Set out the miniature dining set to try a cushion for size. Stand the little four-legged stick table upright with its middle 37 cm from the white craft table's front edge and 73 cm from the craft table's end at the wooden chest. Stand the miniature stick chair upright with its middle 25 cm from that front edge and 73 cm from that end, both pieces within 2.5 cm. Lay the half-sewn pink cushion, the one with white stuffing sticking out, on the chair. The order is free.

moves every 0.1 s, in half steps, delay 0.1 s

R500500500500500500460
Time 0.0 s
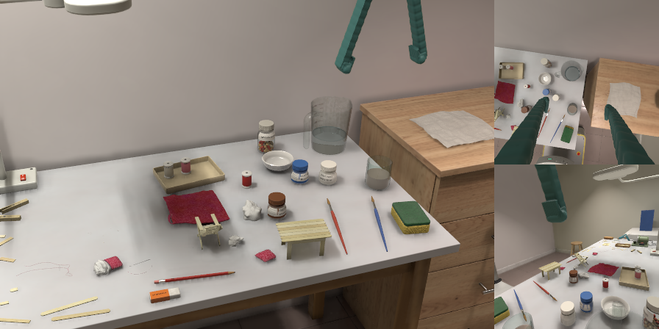C530 R586635609500600500594500534190e618541485

R497504492501496501460
R490510479501490504460
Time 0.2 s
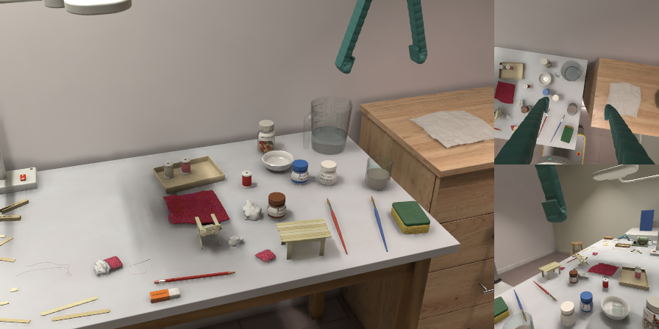C530 R586635609500600500594500535190e618541484

R478520459503482506500
R468532438506474508500
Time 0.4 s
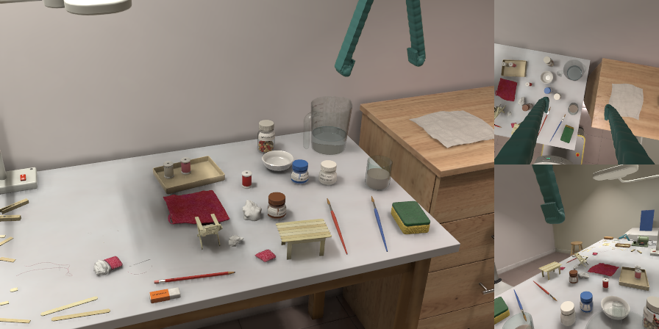C530 R584637605498600501591502541184e619539480

R463538424507468513460
R460540418507464513460
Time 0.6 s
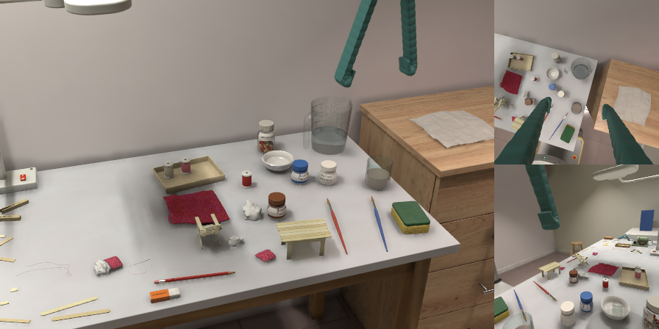C530 R580642597494600503586504551167e621535470

R460542418507464513460
R458540417506464514460
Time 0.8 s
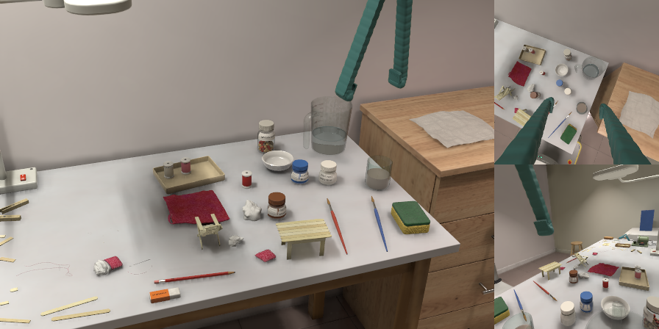C530 R575646588489599505578505563149e623532460

R461540417506464514460
R460542418506464514460
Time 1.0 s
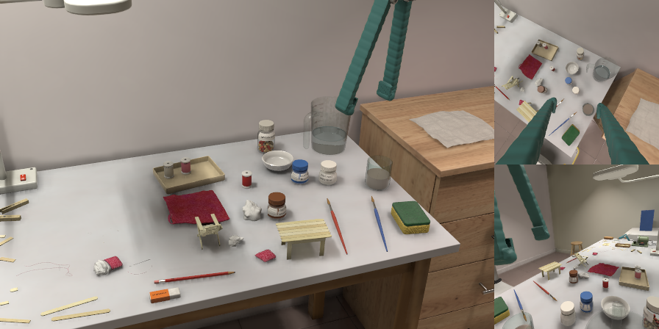C530 R571651579484599506568507573131e625530451

R460540418506464514500
R460542418504462513500
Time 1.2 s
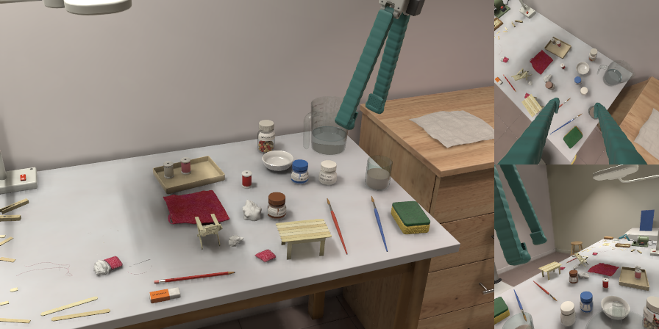C530 R567656570478597506557508582113e627529443

R458542417504462513500
R458542417504464513500
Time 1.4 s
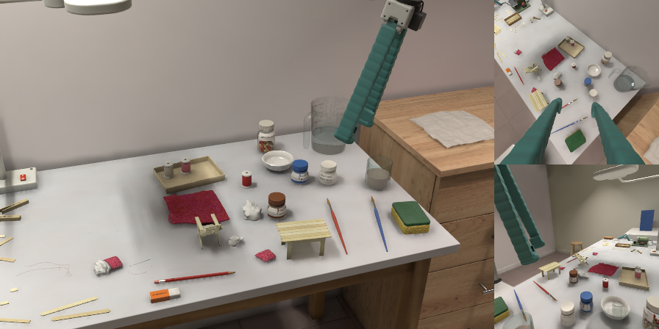C530 R562660561474596505545508589100e629528437

R460542418504464513500
R460542418504464513500
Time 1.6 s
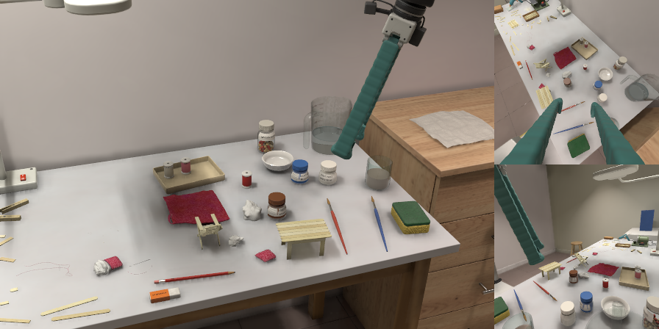C530 R558665553469595504532507594100e631528432

R460542418504464513500
R458542417504462513500
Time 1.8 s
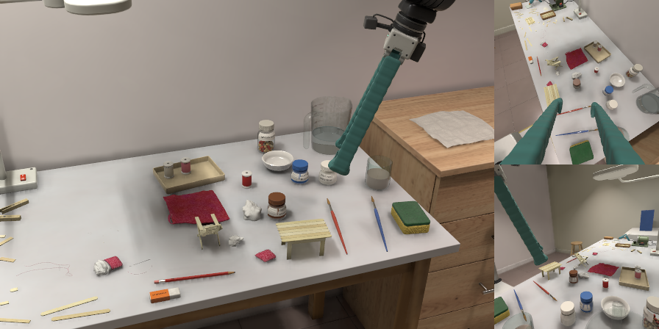C530 R553670544465594501519506598100e632527428

R460542415503462514500
R461542417503464514500
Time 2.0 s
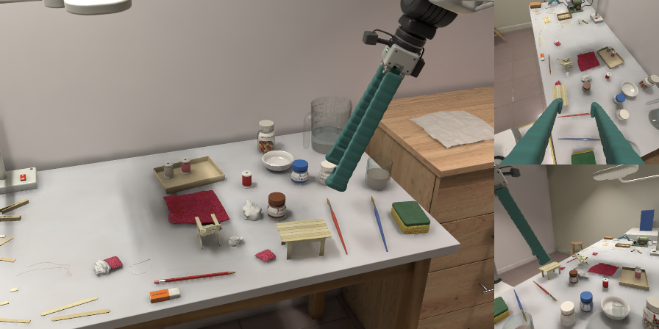C530 R549674535460592498505504600100e633527426

R464538428504464513500
R468534444504466513500
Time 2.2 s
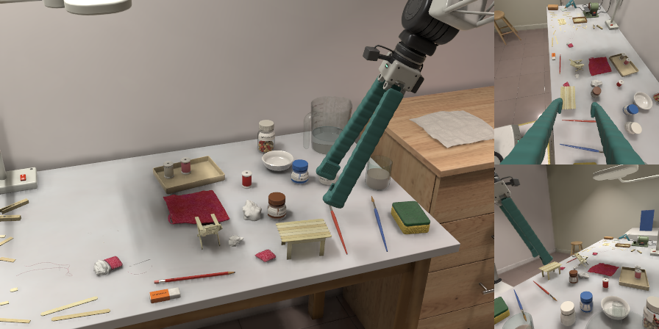C530 R544679525456590494488501599100e633527424

R473538456503476508500
R470546465
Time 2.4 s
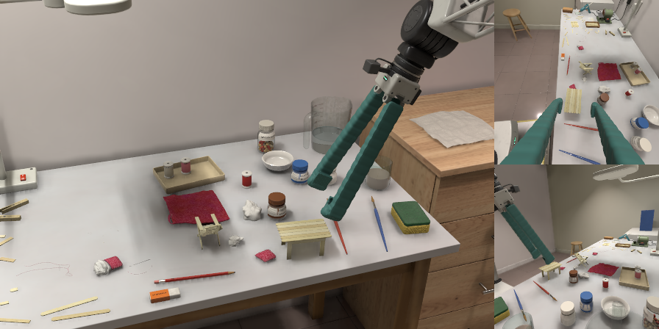C530 R542683522454589492482500598100e632527425

R472546475499496501500
R480534486
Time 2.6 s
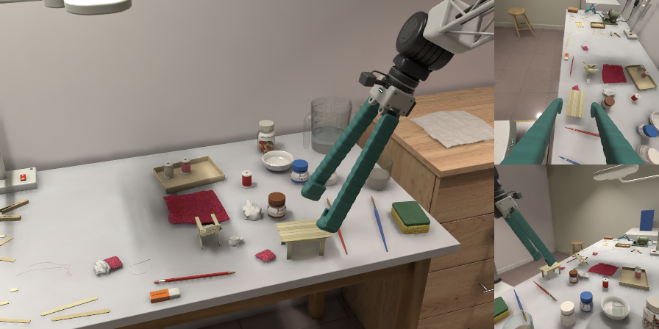C530 R538689518454589491480500598100e631527427

R490518496499500501500
hold
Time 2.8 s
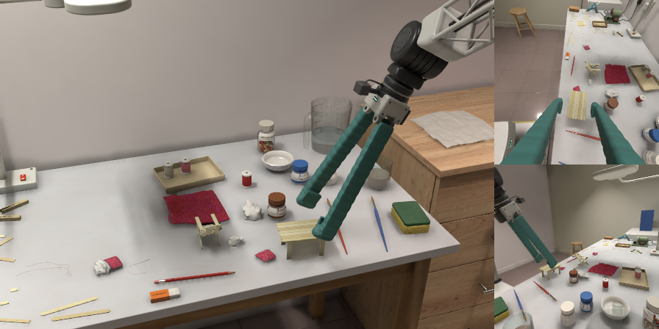C530 R537690518454588491480500598100e631527429

hold
hold
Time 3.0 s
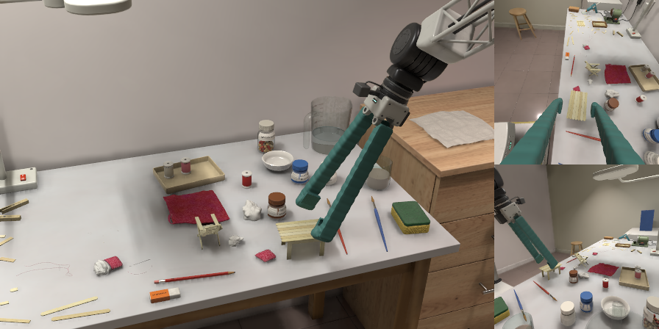C530 R537690518454588491480500598100e631527429

R499502501500500500494
R494512503500502500500
R492522503
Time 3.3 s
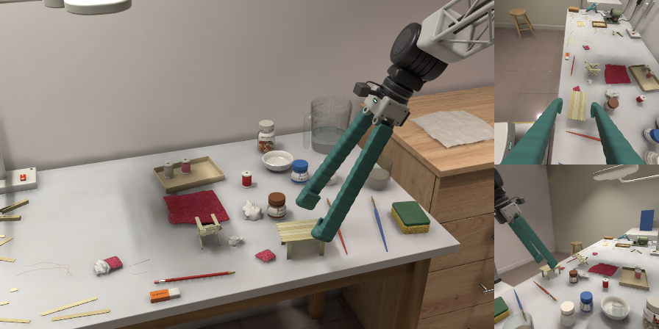C530 R537691518454588491481500598100e630528430

R487532502500502500500
R483536500
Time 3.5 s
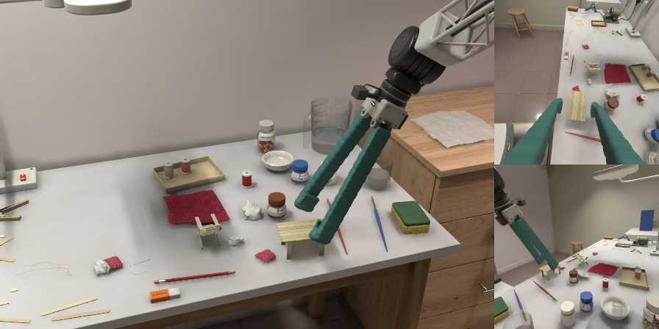C530 R536693519454588491481500598099e629528432

R484530499
R490518499
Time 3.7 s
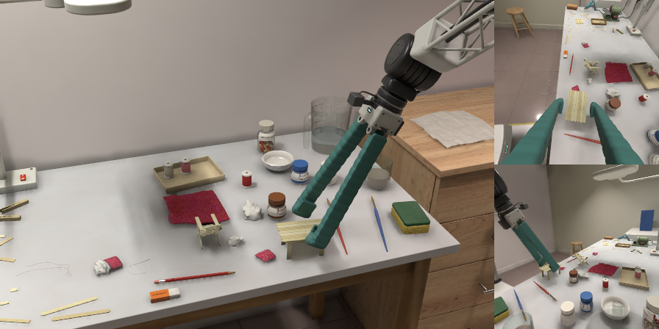C530 R534697518454588491482500598094e627528435

R496508499
hold
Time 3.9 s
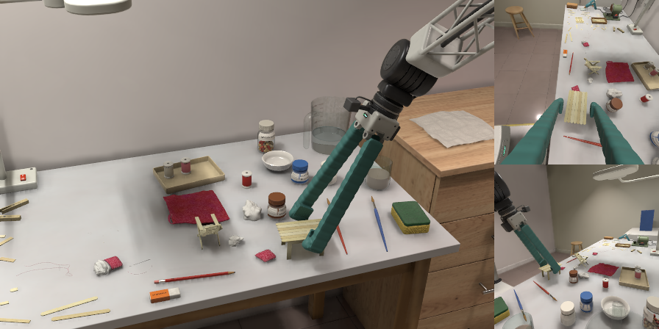C530 R533699518454588491482500598094e627528435

R500500500
R500500500500500500473
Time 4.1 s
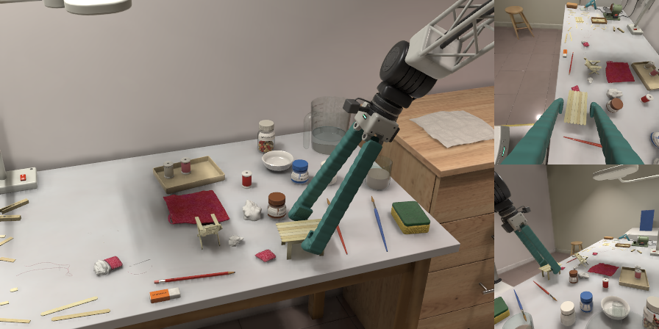C530 R533699518454588491482500598094e627528435

hold
hold
hold
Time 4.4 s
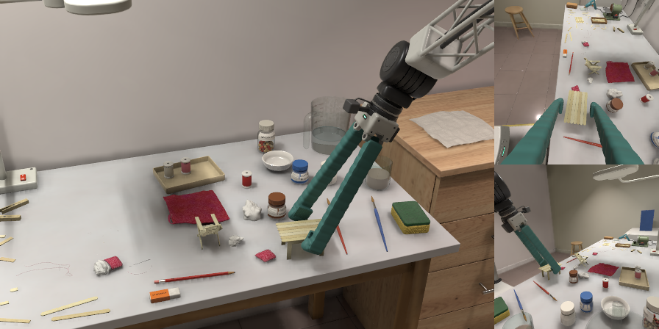C530 R533699518454588491482500598093e627528435

hold
hold
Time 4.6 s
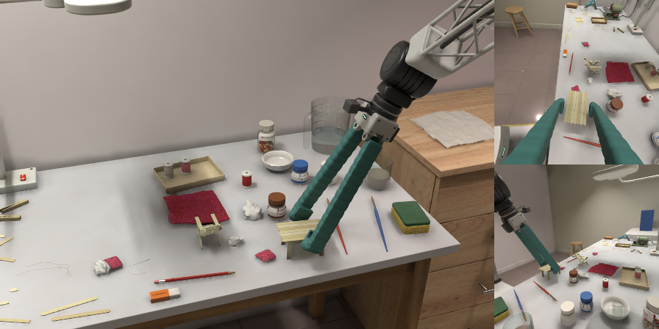C530 R533699518454588491482500598079e627528435

hold
hold
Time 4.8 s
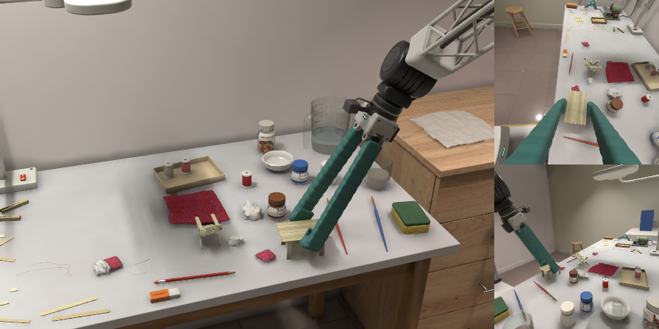C530 R533699518454588491482500598070e627528435

R501498501
R500488500500500500495
R500474500
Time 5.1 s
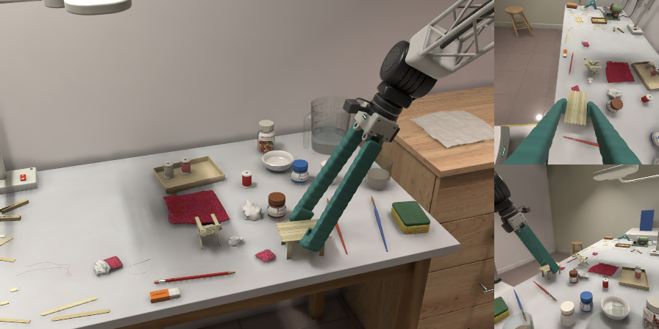C530 R533699518454588491482500598070e627528435

R500458500
R500450500
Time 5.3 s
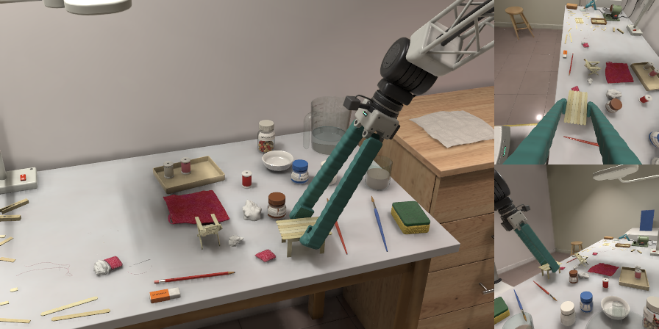C530 R533695518454588492482500598070e629528432

R500460500
R500476500
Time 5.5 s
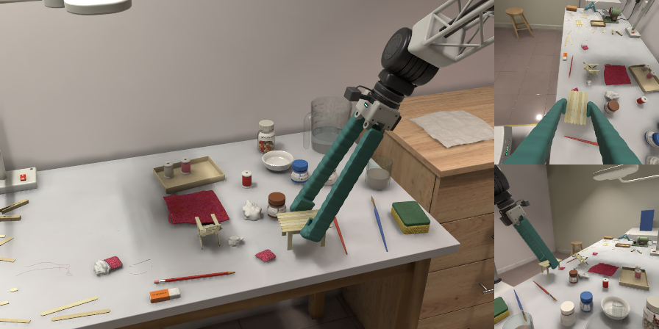C530 R533690518454589492482500598070e630527429

R499488501
hold
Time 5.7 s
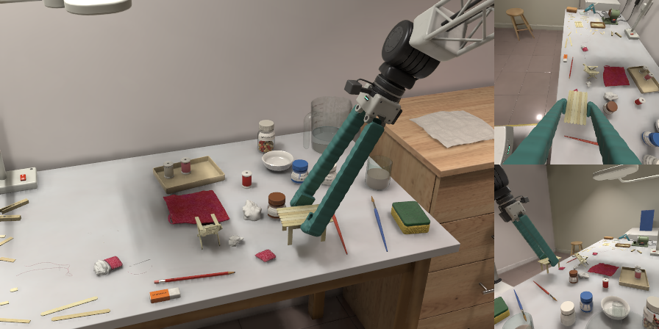C530 R533688518454588492482500598070e630527429

R500500500
hold
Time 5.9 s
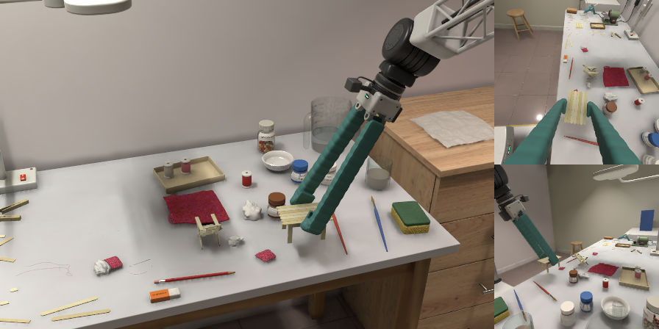C530 R533688518454588491482500598070e630527429

R499498501
R487490504
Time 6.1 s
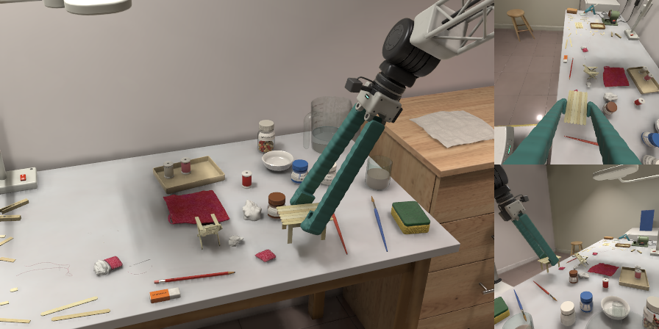C530 R533688518454588491482500598070e630527429

R472480509
R445470519
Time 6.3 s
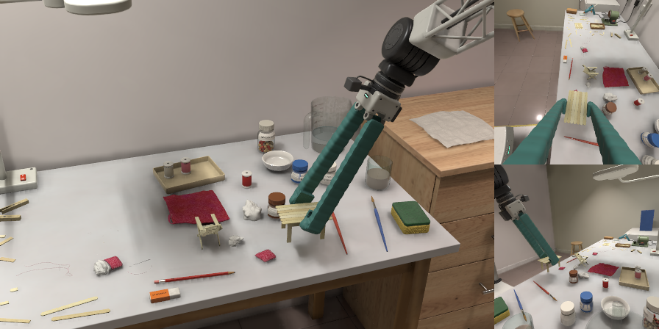C530 R531686519454588492482500598070e630528430

R421466529500498503500
R404476532499494504500
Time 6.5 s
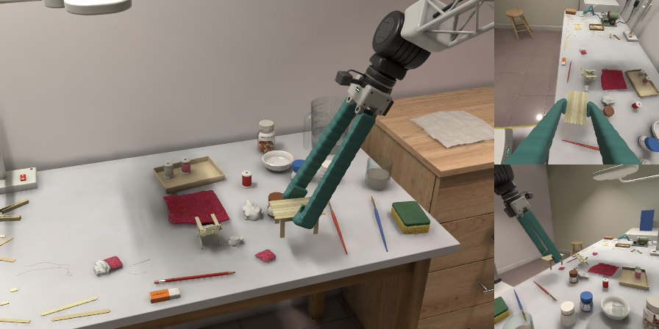C530 R524683521455589492482500598070e627528433

R397486533499494504500
R394494536500494506500
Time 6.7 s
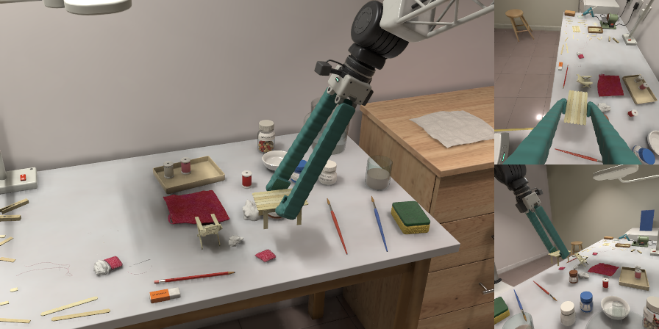C530 R514681525456589490479501598070e621529441

R397498536
R397500536500496506500
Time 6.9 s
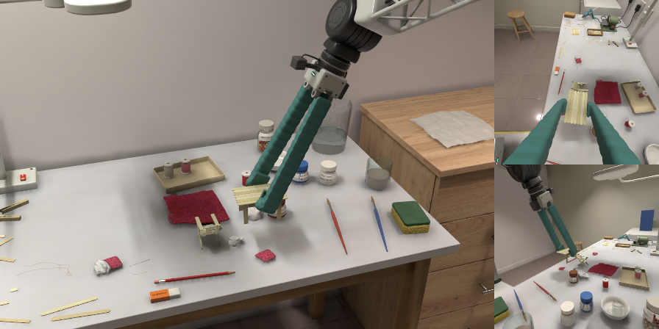C530 R500680530456589489477501597070e614531447

R396500535500496506500
R394502536500496506500
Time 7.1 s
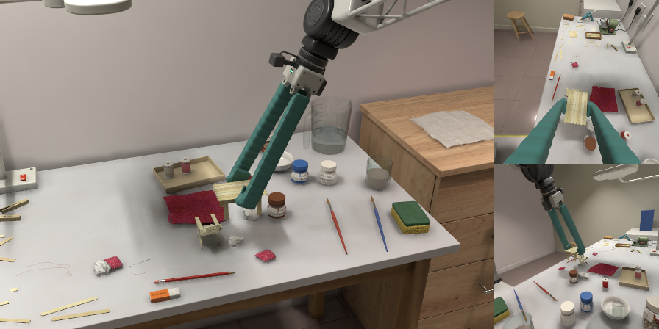C530 R491680533456589488475501597070e607533454

R394500536500496506500
R396500538501496504500
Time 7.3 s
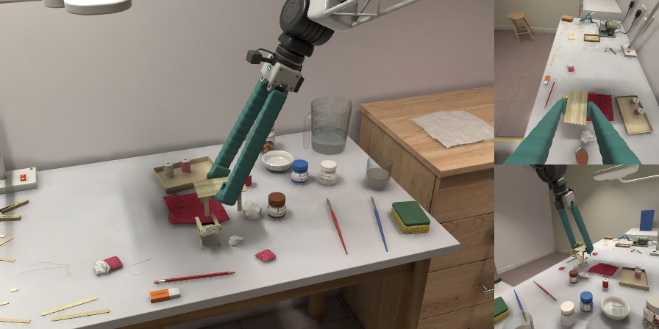C530 R480680536456589487473501596070e600536461

R397500536501496504500
R396500535500496506500
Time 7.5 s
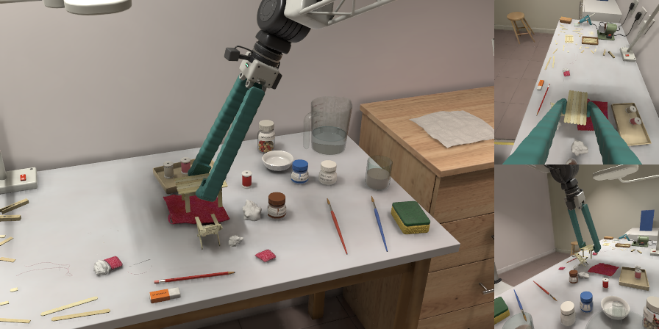C530 R466680541457589486471501596070e592540467

R396504535500496506500
R397512536
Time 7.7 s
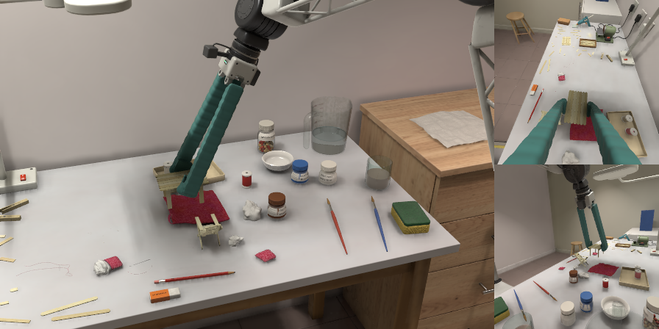C530 R458680544457589485470501595070e584544473

R398520535501498504500
R398528535
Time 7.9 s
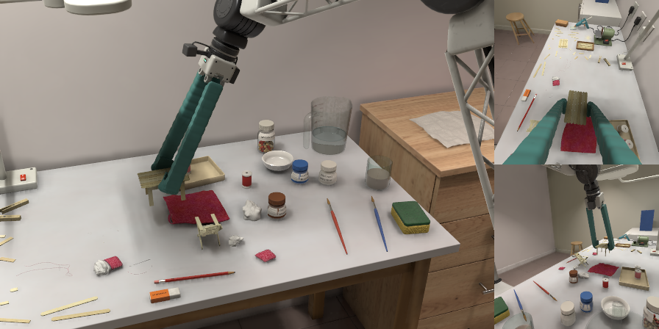C530 R444683549457589485468501595070e575549478

R403536533
R411542530
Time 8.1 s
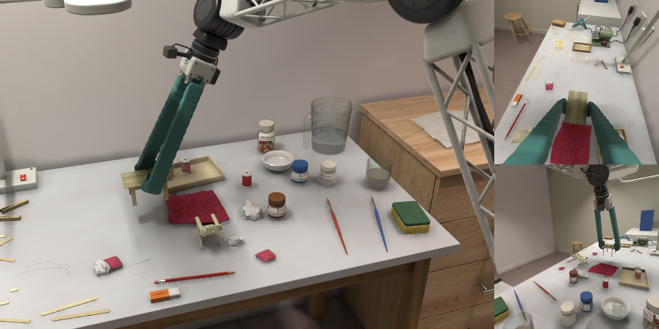C530 R436685551458589484468501595070e567555484

R424544526
R452546517
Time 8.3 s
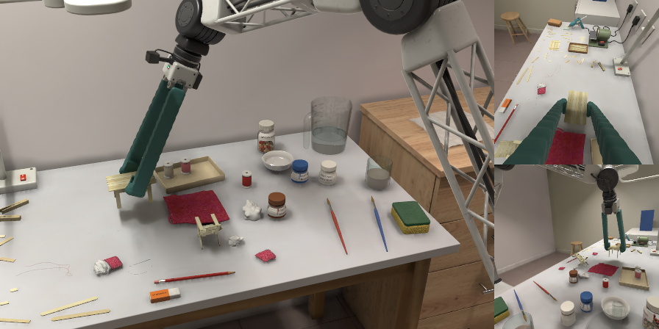C530 R426690555457589484468501595070e560560488

R482544507
R499532501501502504500
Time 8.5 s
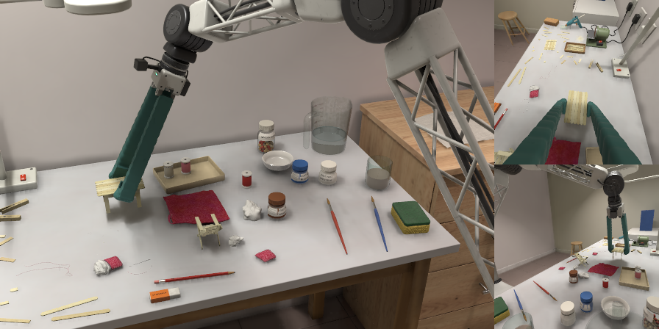C530 R422696556456589485468501595070e558562490

R503522500
hold
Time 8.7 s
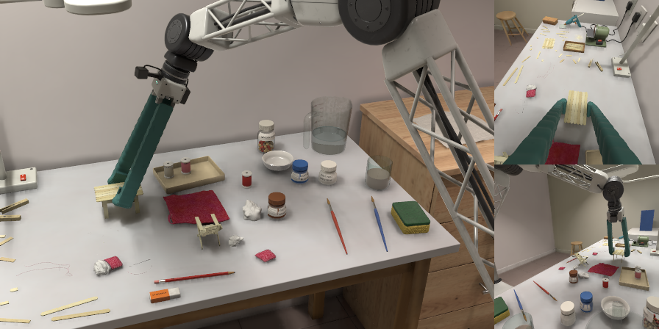C530 R422699556455588485469500595070e558561490

hold
hold
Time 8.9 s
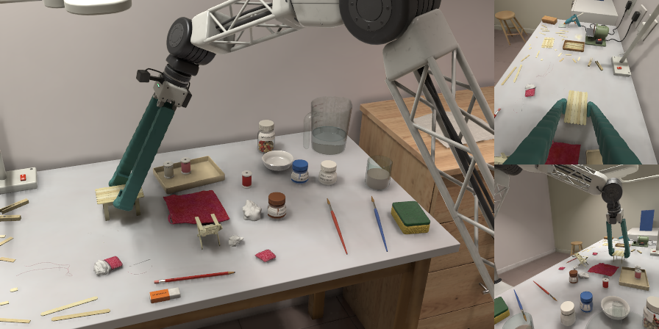C530 R422699556455588485469500595070e558562490

R501502501500500500521
hold
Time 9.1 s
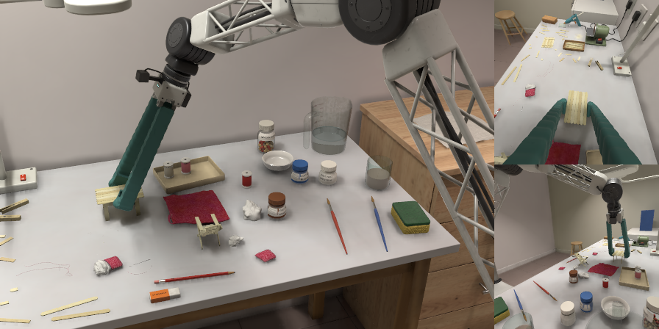C530 R422699556455588485469500595070e558562490

hold
hold
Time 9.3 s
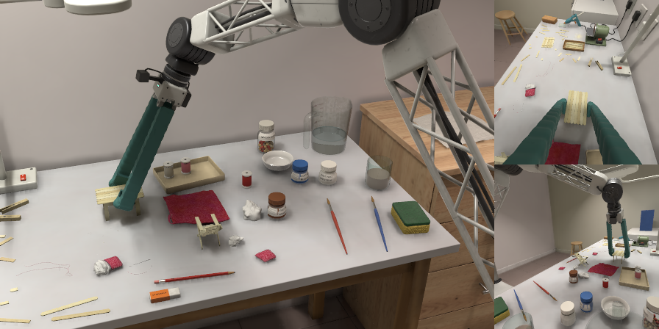C530 R422699556455588485469500595076e558562490

hold
hold
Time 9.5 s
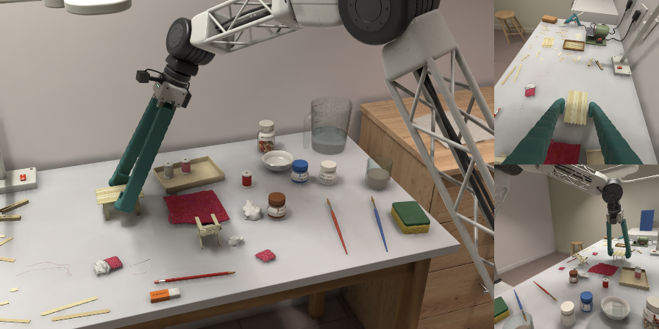C530 R422699556455588485469500595091e558562490

R504490501
R511478503
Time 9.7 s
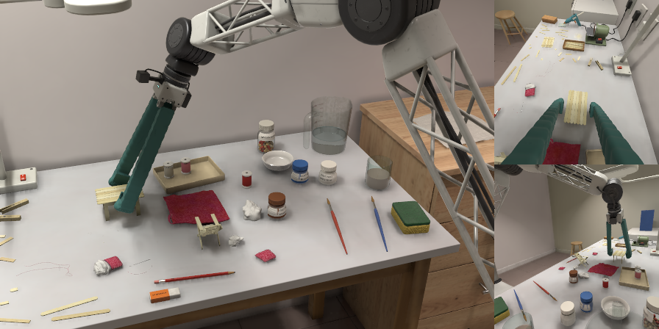C530 R422699556455588485469500595091e558562490

R523456505
R537432508
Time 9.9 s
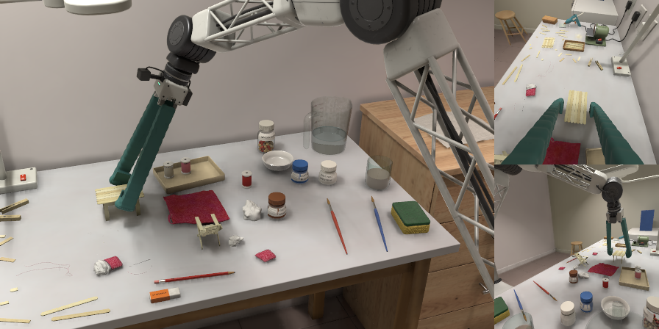C530 R424696557455588485469500595091e561560489

R547428501500506500485
R545450491499516499500
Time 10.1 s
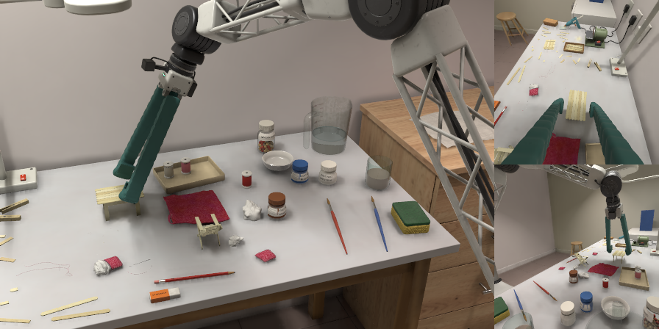C530 R428688558455588486469500595091e566556486

R541474481499524499500
R537490477500532497500
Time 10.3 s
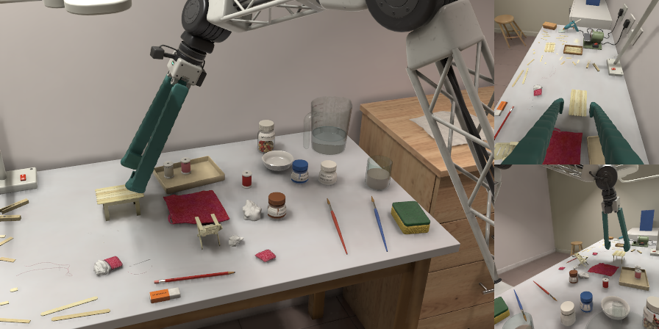C530 R433684556454588489476500597086e571552481

R537494471500536497500
R538496467500536497500
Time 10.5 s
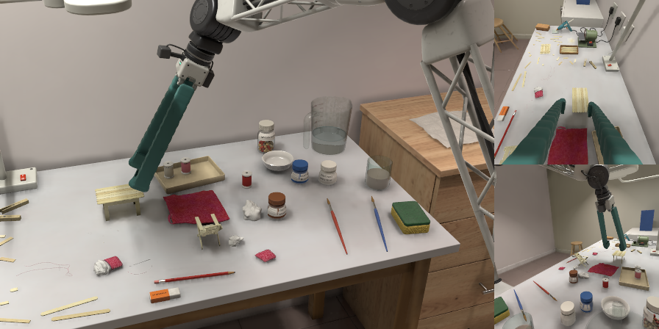C530 R437683553453588494489500599076e576547474

R539496466500536497500
R541496464499538496500
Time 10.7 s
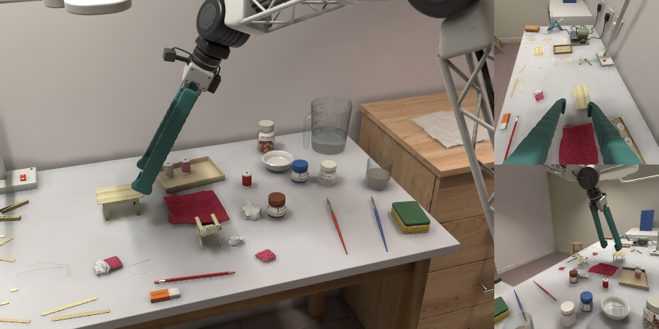C530 R441683550453588501502500600076e581543467

R541500464499538496500
R541498467499536496500
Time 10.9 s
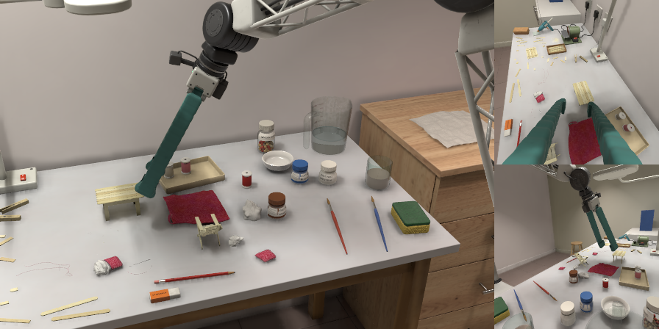C530 R445683546454588507517501599076e586539460

R541498467499536496500
R542498466499538496500
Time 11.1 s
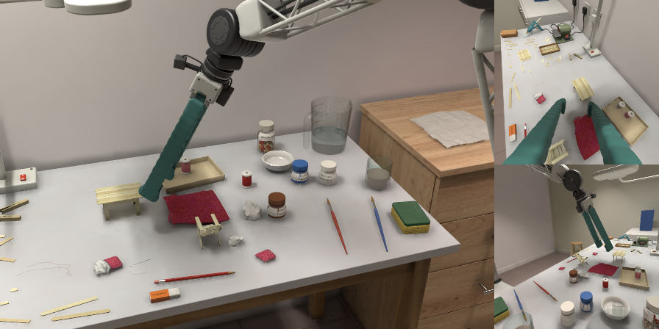C530 R451683542457589515533501594076e590537454

R541498464499538496500
R539498466497538497500
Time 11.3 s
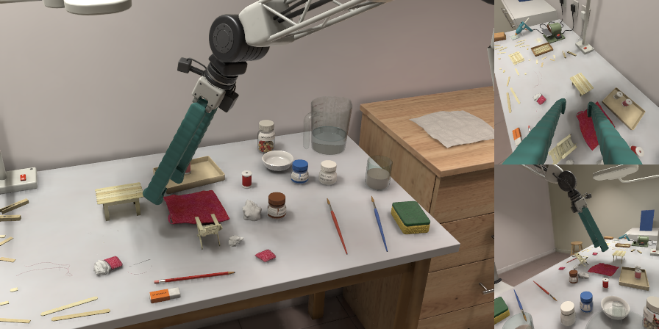C530 R454683539459589519543501590076e593535448

R539500466497536497500
R541498467499536499500
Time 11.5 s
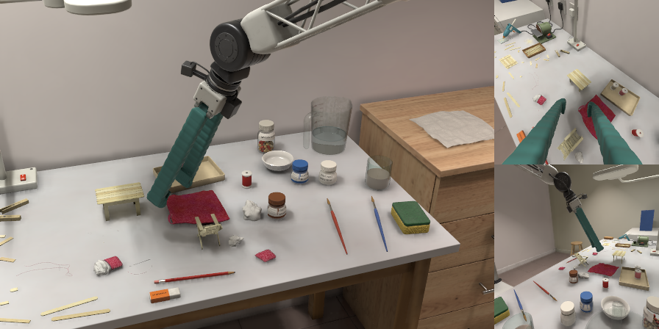C530 R458683535462589524555501583076e596533444

R542498466499538496500
R542498466499538496500
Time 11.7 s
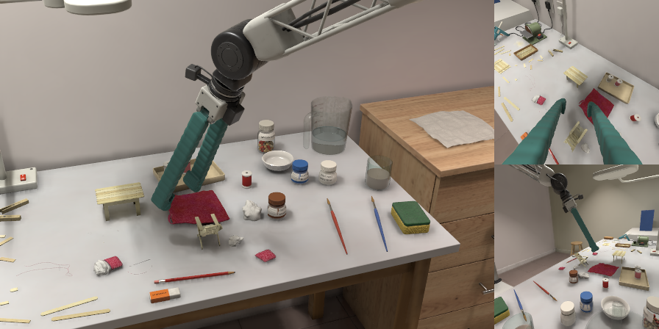C530 R463682531466589529566501575076e599532440

R539498466497538497500
R542500466497538497500
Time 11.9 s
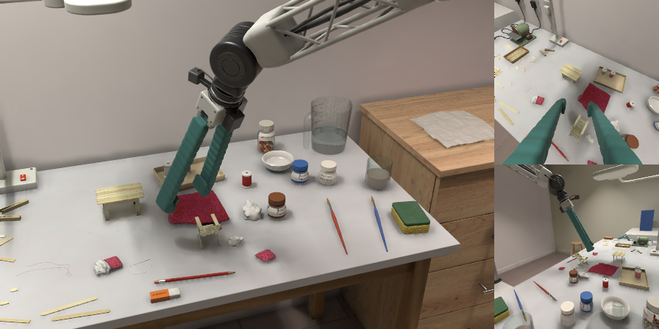C530 R467682528471590533576501565076e600532437

R542500466497538497500
R541498467497538497500
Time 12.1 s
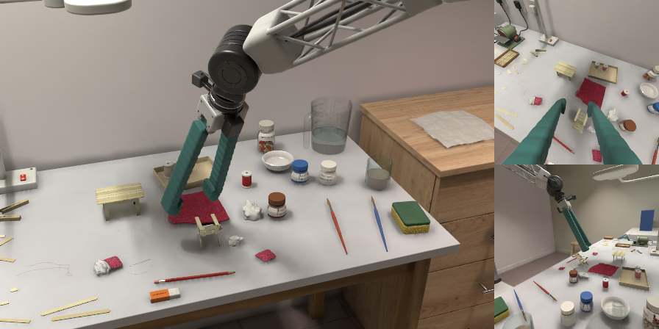C530 R472682524476590537584501554076e601531434

R534500471499534499500
R525502480499528499500
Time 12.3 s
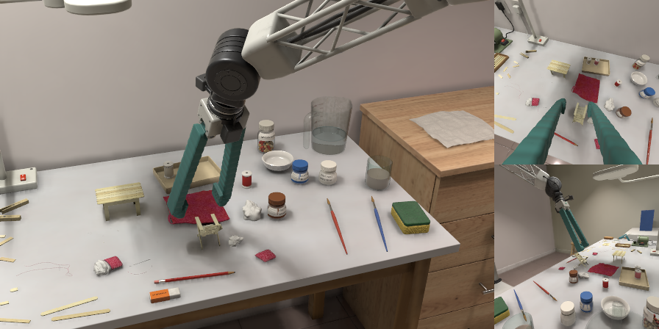C530 R476682521481590539591501542076e602531433

R517506486497518497500
R511514491497508497500
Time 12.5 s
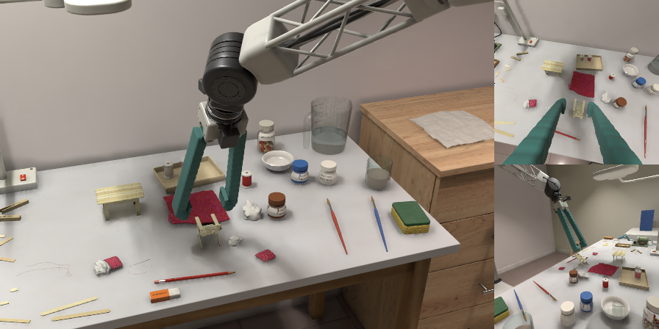C530 R478682519485590541594500533076e601531432

R506514494
R503508497
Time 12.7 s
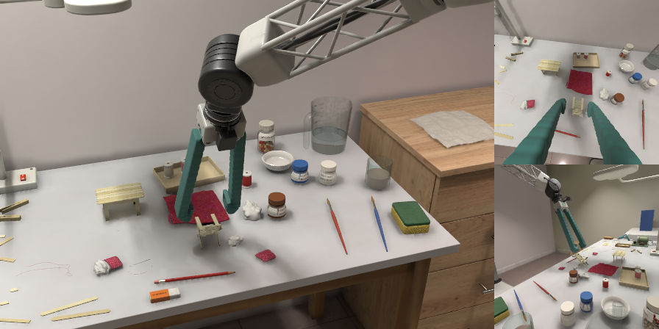C530 R479684518487590540595500531076e600531432

hold
hold
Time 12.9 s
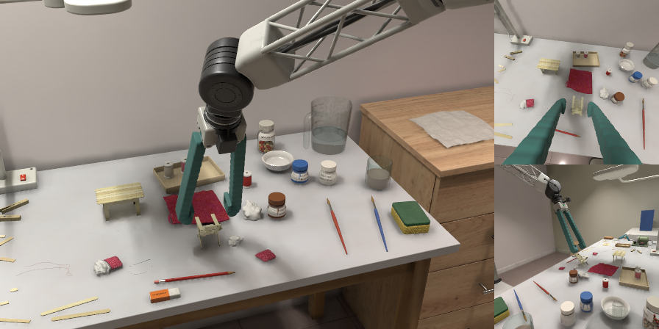C530 R479684518487591540595500532076e600531432

hold
R500510506500500500494
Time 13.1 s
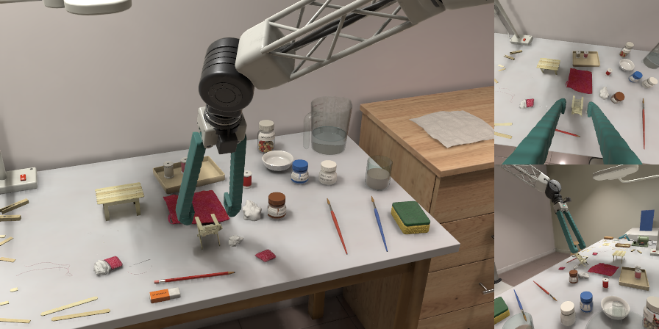C530 R479684518487591540595500532076e600531432

R500524514
R499544524500498500500
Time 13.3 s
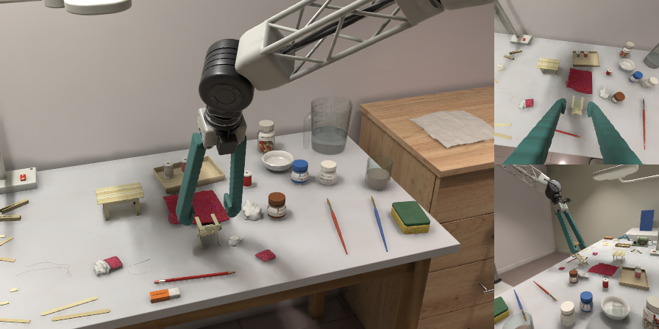C530 R479687519487591540595500532075e599532433

R496556530
R495556528
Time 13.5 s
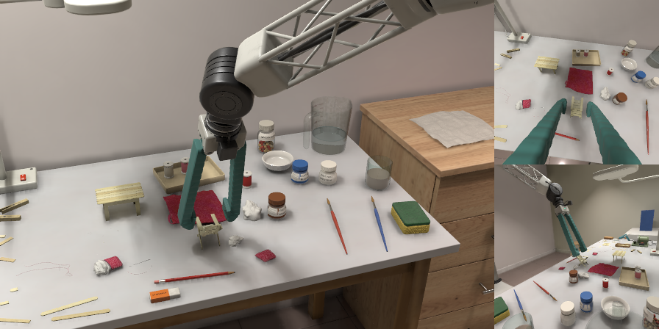C530 R479693522487591540595500532070e595533436

R493546521
R496530513
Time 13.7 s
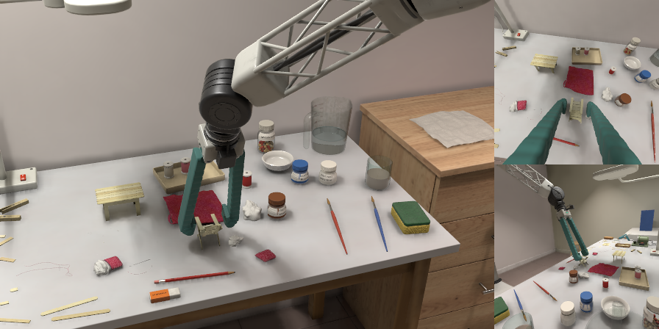C530 R478698525487591540595500532070e592534438

R499522510
hold
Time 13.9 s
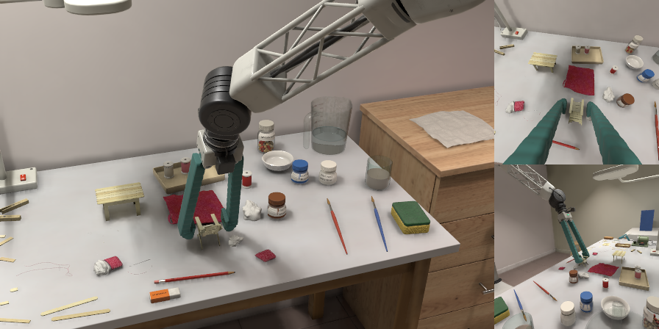C530 R478701526487591540595500532070e590534439

R500502503
R500498500
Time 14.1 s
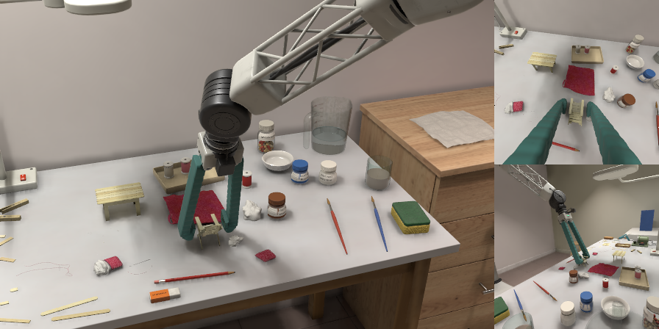C530 R478701526486591540595500532070e590534439

R500500500500500500471
hold
hold
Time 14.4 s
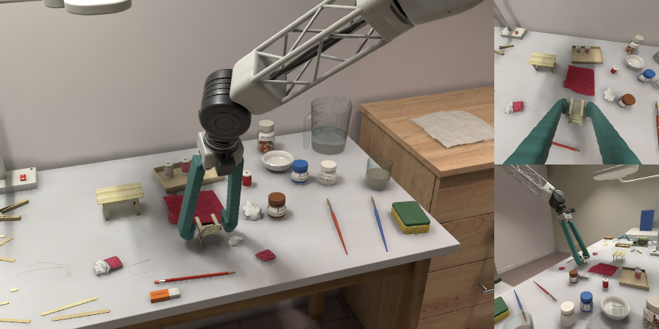C530 R478701526487591540595500532070e590534439

hold
hold
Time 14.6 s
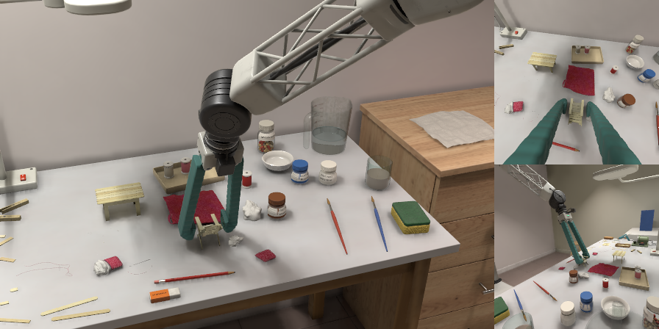C530 R478701526487591540595500532060e590534439

hold
hold
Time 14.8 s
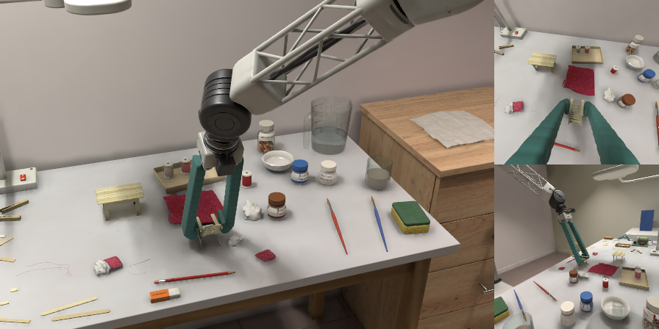C530 R478701526487591540595500532044e590534439

hold
R500492500
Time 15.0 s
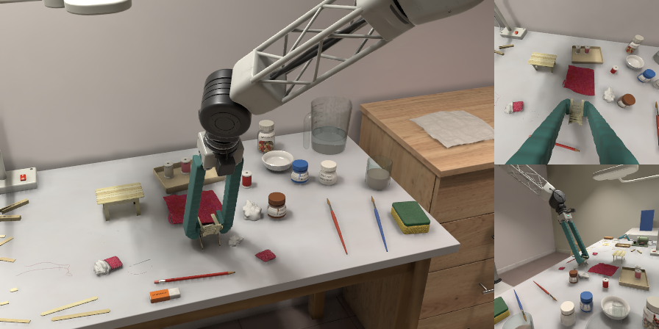C530 R478701526487591540595500532044e590534439

R500480500500500500496
R500474500
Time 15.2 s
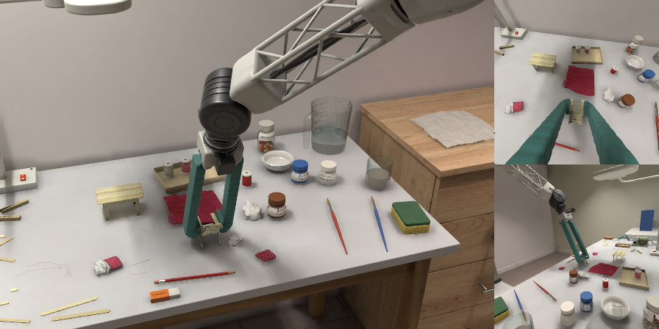C530 R478698526486591540595500532044e591534439

R500476500
R500484500
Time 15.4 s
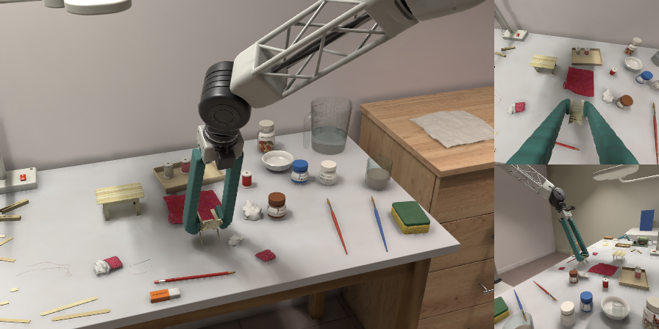C530 R478696526486591540595500532044e592534438

R500492500
hold
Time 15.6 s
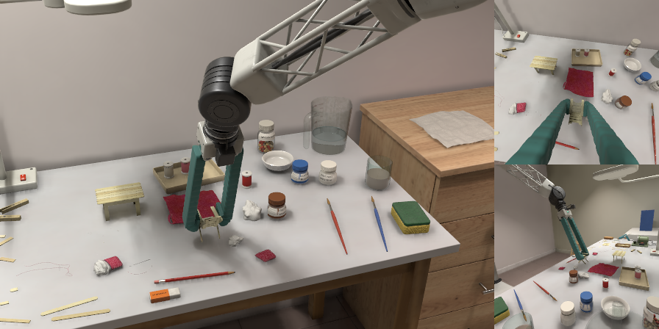C530 R478695526487591540595500532044e592533438

hold
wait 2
R486500503
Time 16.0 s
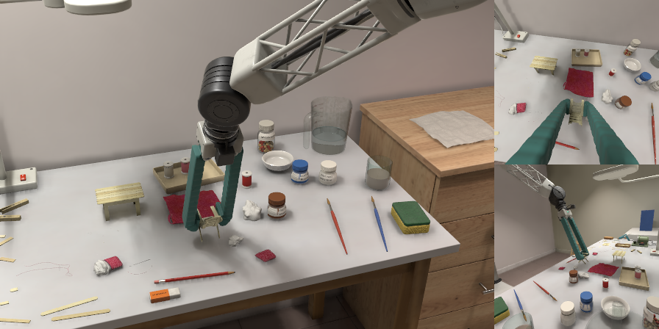C530 R478695526487591540595500532044e592534438

R468498504
R439498508
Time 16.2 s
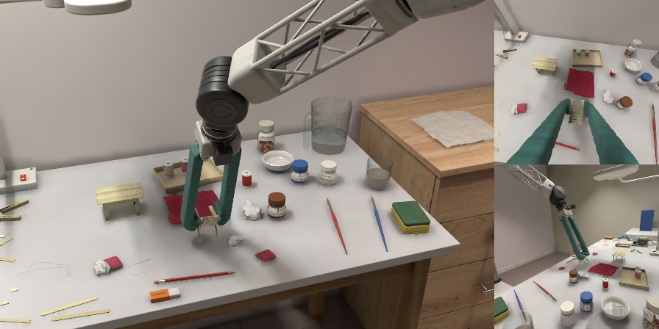C530 R474695526487591540595500532044e590534439

R415496509
R400498511501500501500
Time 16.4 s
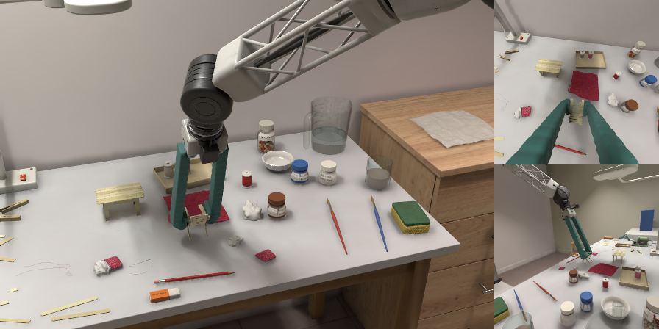C530 R463695528488591540595499532044e582537441

R395498512
R394498514501500504500
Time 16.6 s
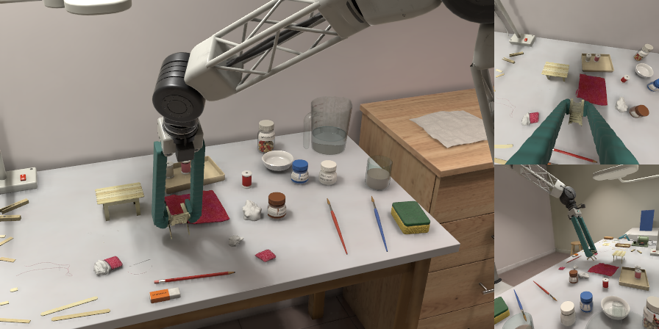C530 R452695529488591540595498531044e573540443

R397498514
R404498512
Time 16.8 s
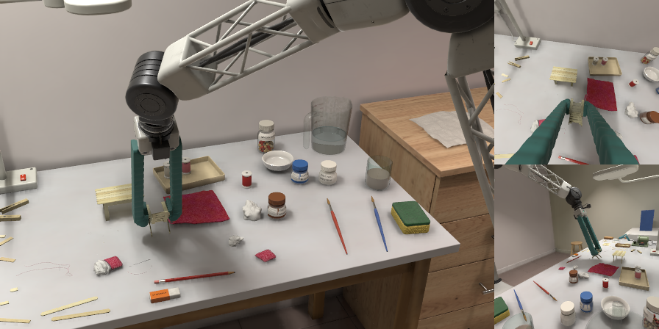C530 R443694530488591539595499531044e564544446

R417504511
R448518507
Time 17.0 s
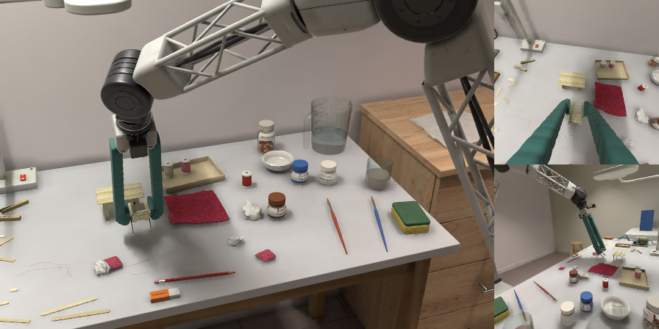C530 R434695531488591540595499531044e557548448

R479530504
R496528501
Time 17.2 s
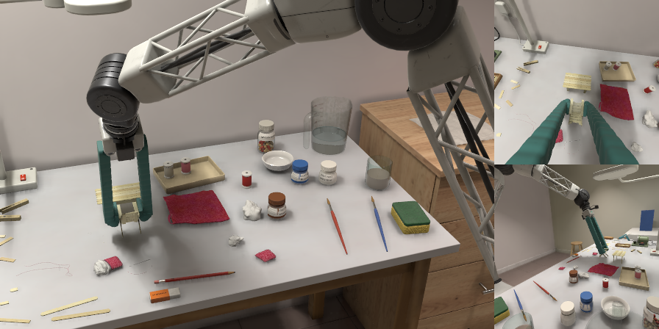C530 R431698531487591540595499531044e554550448

R501520499
R501510499
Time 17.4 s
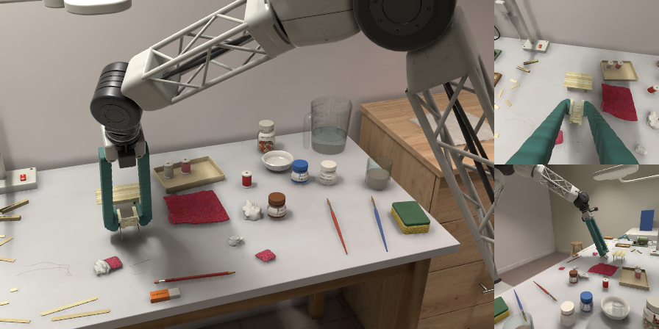C530 R431701531486590540595500532044e554550448

hold
hold
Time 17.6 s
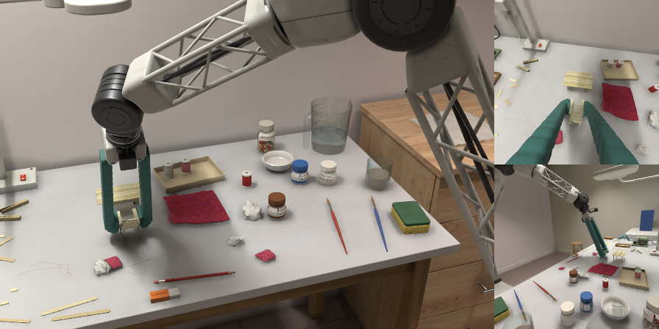C530 R431701531486591540595500532044e554550448

R500500500500500500520
hold
hold
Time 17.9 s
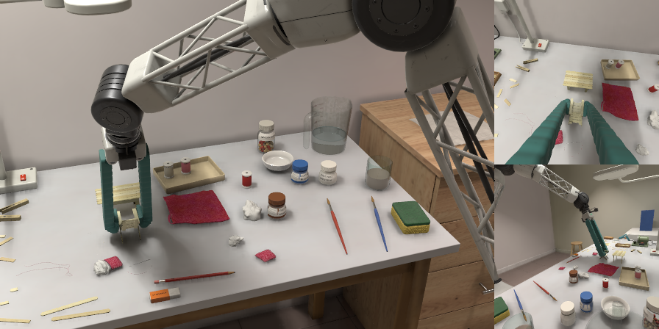C530 R431701531487591540595500532044e554550448

hold
hold
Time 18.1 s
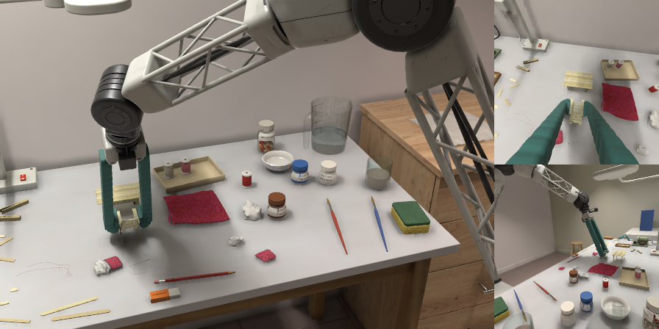C530 R431701531486591540595500532046e554550448

R501500501
hold
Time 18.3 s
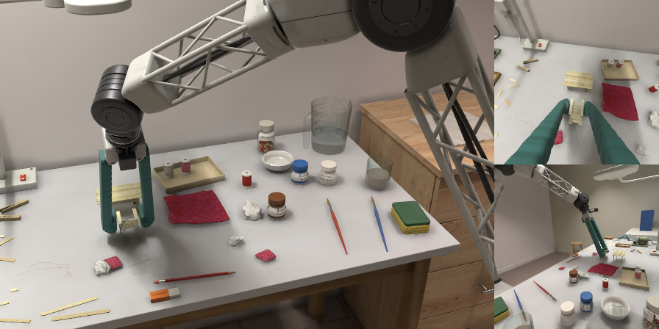C530 R431701531486591540595500532063e554550449

hold
R501498499
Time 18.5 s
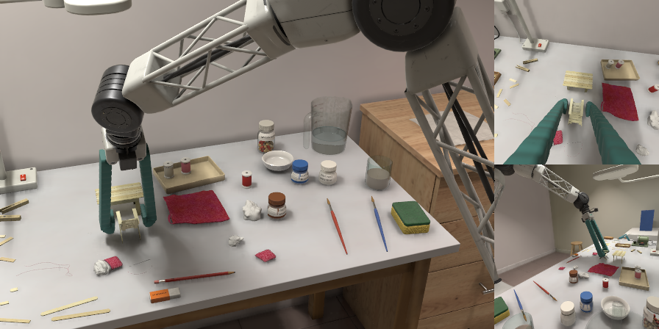C530 R431701531486591540595500532064e554550449

R501486493
R504468484
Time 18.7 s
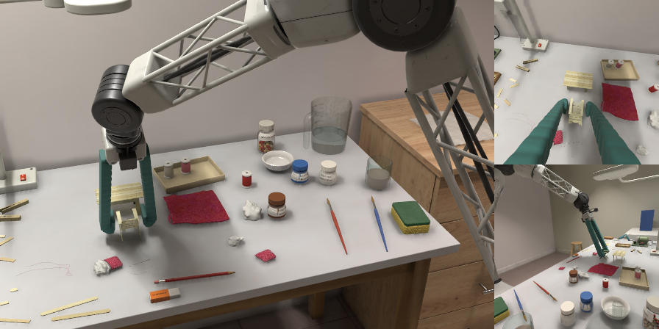C530 R431700531486591540595500532064e555549448

R508440474
R510424465500502500494
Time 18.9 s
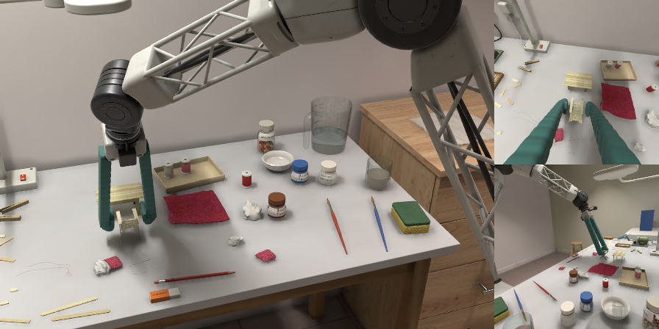C530 R432694528486590540595500532064e558547446

R505438460499512501500
R497468463494524503500
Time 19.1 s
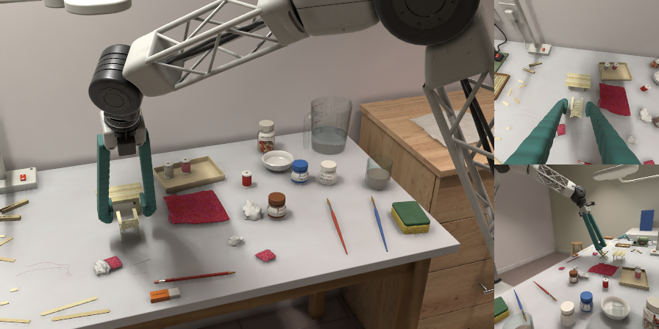C530 R433687524487590541596501528064e561546443

R491492466493532504500
R487500468493534504500
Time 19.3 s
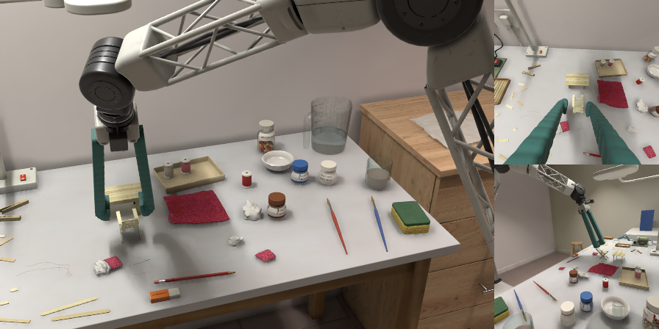C530 R432686520490591540598503517064e558547442

R486502469494536506500
R486506469494536506500
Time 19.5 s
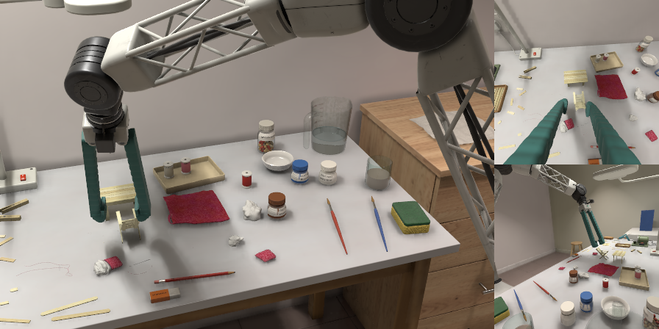C530 R430686517494592539600505504059e554548442

R484506468494536506500
R486506469494536506500
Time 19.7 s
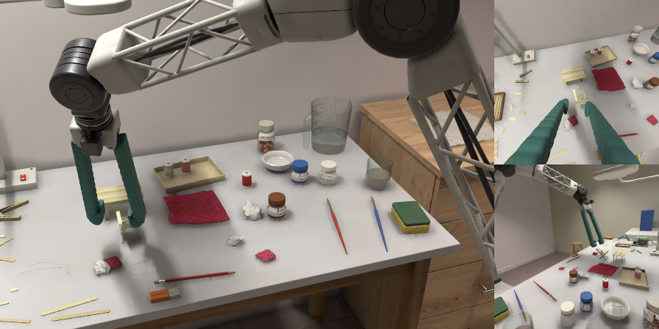C530 R429687513497593538599507490058e550551441

R487506468493536507500
R487506468493534507500
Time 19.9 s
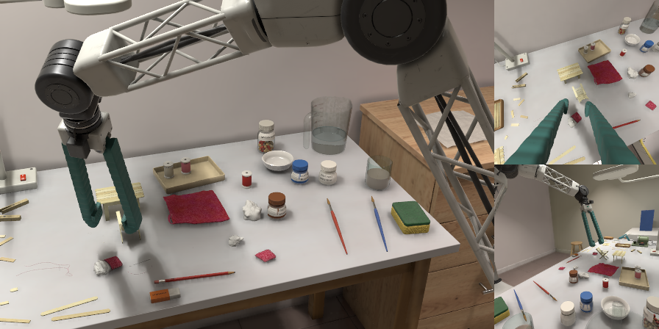C530 R427687510500593536597509476058e547552441

R490504470494534506500
R488508475494536506500
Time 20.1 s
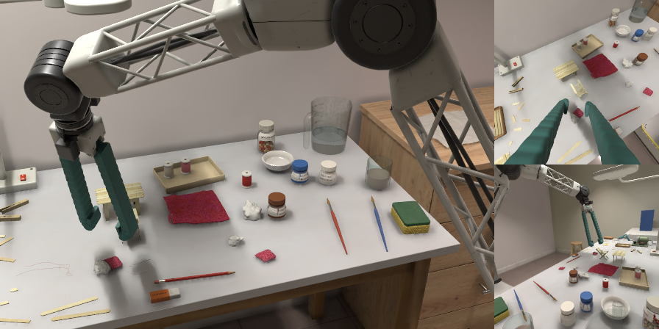C530 R426688506502594534593511464058e544554441

R490512479493536507500
R493510482493536507500
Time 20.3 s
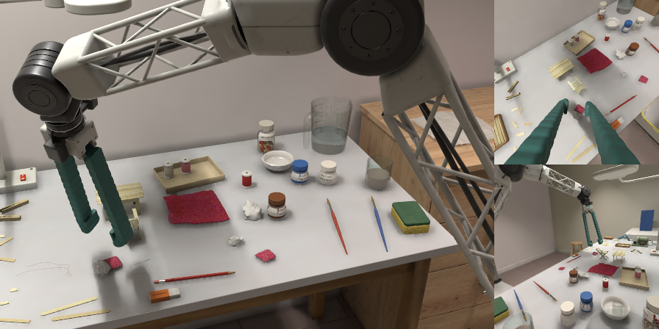C530 R425689504504595531587512452058e541556441

R494516483493536507500
R494526486493536504500
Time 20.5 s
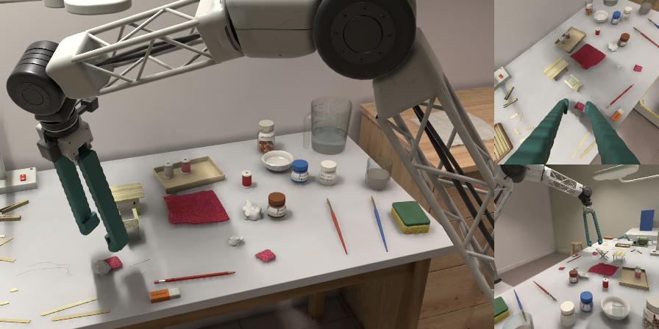C530 R424691502506596528579513440058e539558442

R496530490494536506500
R496530493494534506500
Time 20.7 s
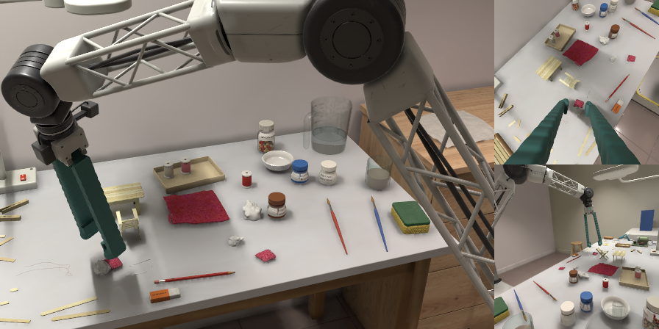C530 R423694501508596526570513430058e536560443

R500526494494528506500
R501522499494524506500
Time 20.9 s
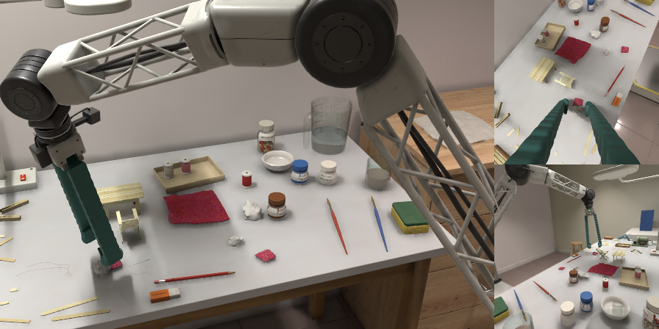C530 R423697500509597523561513422058e534561445

R501512499496516504500
R500508500499510501500
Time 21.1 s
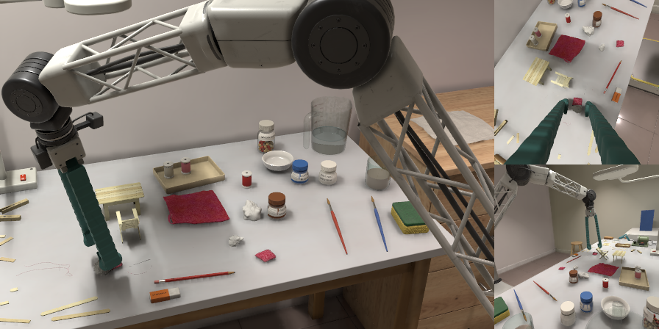C530 R423699500509597521556512418058e534562446

hold
hold
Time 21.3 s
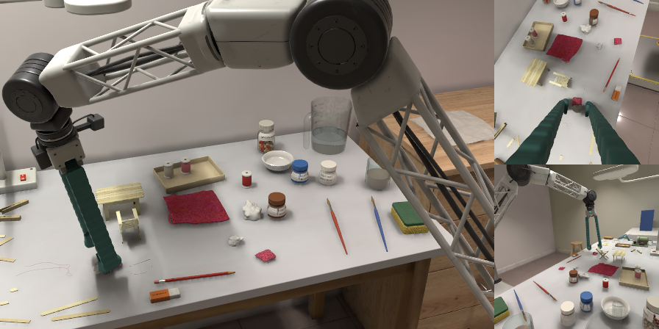C530 R423699500509597520554512417058e533562446

R501500501
hold
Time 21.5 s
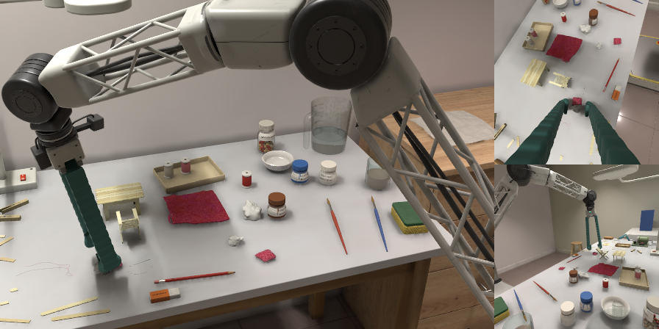C530 R423699500509597520554512417058e533562446

hold
hold
R501504501496500499496
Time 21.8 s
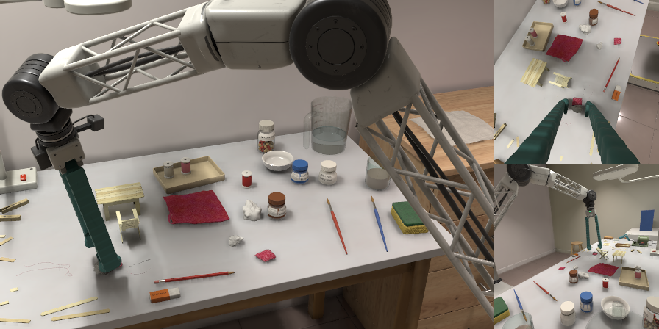C530 R423699500509597520554512417058e533562446

R501512504491500497500
R501522510487498493500
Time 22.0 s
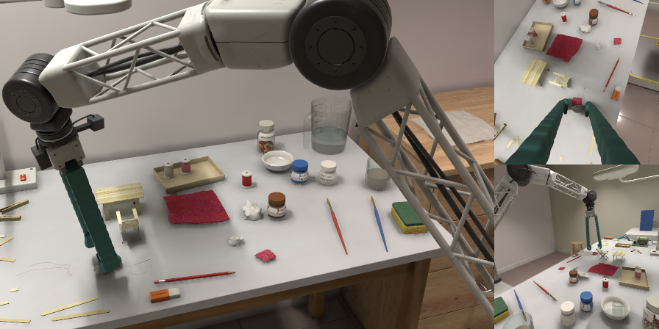C530 R423700501510598518554510416058e532563448

R501526510483496492500
R503532508487498493500
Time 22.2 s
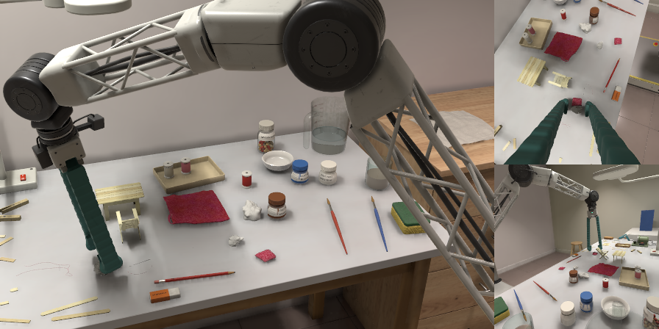C530 R423702502512598514555505417055e529567452

R504532507
R503524503
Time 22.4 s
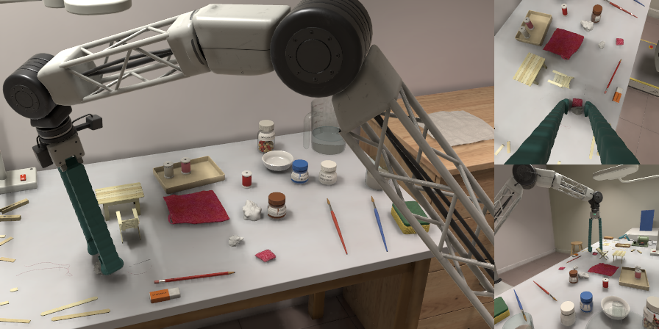C530 R424706503515598510556500417054e527569454

R503516500
R503508500
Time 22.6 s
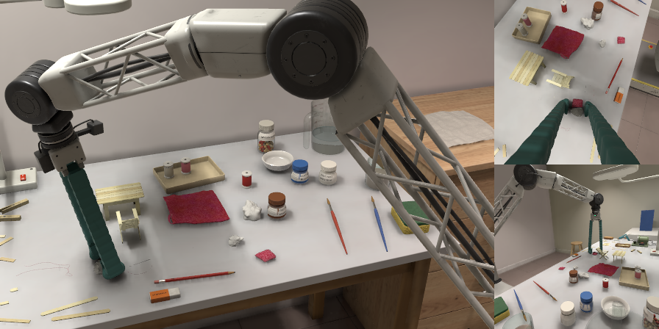C530 R424708503514598510556500417054e526569454

hold
R503506500500500500490
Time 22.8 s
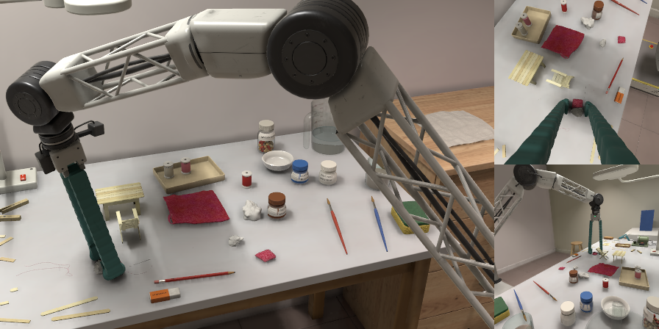C530 R424708503514599510556500417054e527569454

R503506500500500500490
R503506500501500499490
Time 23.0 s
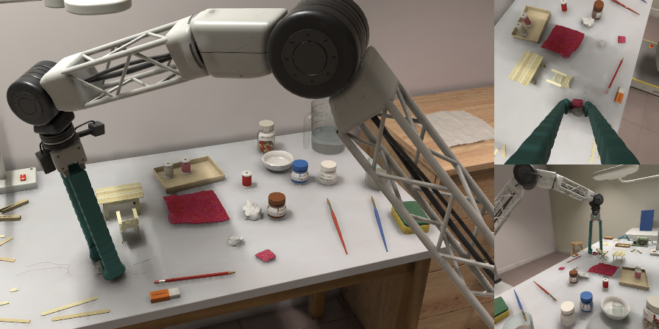C530 R424708503514599509556500417054e527569454

hold
hold
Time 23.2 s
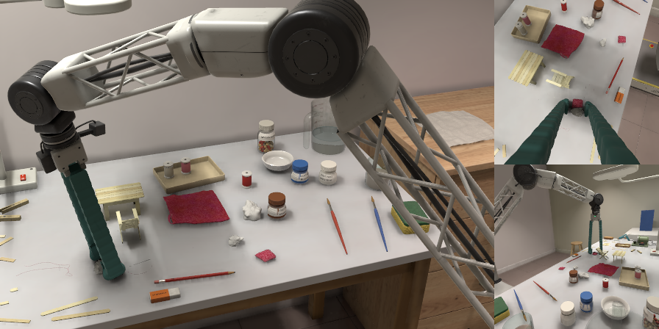C530 R424708503514599510556500417052e527569454

R500508503500500500479
hold
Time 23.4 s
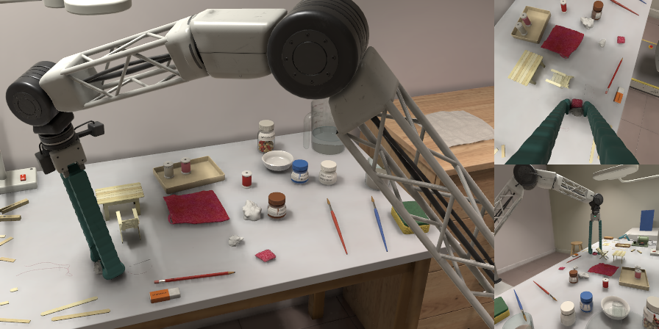C530 R424708502514598510556500417046e527569454

hold
hold
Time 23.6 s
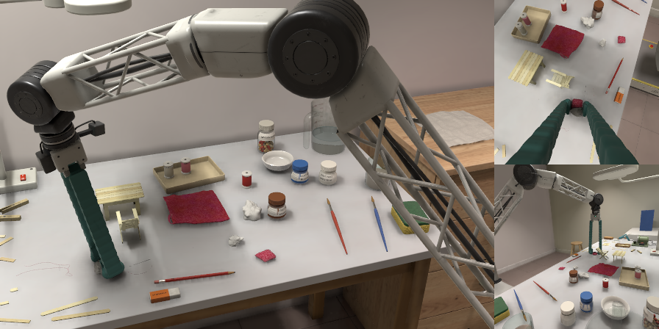C530 R424708502514599509556500417033e527569454

hold
hold
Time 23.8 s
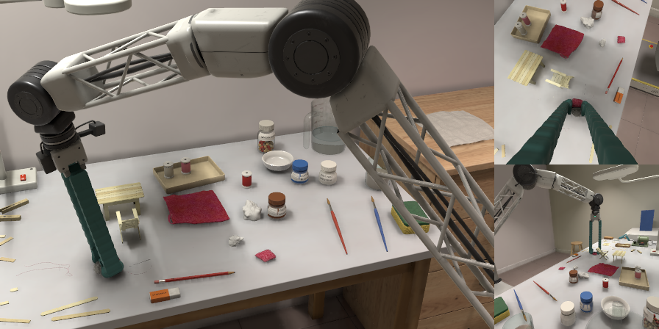C530 R424708502514599509556500417030e527569454

hold
R500498503501500499496
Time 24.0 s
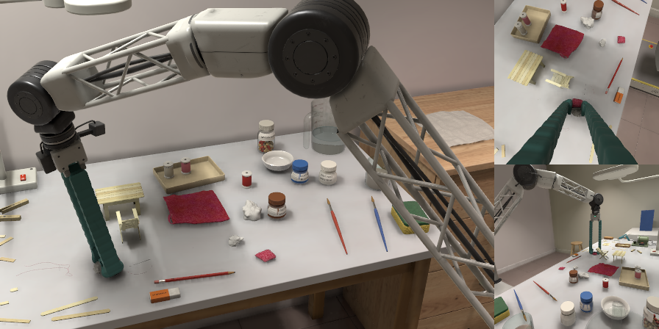C530 R424708503514599509556500417029e527569454

R500486503503500500500
R500474500507500504500
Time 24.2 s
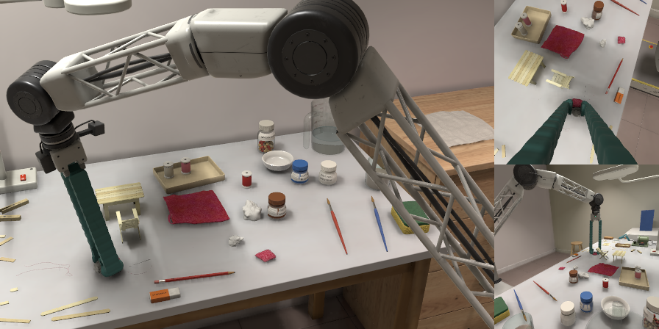C530 R424707503514598510556500417028e527569454

R500466500513500507500
R500466500516500507500
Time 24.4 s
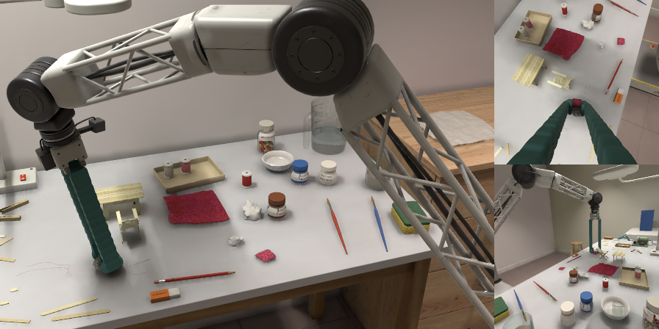C530 R424704503512598514556505417027e530566451

R501470501516500507500
R499474501513500507500
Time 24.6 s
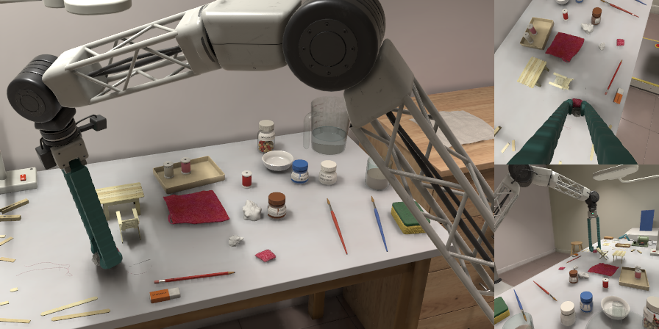C530 R424701503509598520555511418027e533563448

R500484500509500506500
hold
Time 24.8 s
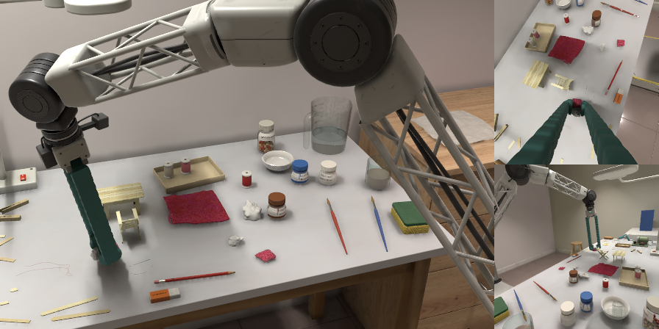C530 R424699503507597523555516418027e535561446

hold
hold
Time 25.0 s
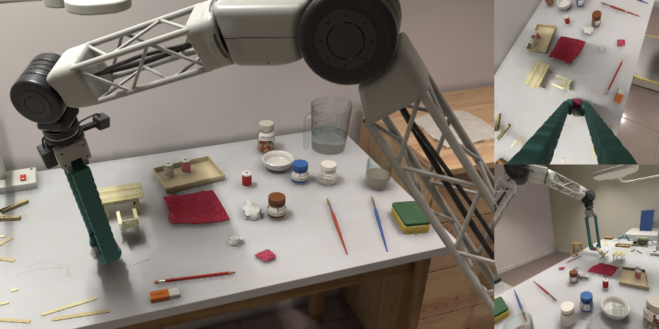C530 R424699503507597523555516418027e536560446

hold
R500494503501496499500
R501488507503490497500
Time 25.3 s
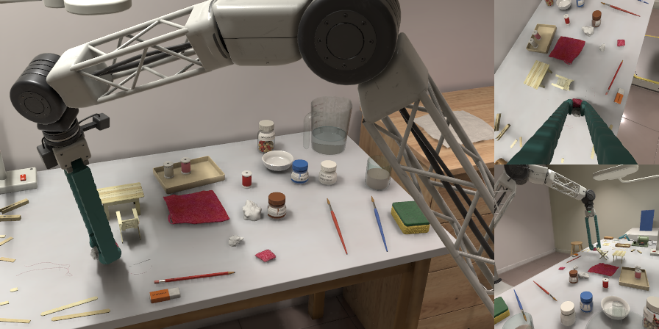C530 R424699503507597523555516418027e536560446

R503478508506480497500
R504470513508472494500
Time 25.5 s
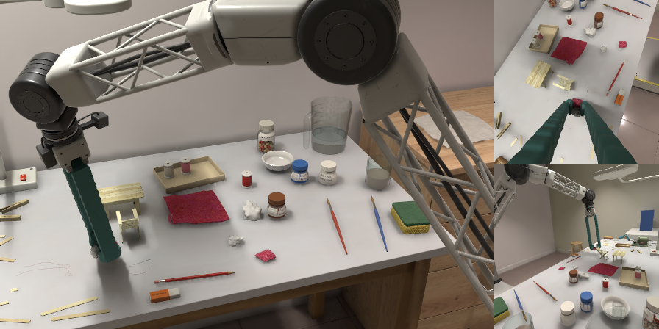C530 R424697504507597525560516421027e537559445

R503464514510470493500
R502464518511468494500
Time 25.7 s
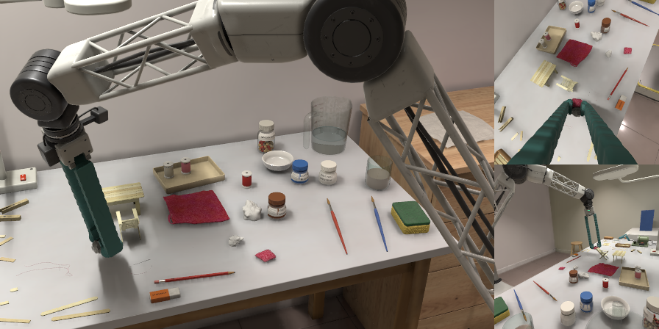C530 R424694505506596529568517429027e538558443

R503462520511466494500
R504464518511466494500
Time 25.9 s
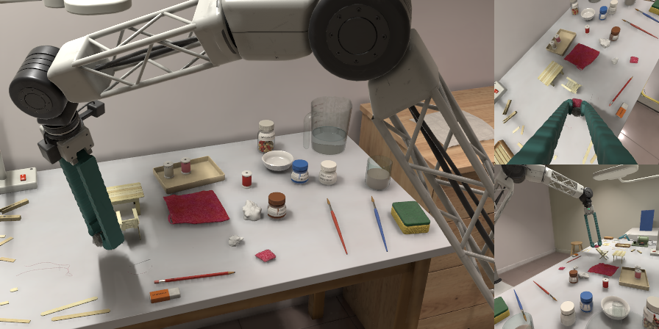C530 R425690507504594533577518439027e541556442

R506474523511466491500
R509476528511468491500
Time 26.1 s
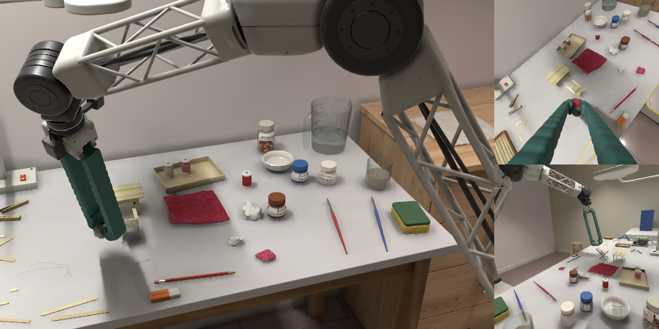C530 R425686509502593537584518450027e544554440

R513484541510468490500
R519490555508470486500
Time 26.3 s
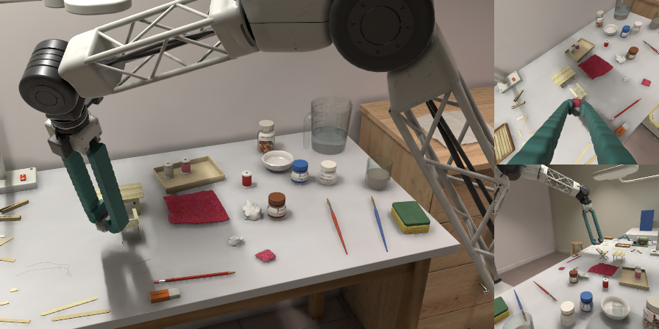C530 R426684513500591541590517461027e547553440

R522498566507470484500
R525510569506470483500
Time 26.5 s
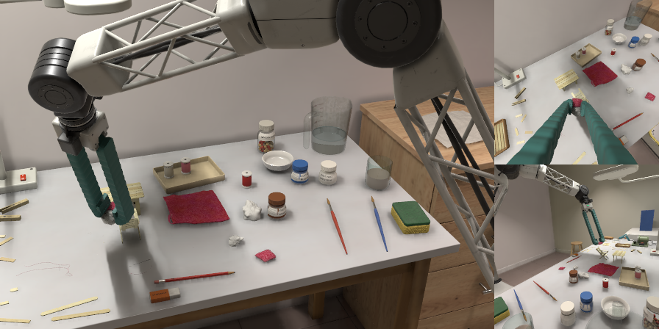C530 R428683519501590543595513472027e547552443

R520518559507472484500
R512528542506474486500
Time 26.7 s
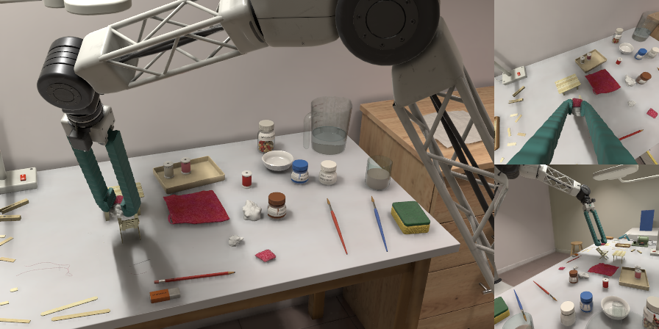C530 R431685527501589545598507483027e547553445

R504532521504480487500
R499530507503486491500
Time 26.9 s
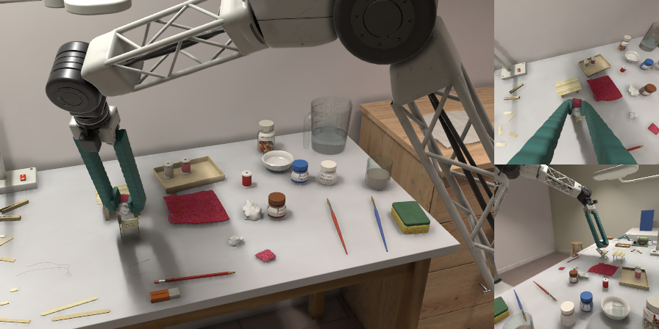C530 R432688530501589546600502492027e546554446

R496526499
R500516500
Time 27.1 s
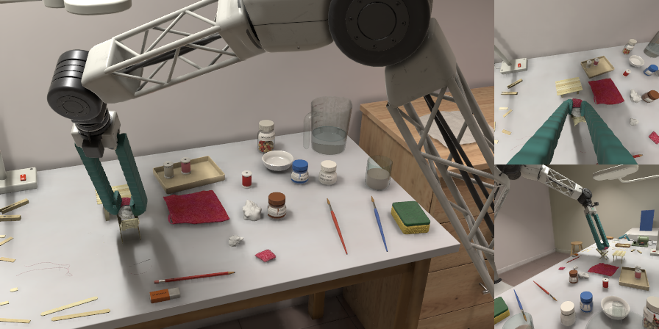C530 R431691531502588547600500497027e545554446

R500508500
hold
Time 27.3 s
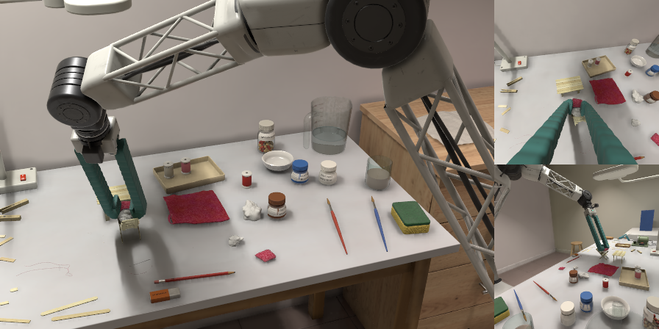C530 R431693531502588547600500497027e545555446

hold
hold
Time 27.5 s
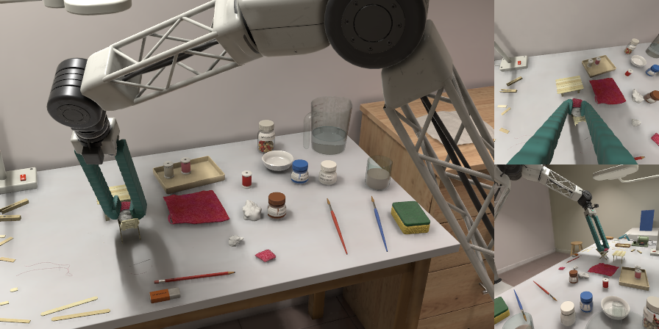C530 R431693531502588547600500497027e544555446

R503500500500498500519
hold
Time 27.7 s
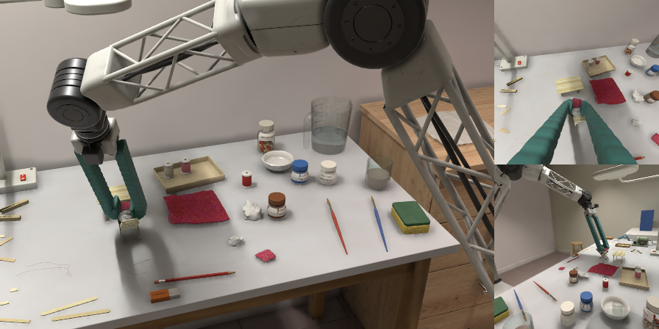C530 R431693531502588547600499497027e545555446

R500500500
hold
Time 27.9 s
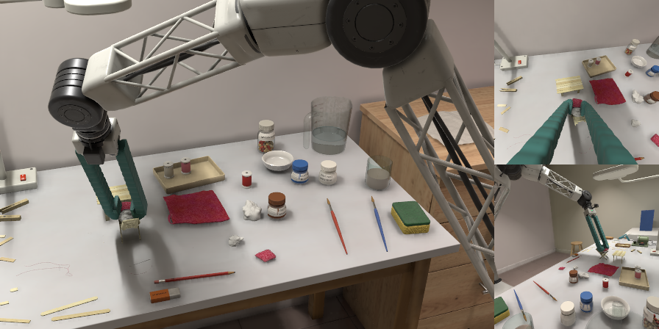C530 R431693531502588547600500498027e545554446

hold
hold
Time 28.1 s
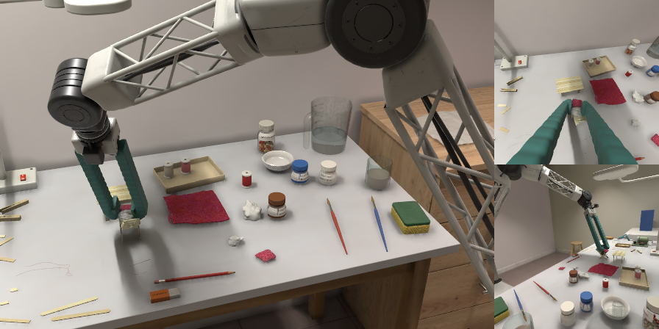C530 R431693531502588547600500498039e545555446

hold
hold
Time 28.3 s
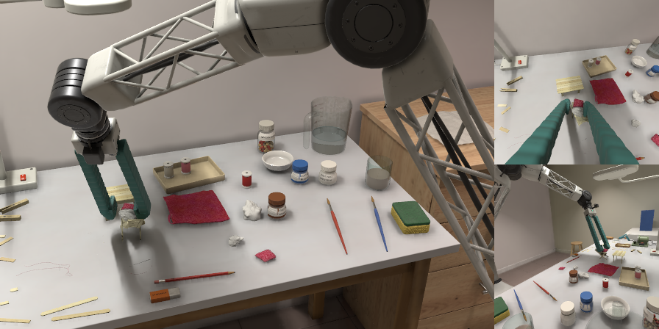C530 R431693531502588547600500498046e545555446

R501492496
R500478489
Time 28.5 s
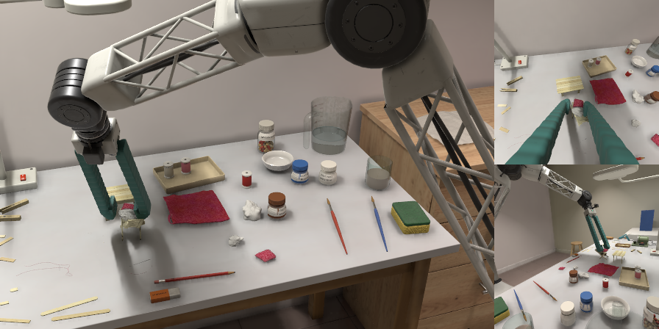C530 R431692530502588547600500498046e545554446

R508456477500500500524
R525436463
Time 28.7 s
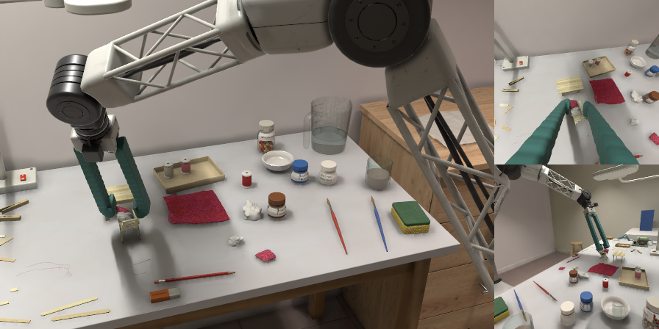C530 R432688528502588547600500498046e547553444

R551430457
R580442461
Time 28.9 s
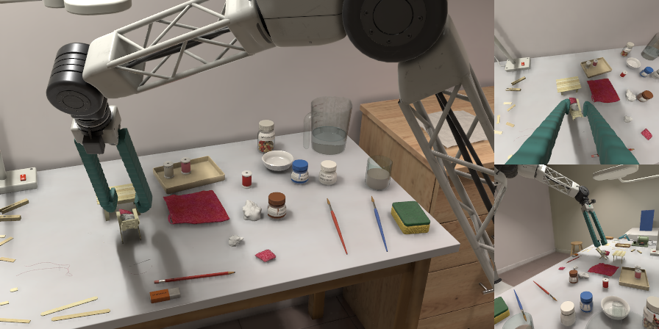C530 R436681523501588547600500498050e554549441

R597456470
R602460471
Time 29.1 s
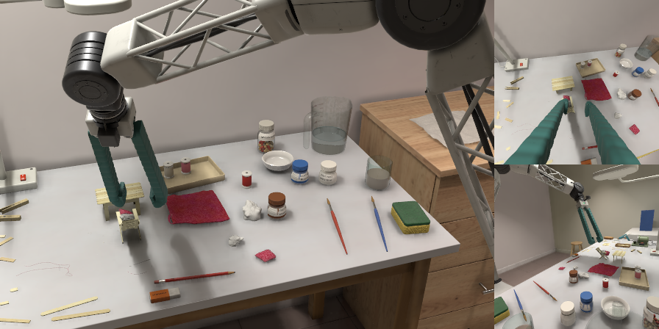C530 R447676520500588548600501498067e564543438

R595464472499502499500
R582468477
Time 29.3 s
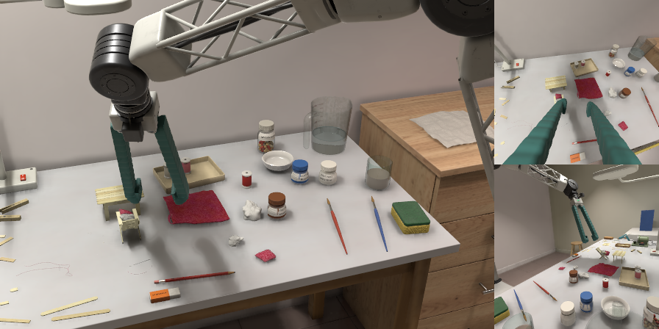C530 R457672517500588548600501498070e575538435

R562476483
R540484488
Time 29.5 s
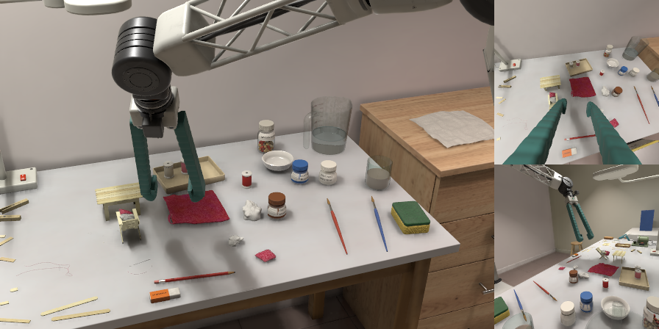C530 R464669515500588548600501498070e582536433

R521492493
hold
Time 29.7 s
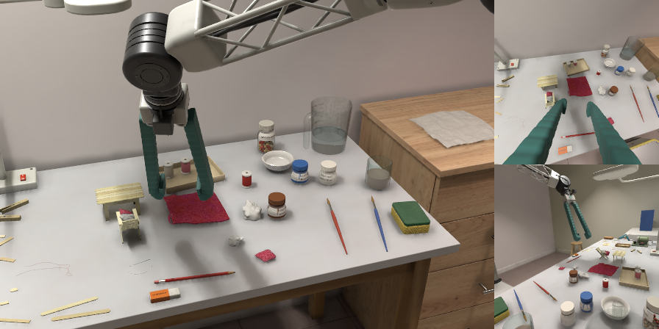C530 R467668514500588548600501498070e584535432

hold
hold
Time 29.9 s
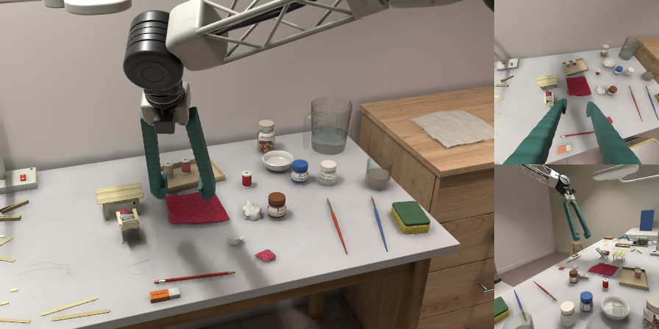C530 R467668514501588547600500497070e584535432

hold
hold
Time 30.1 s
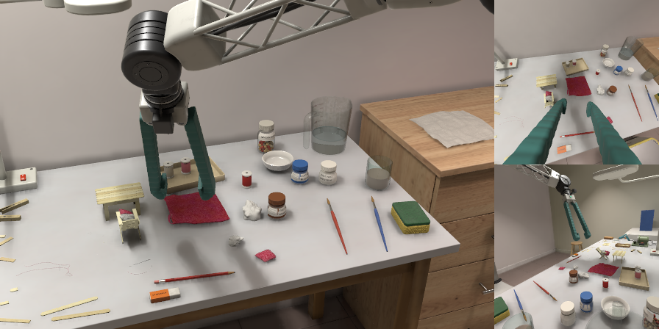C530 R467668514501588547600500497070e584535432

hold
hold
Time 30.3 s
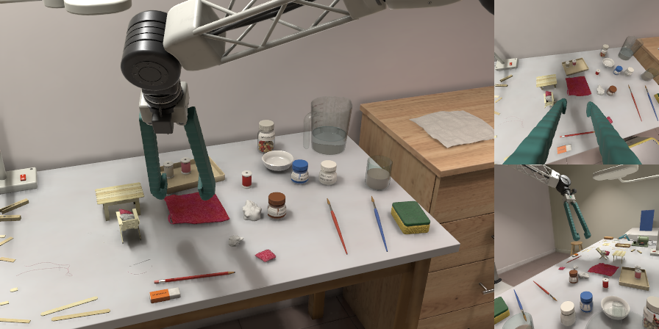C530 R467668514501588547600500497070e584535432

hold
hold
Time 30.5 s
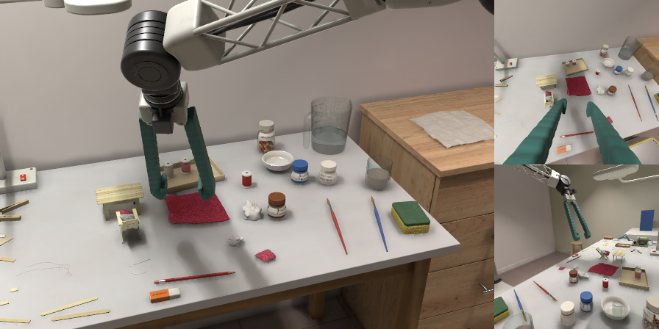C530 R467668514501588547600500497070e584535432

hold
hold
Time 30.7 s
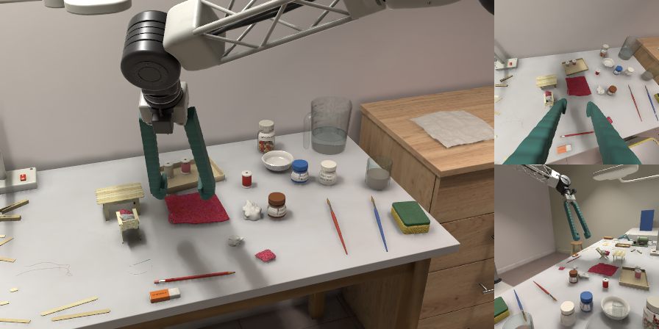C530 R467668514501588547600500497070e584535432

hold
hold
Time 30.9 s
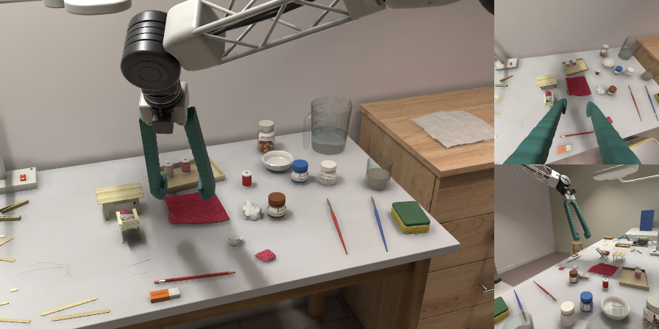C530 R467668514501588547600500497070e584535432

done
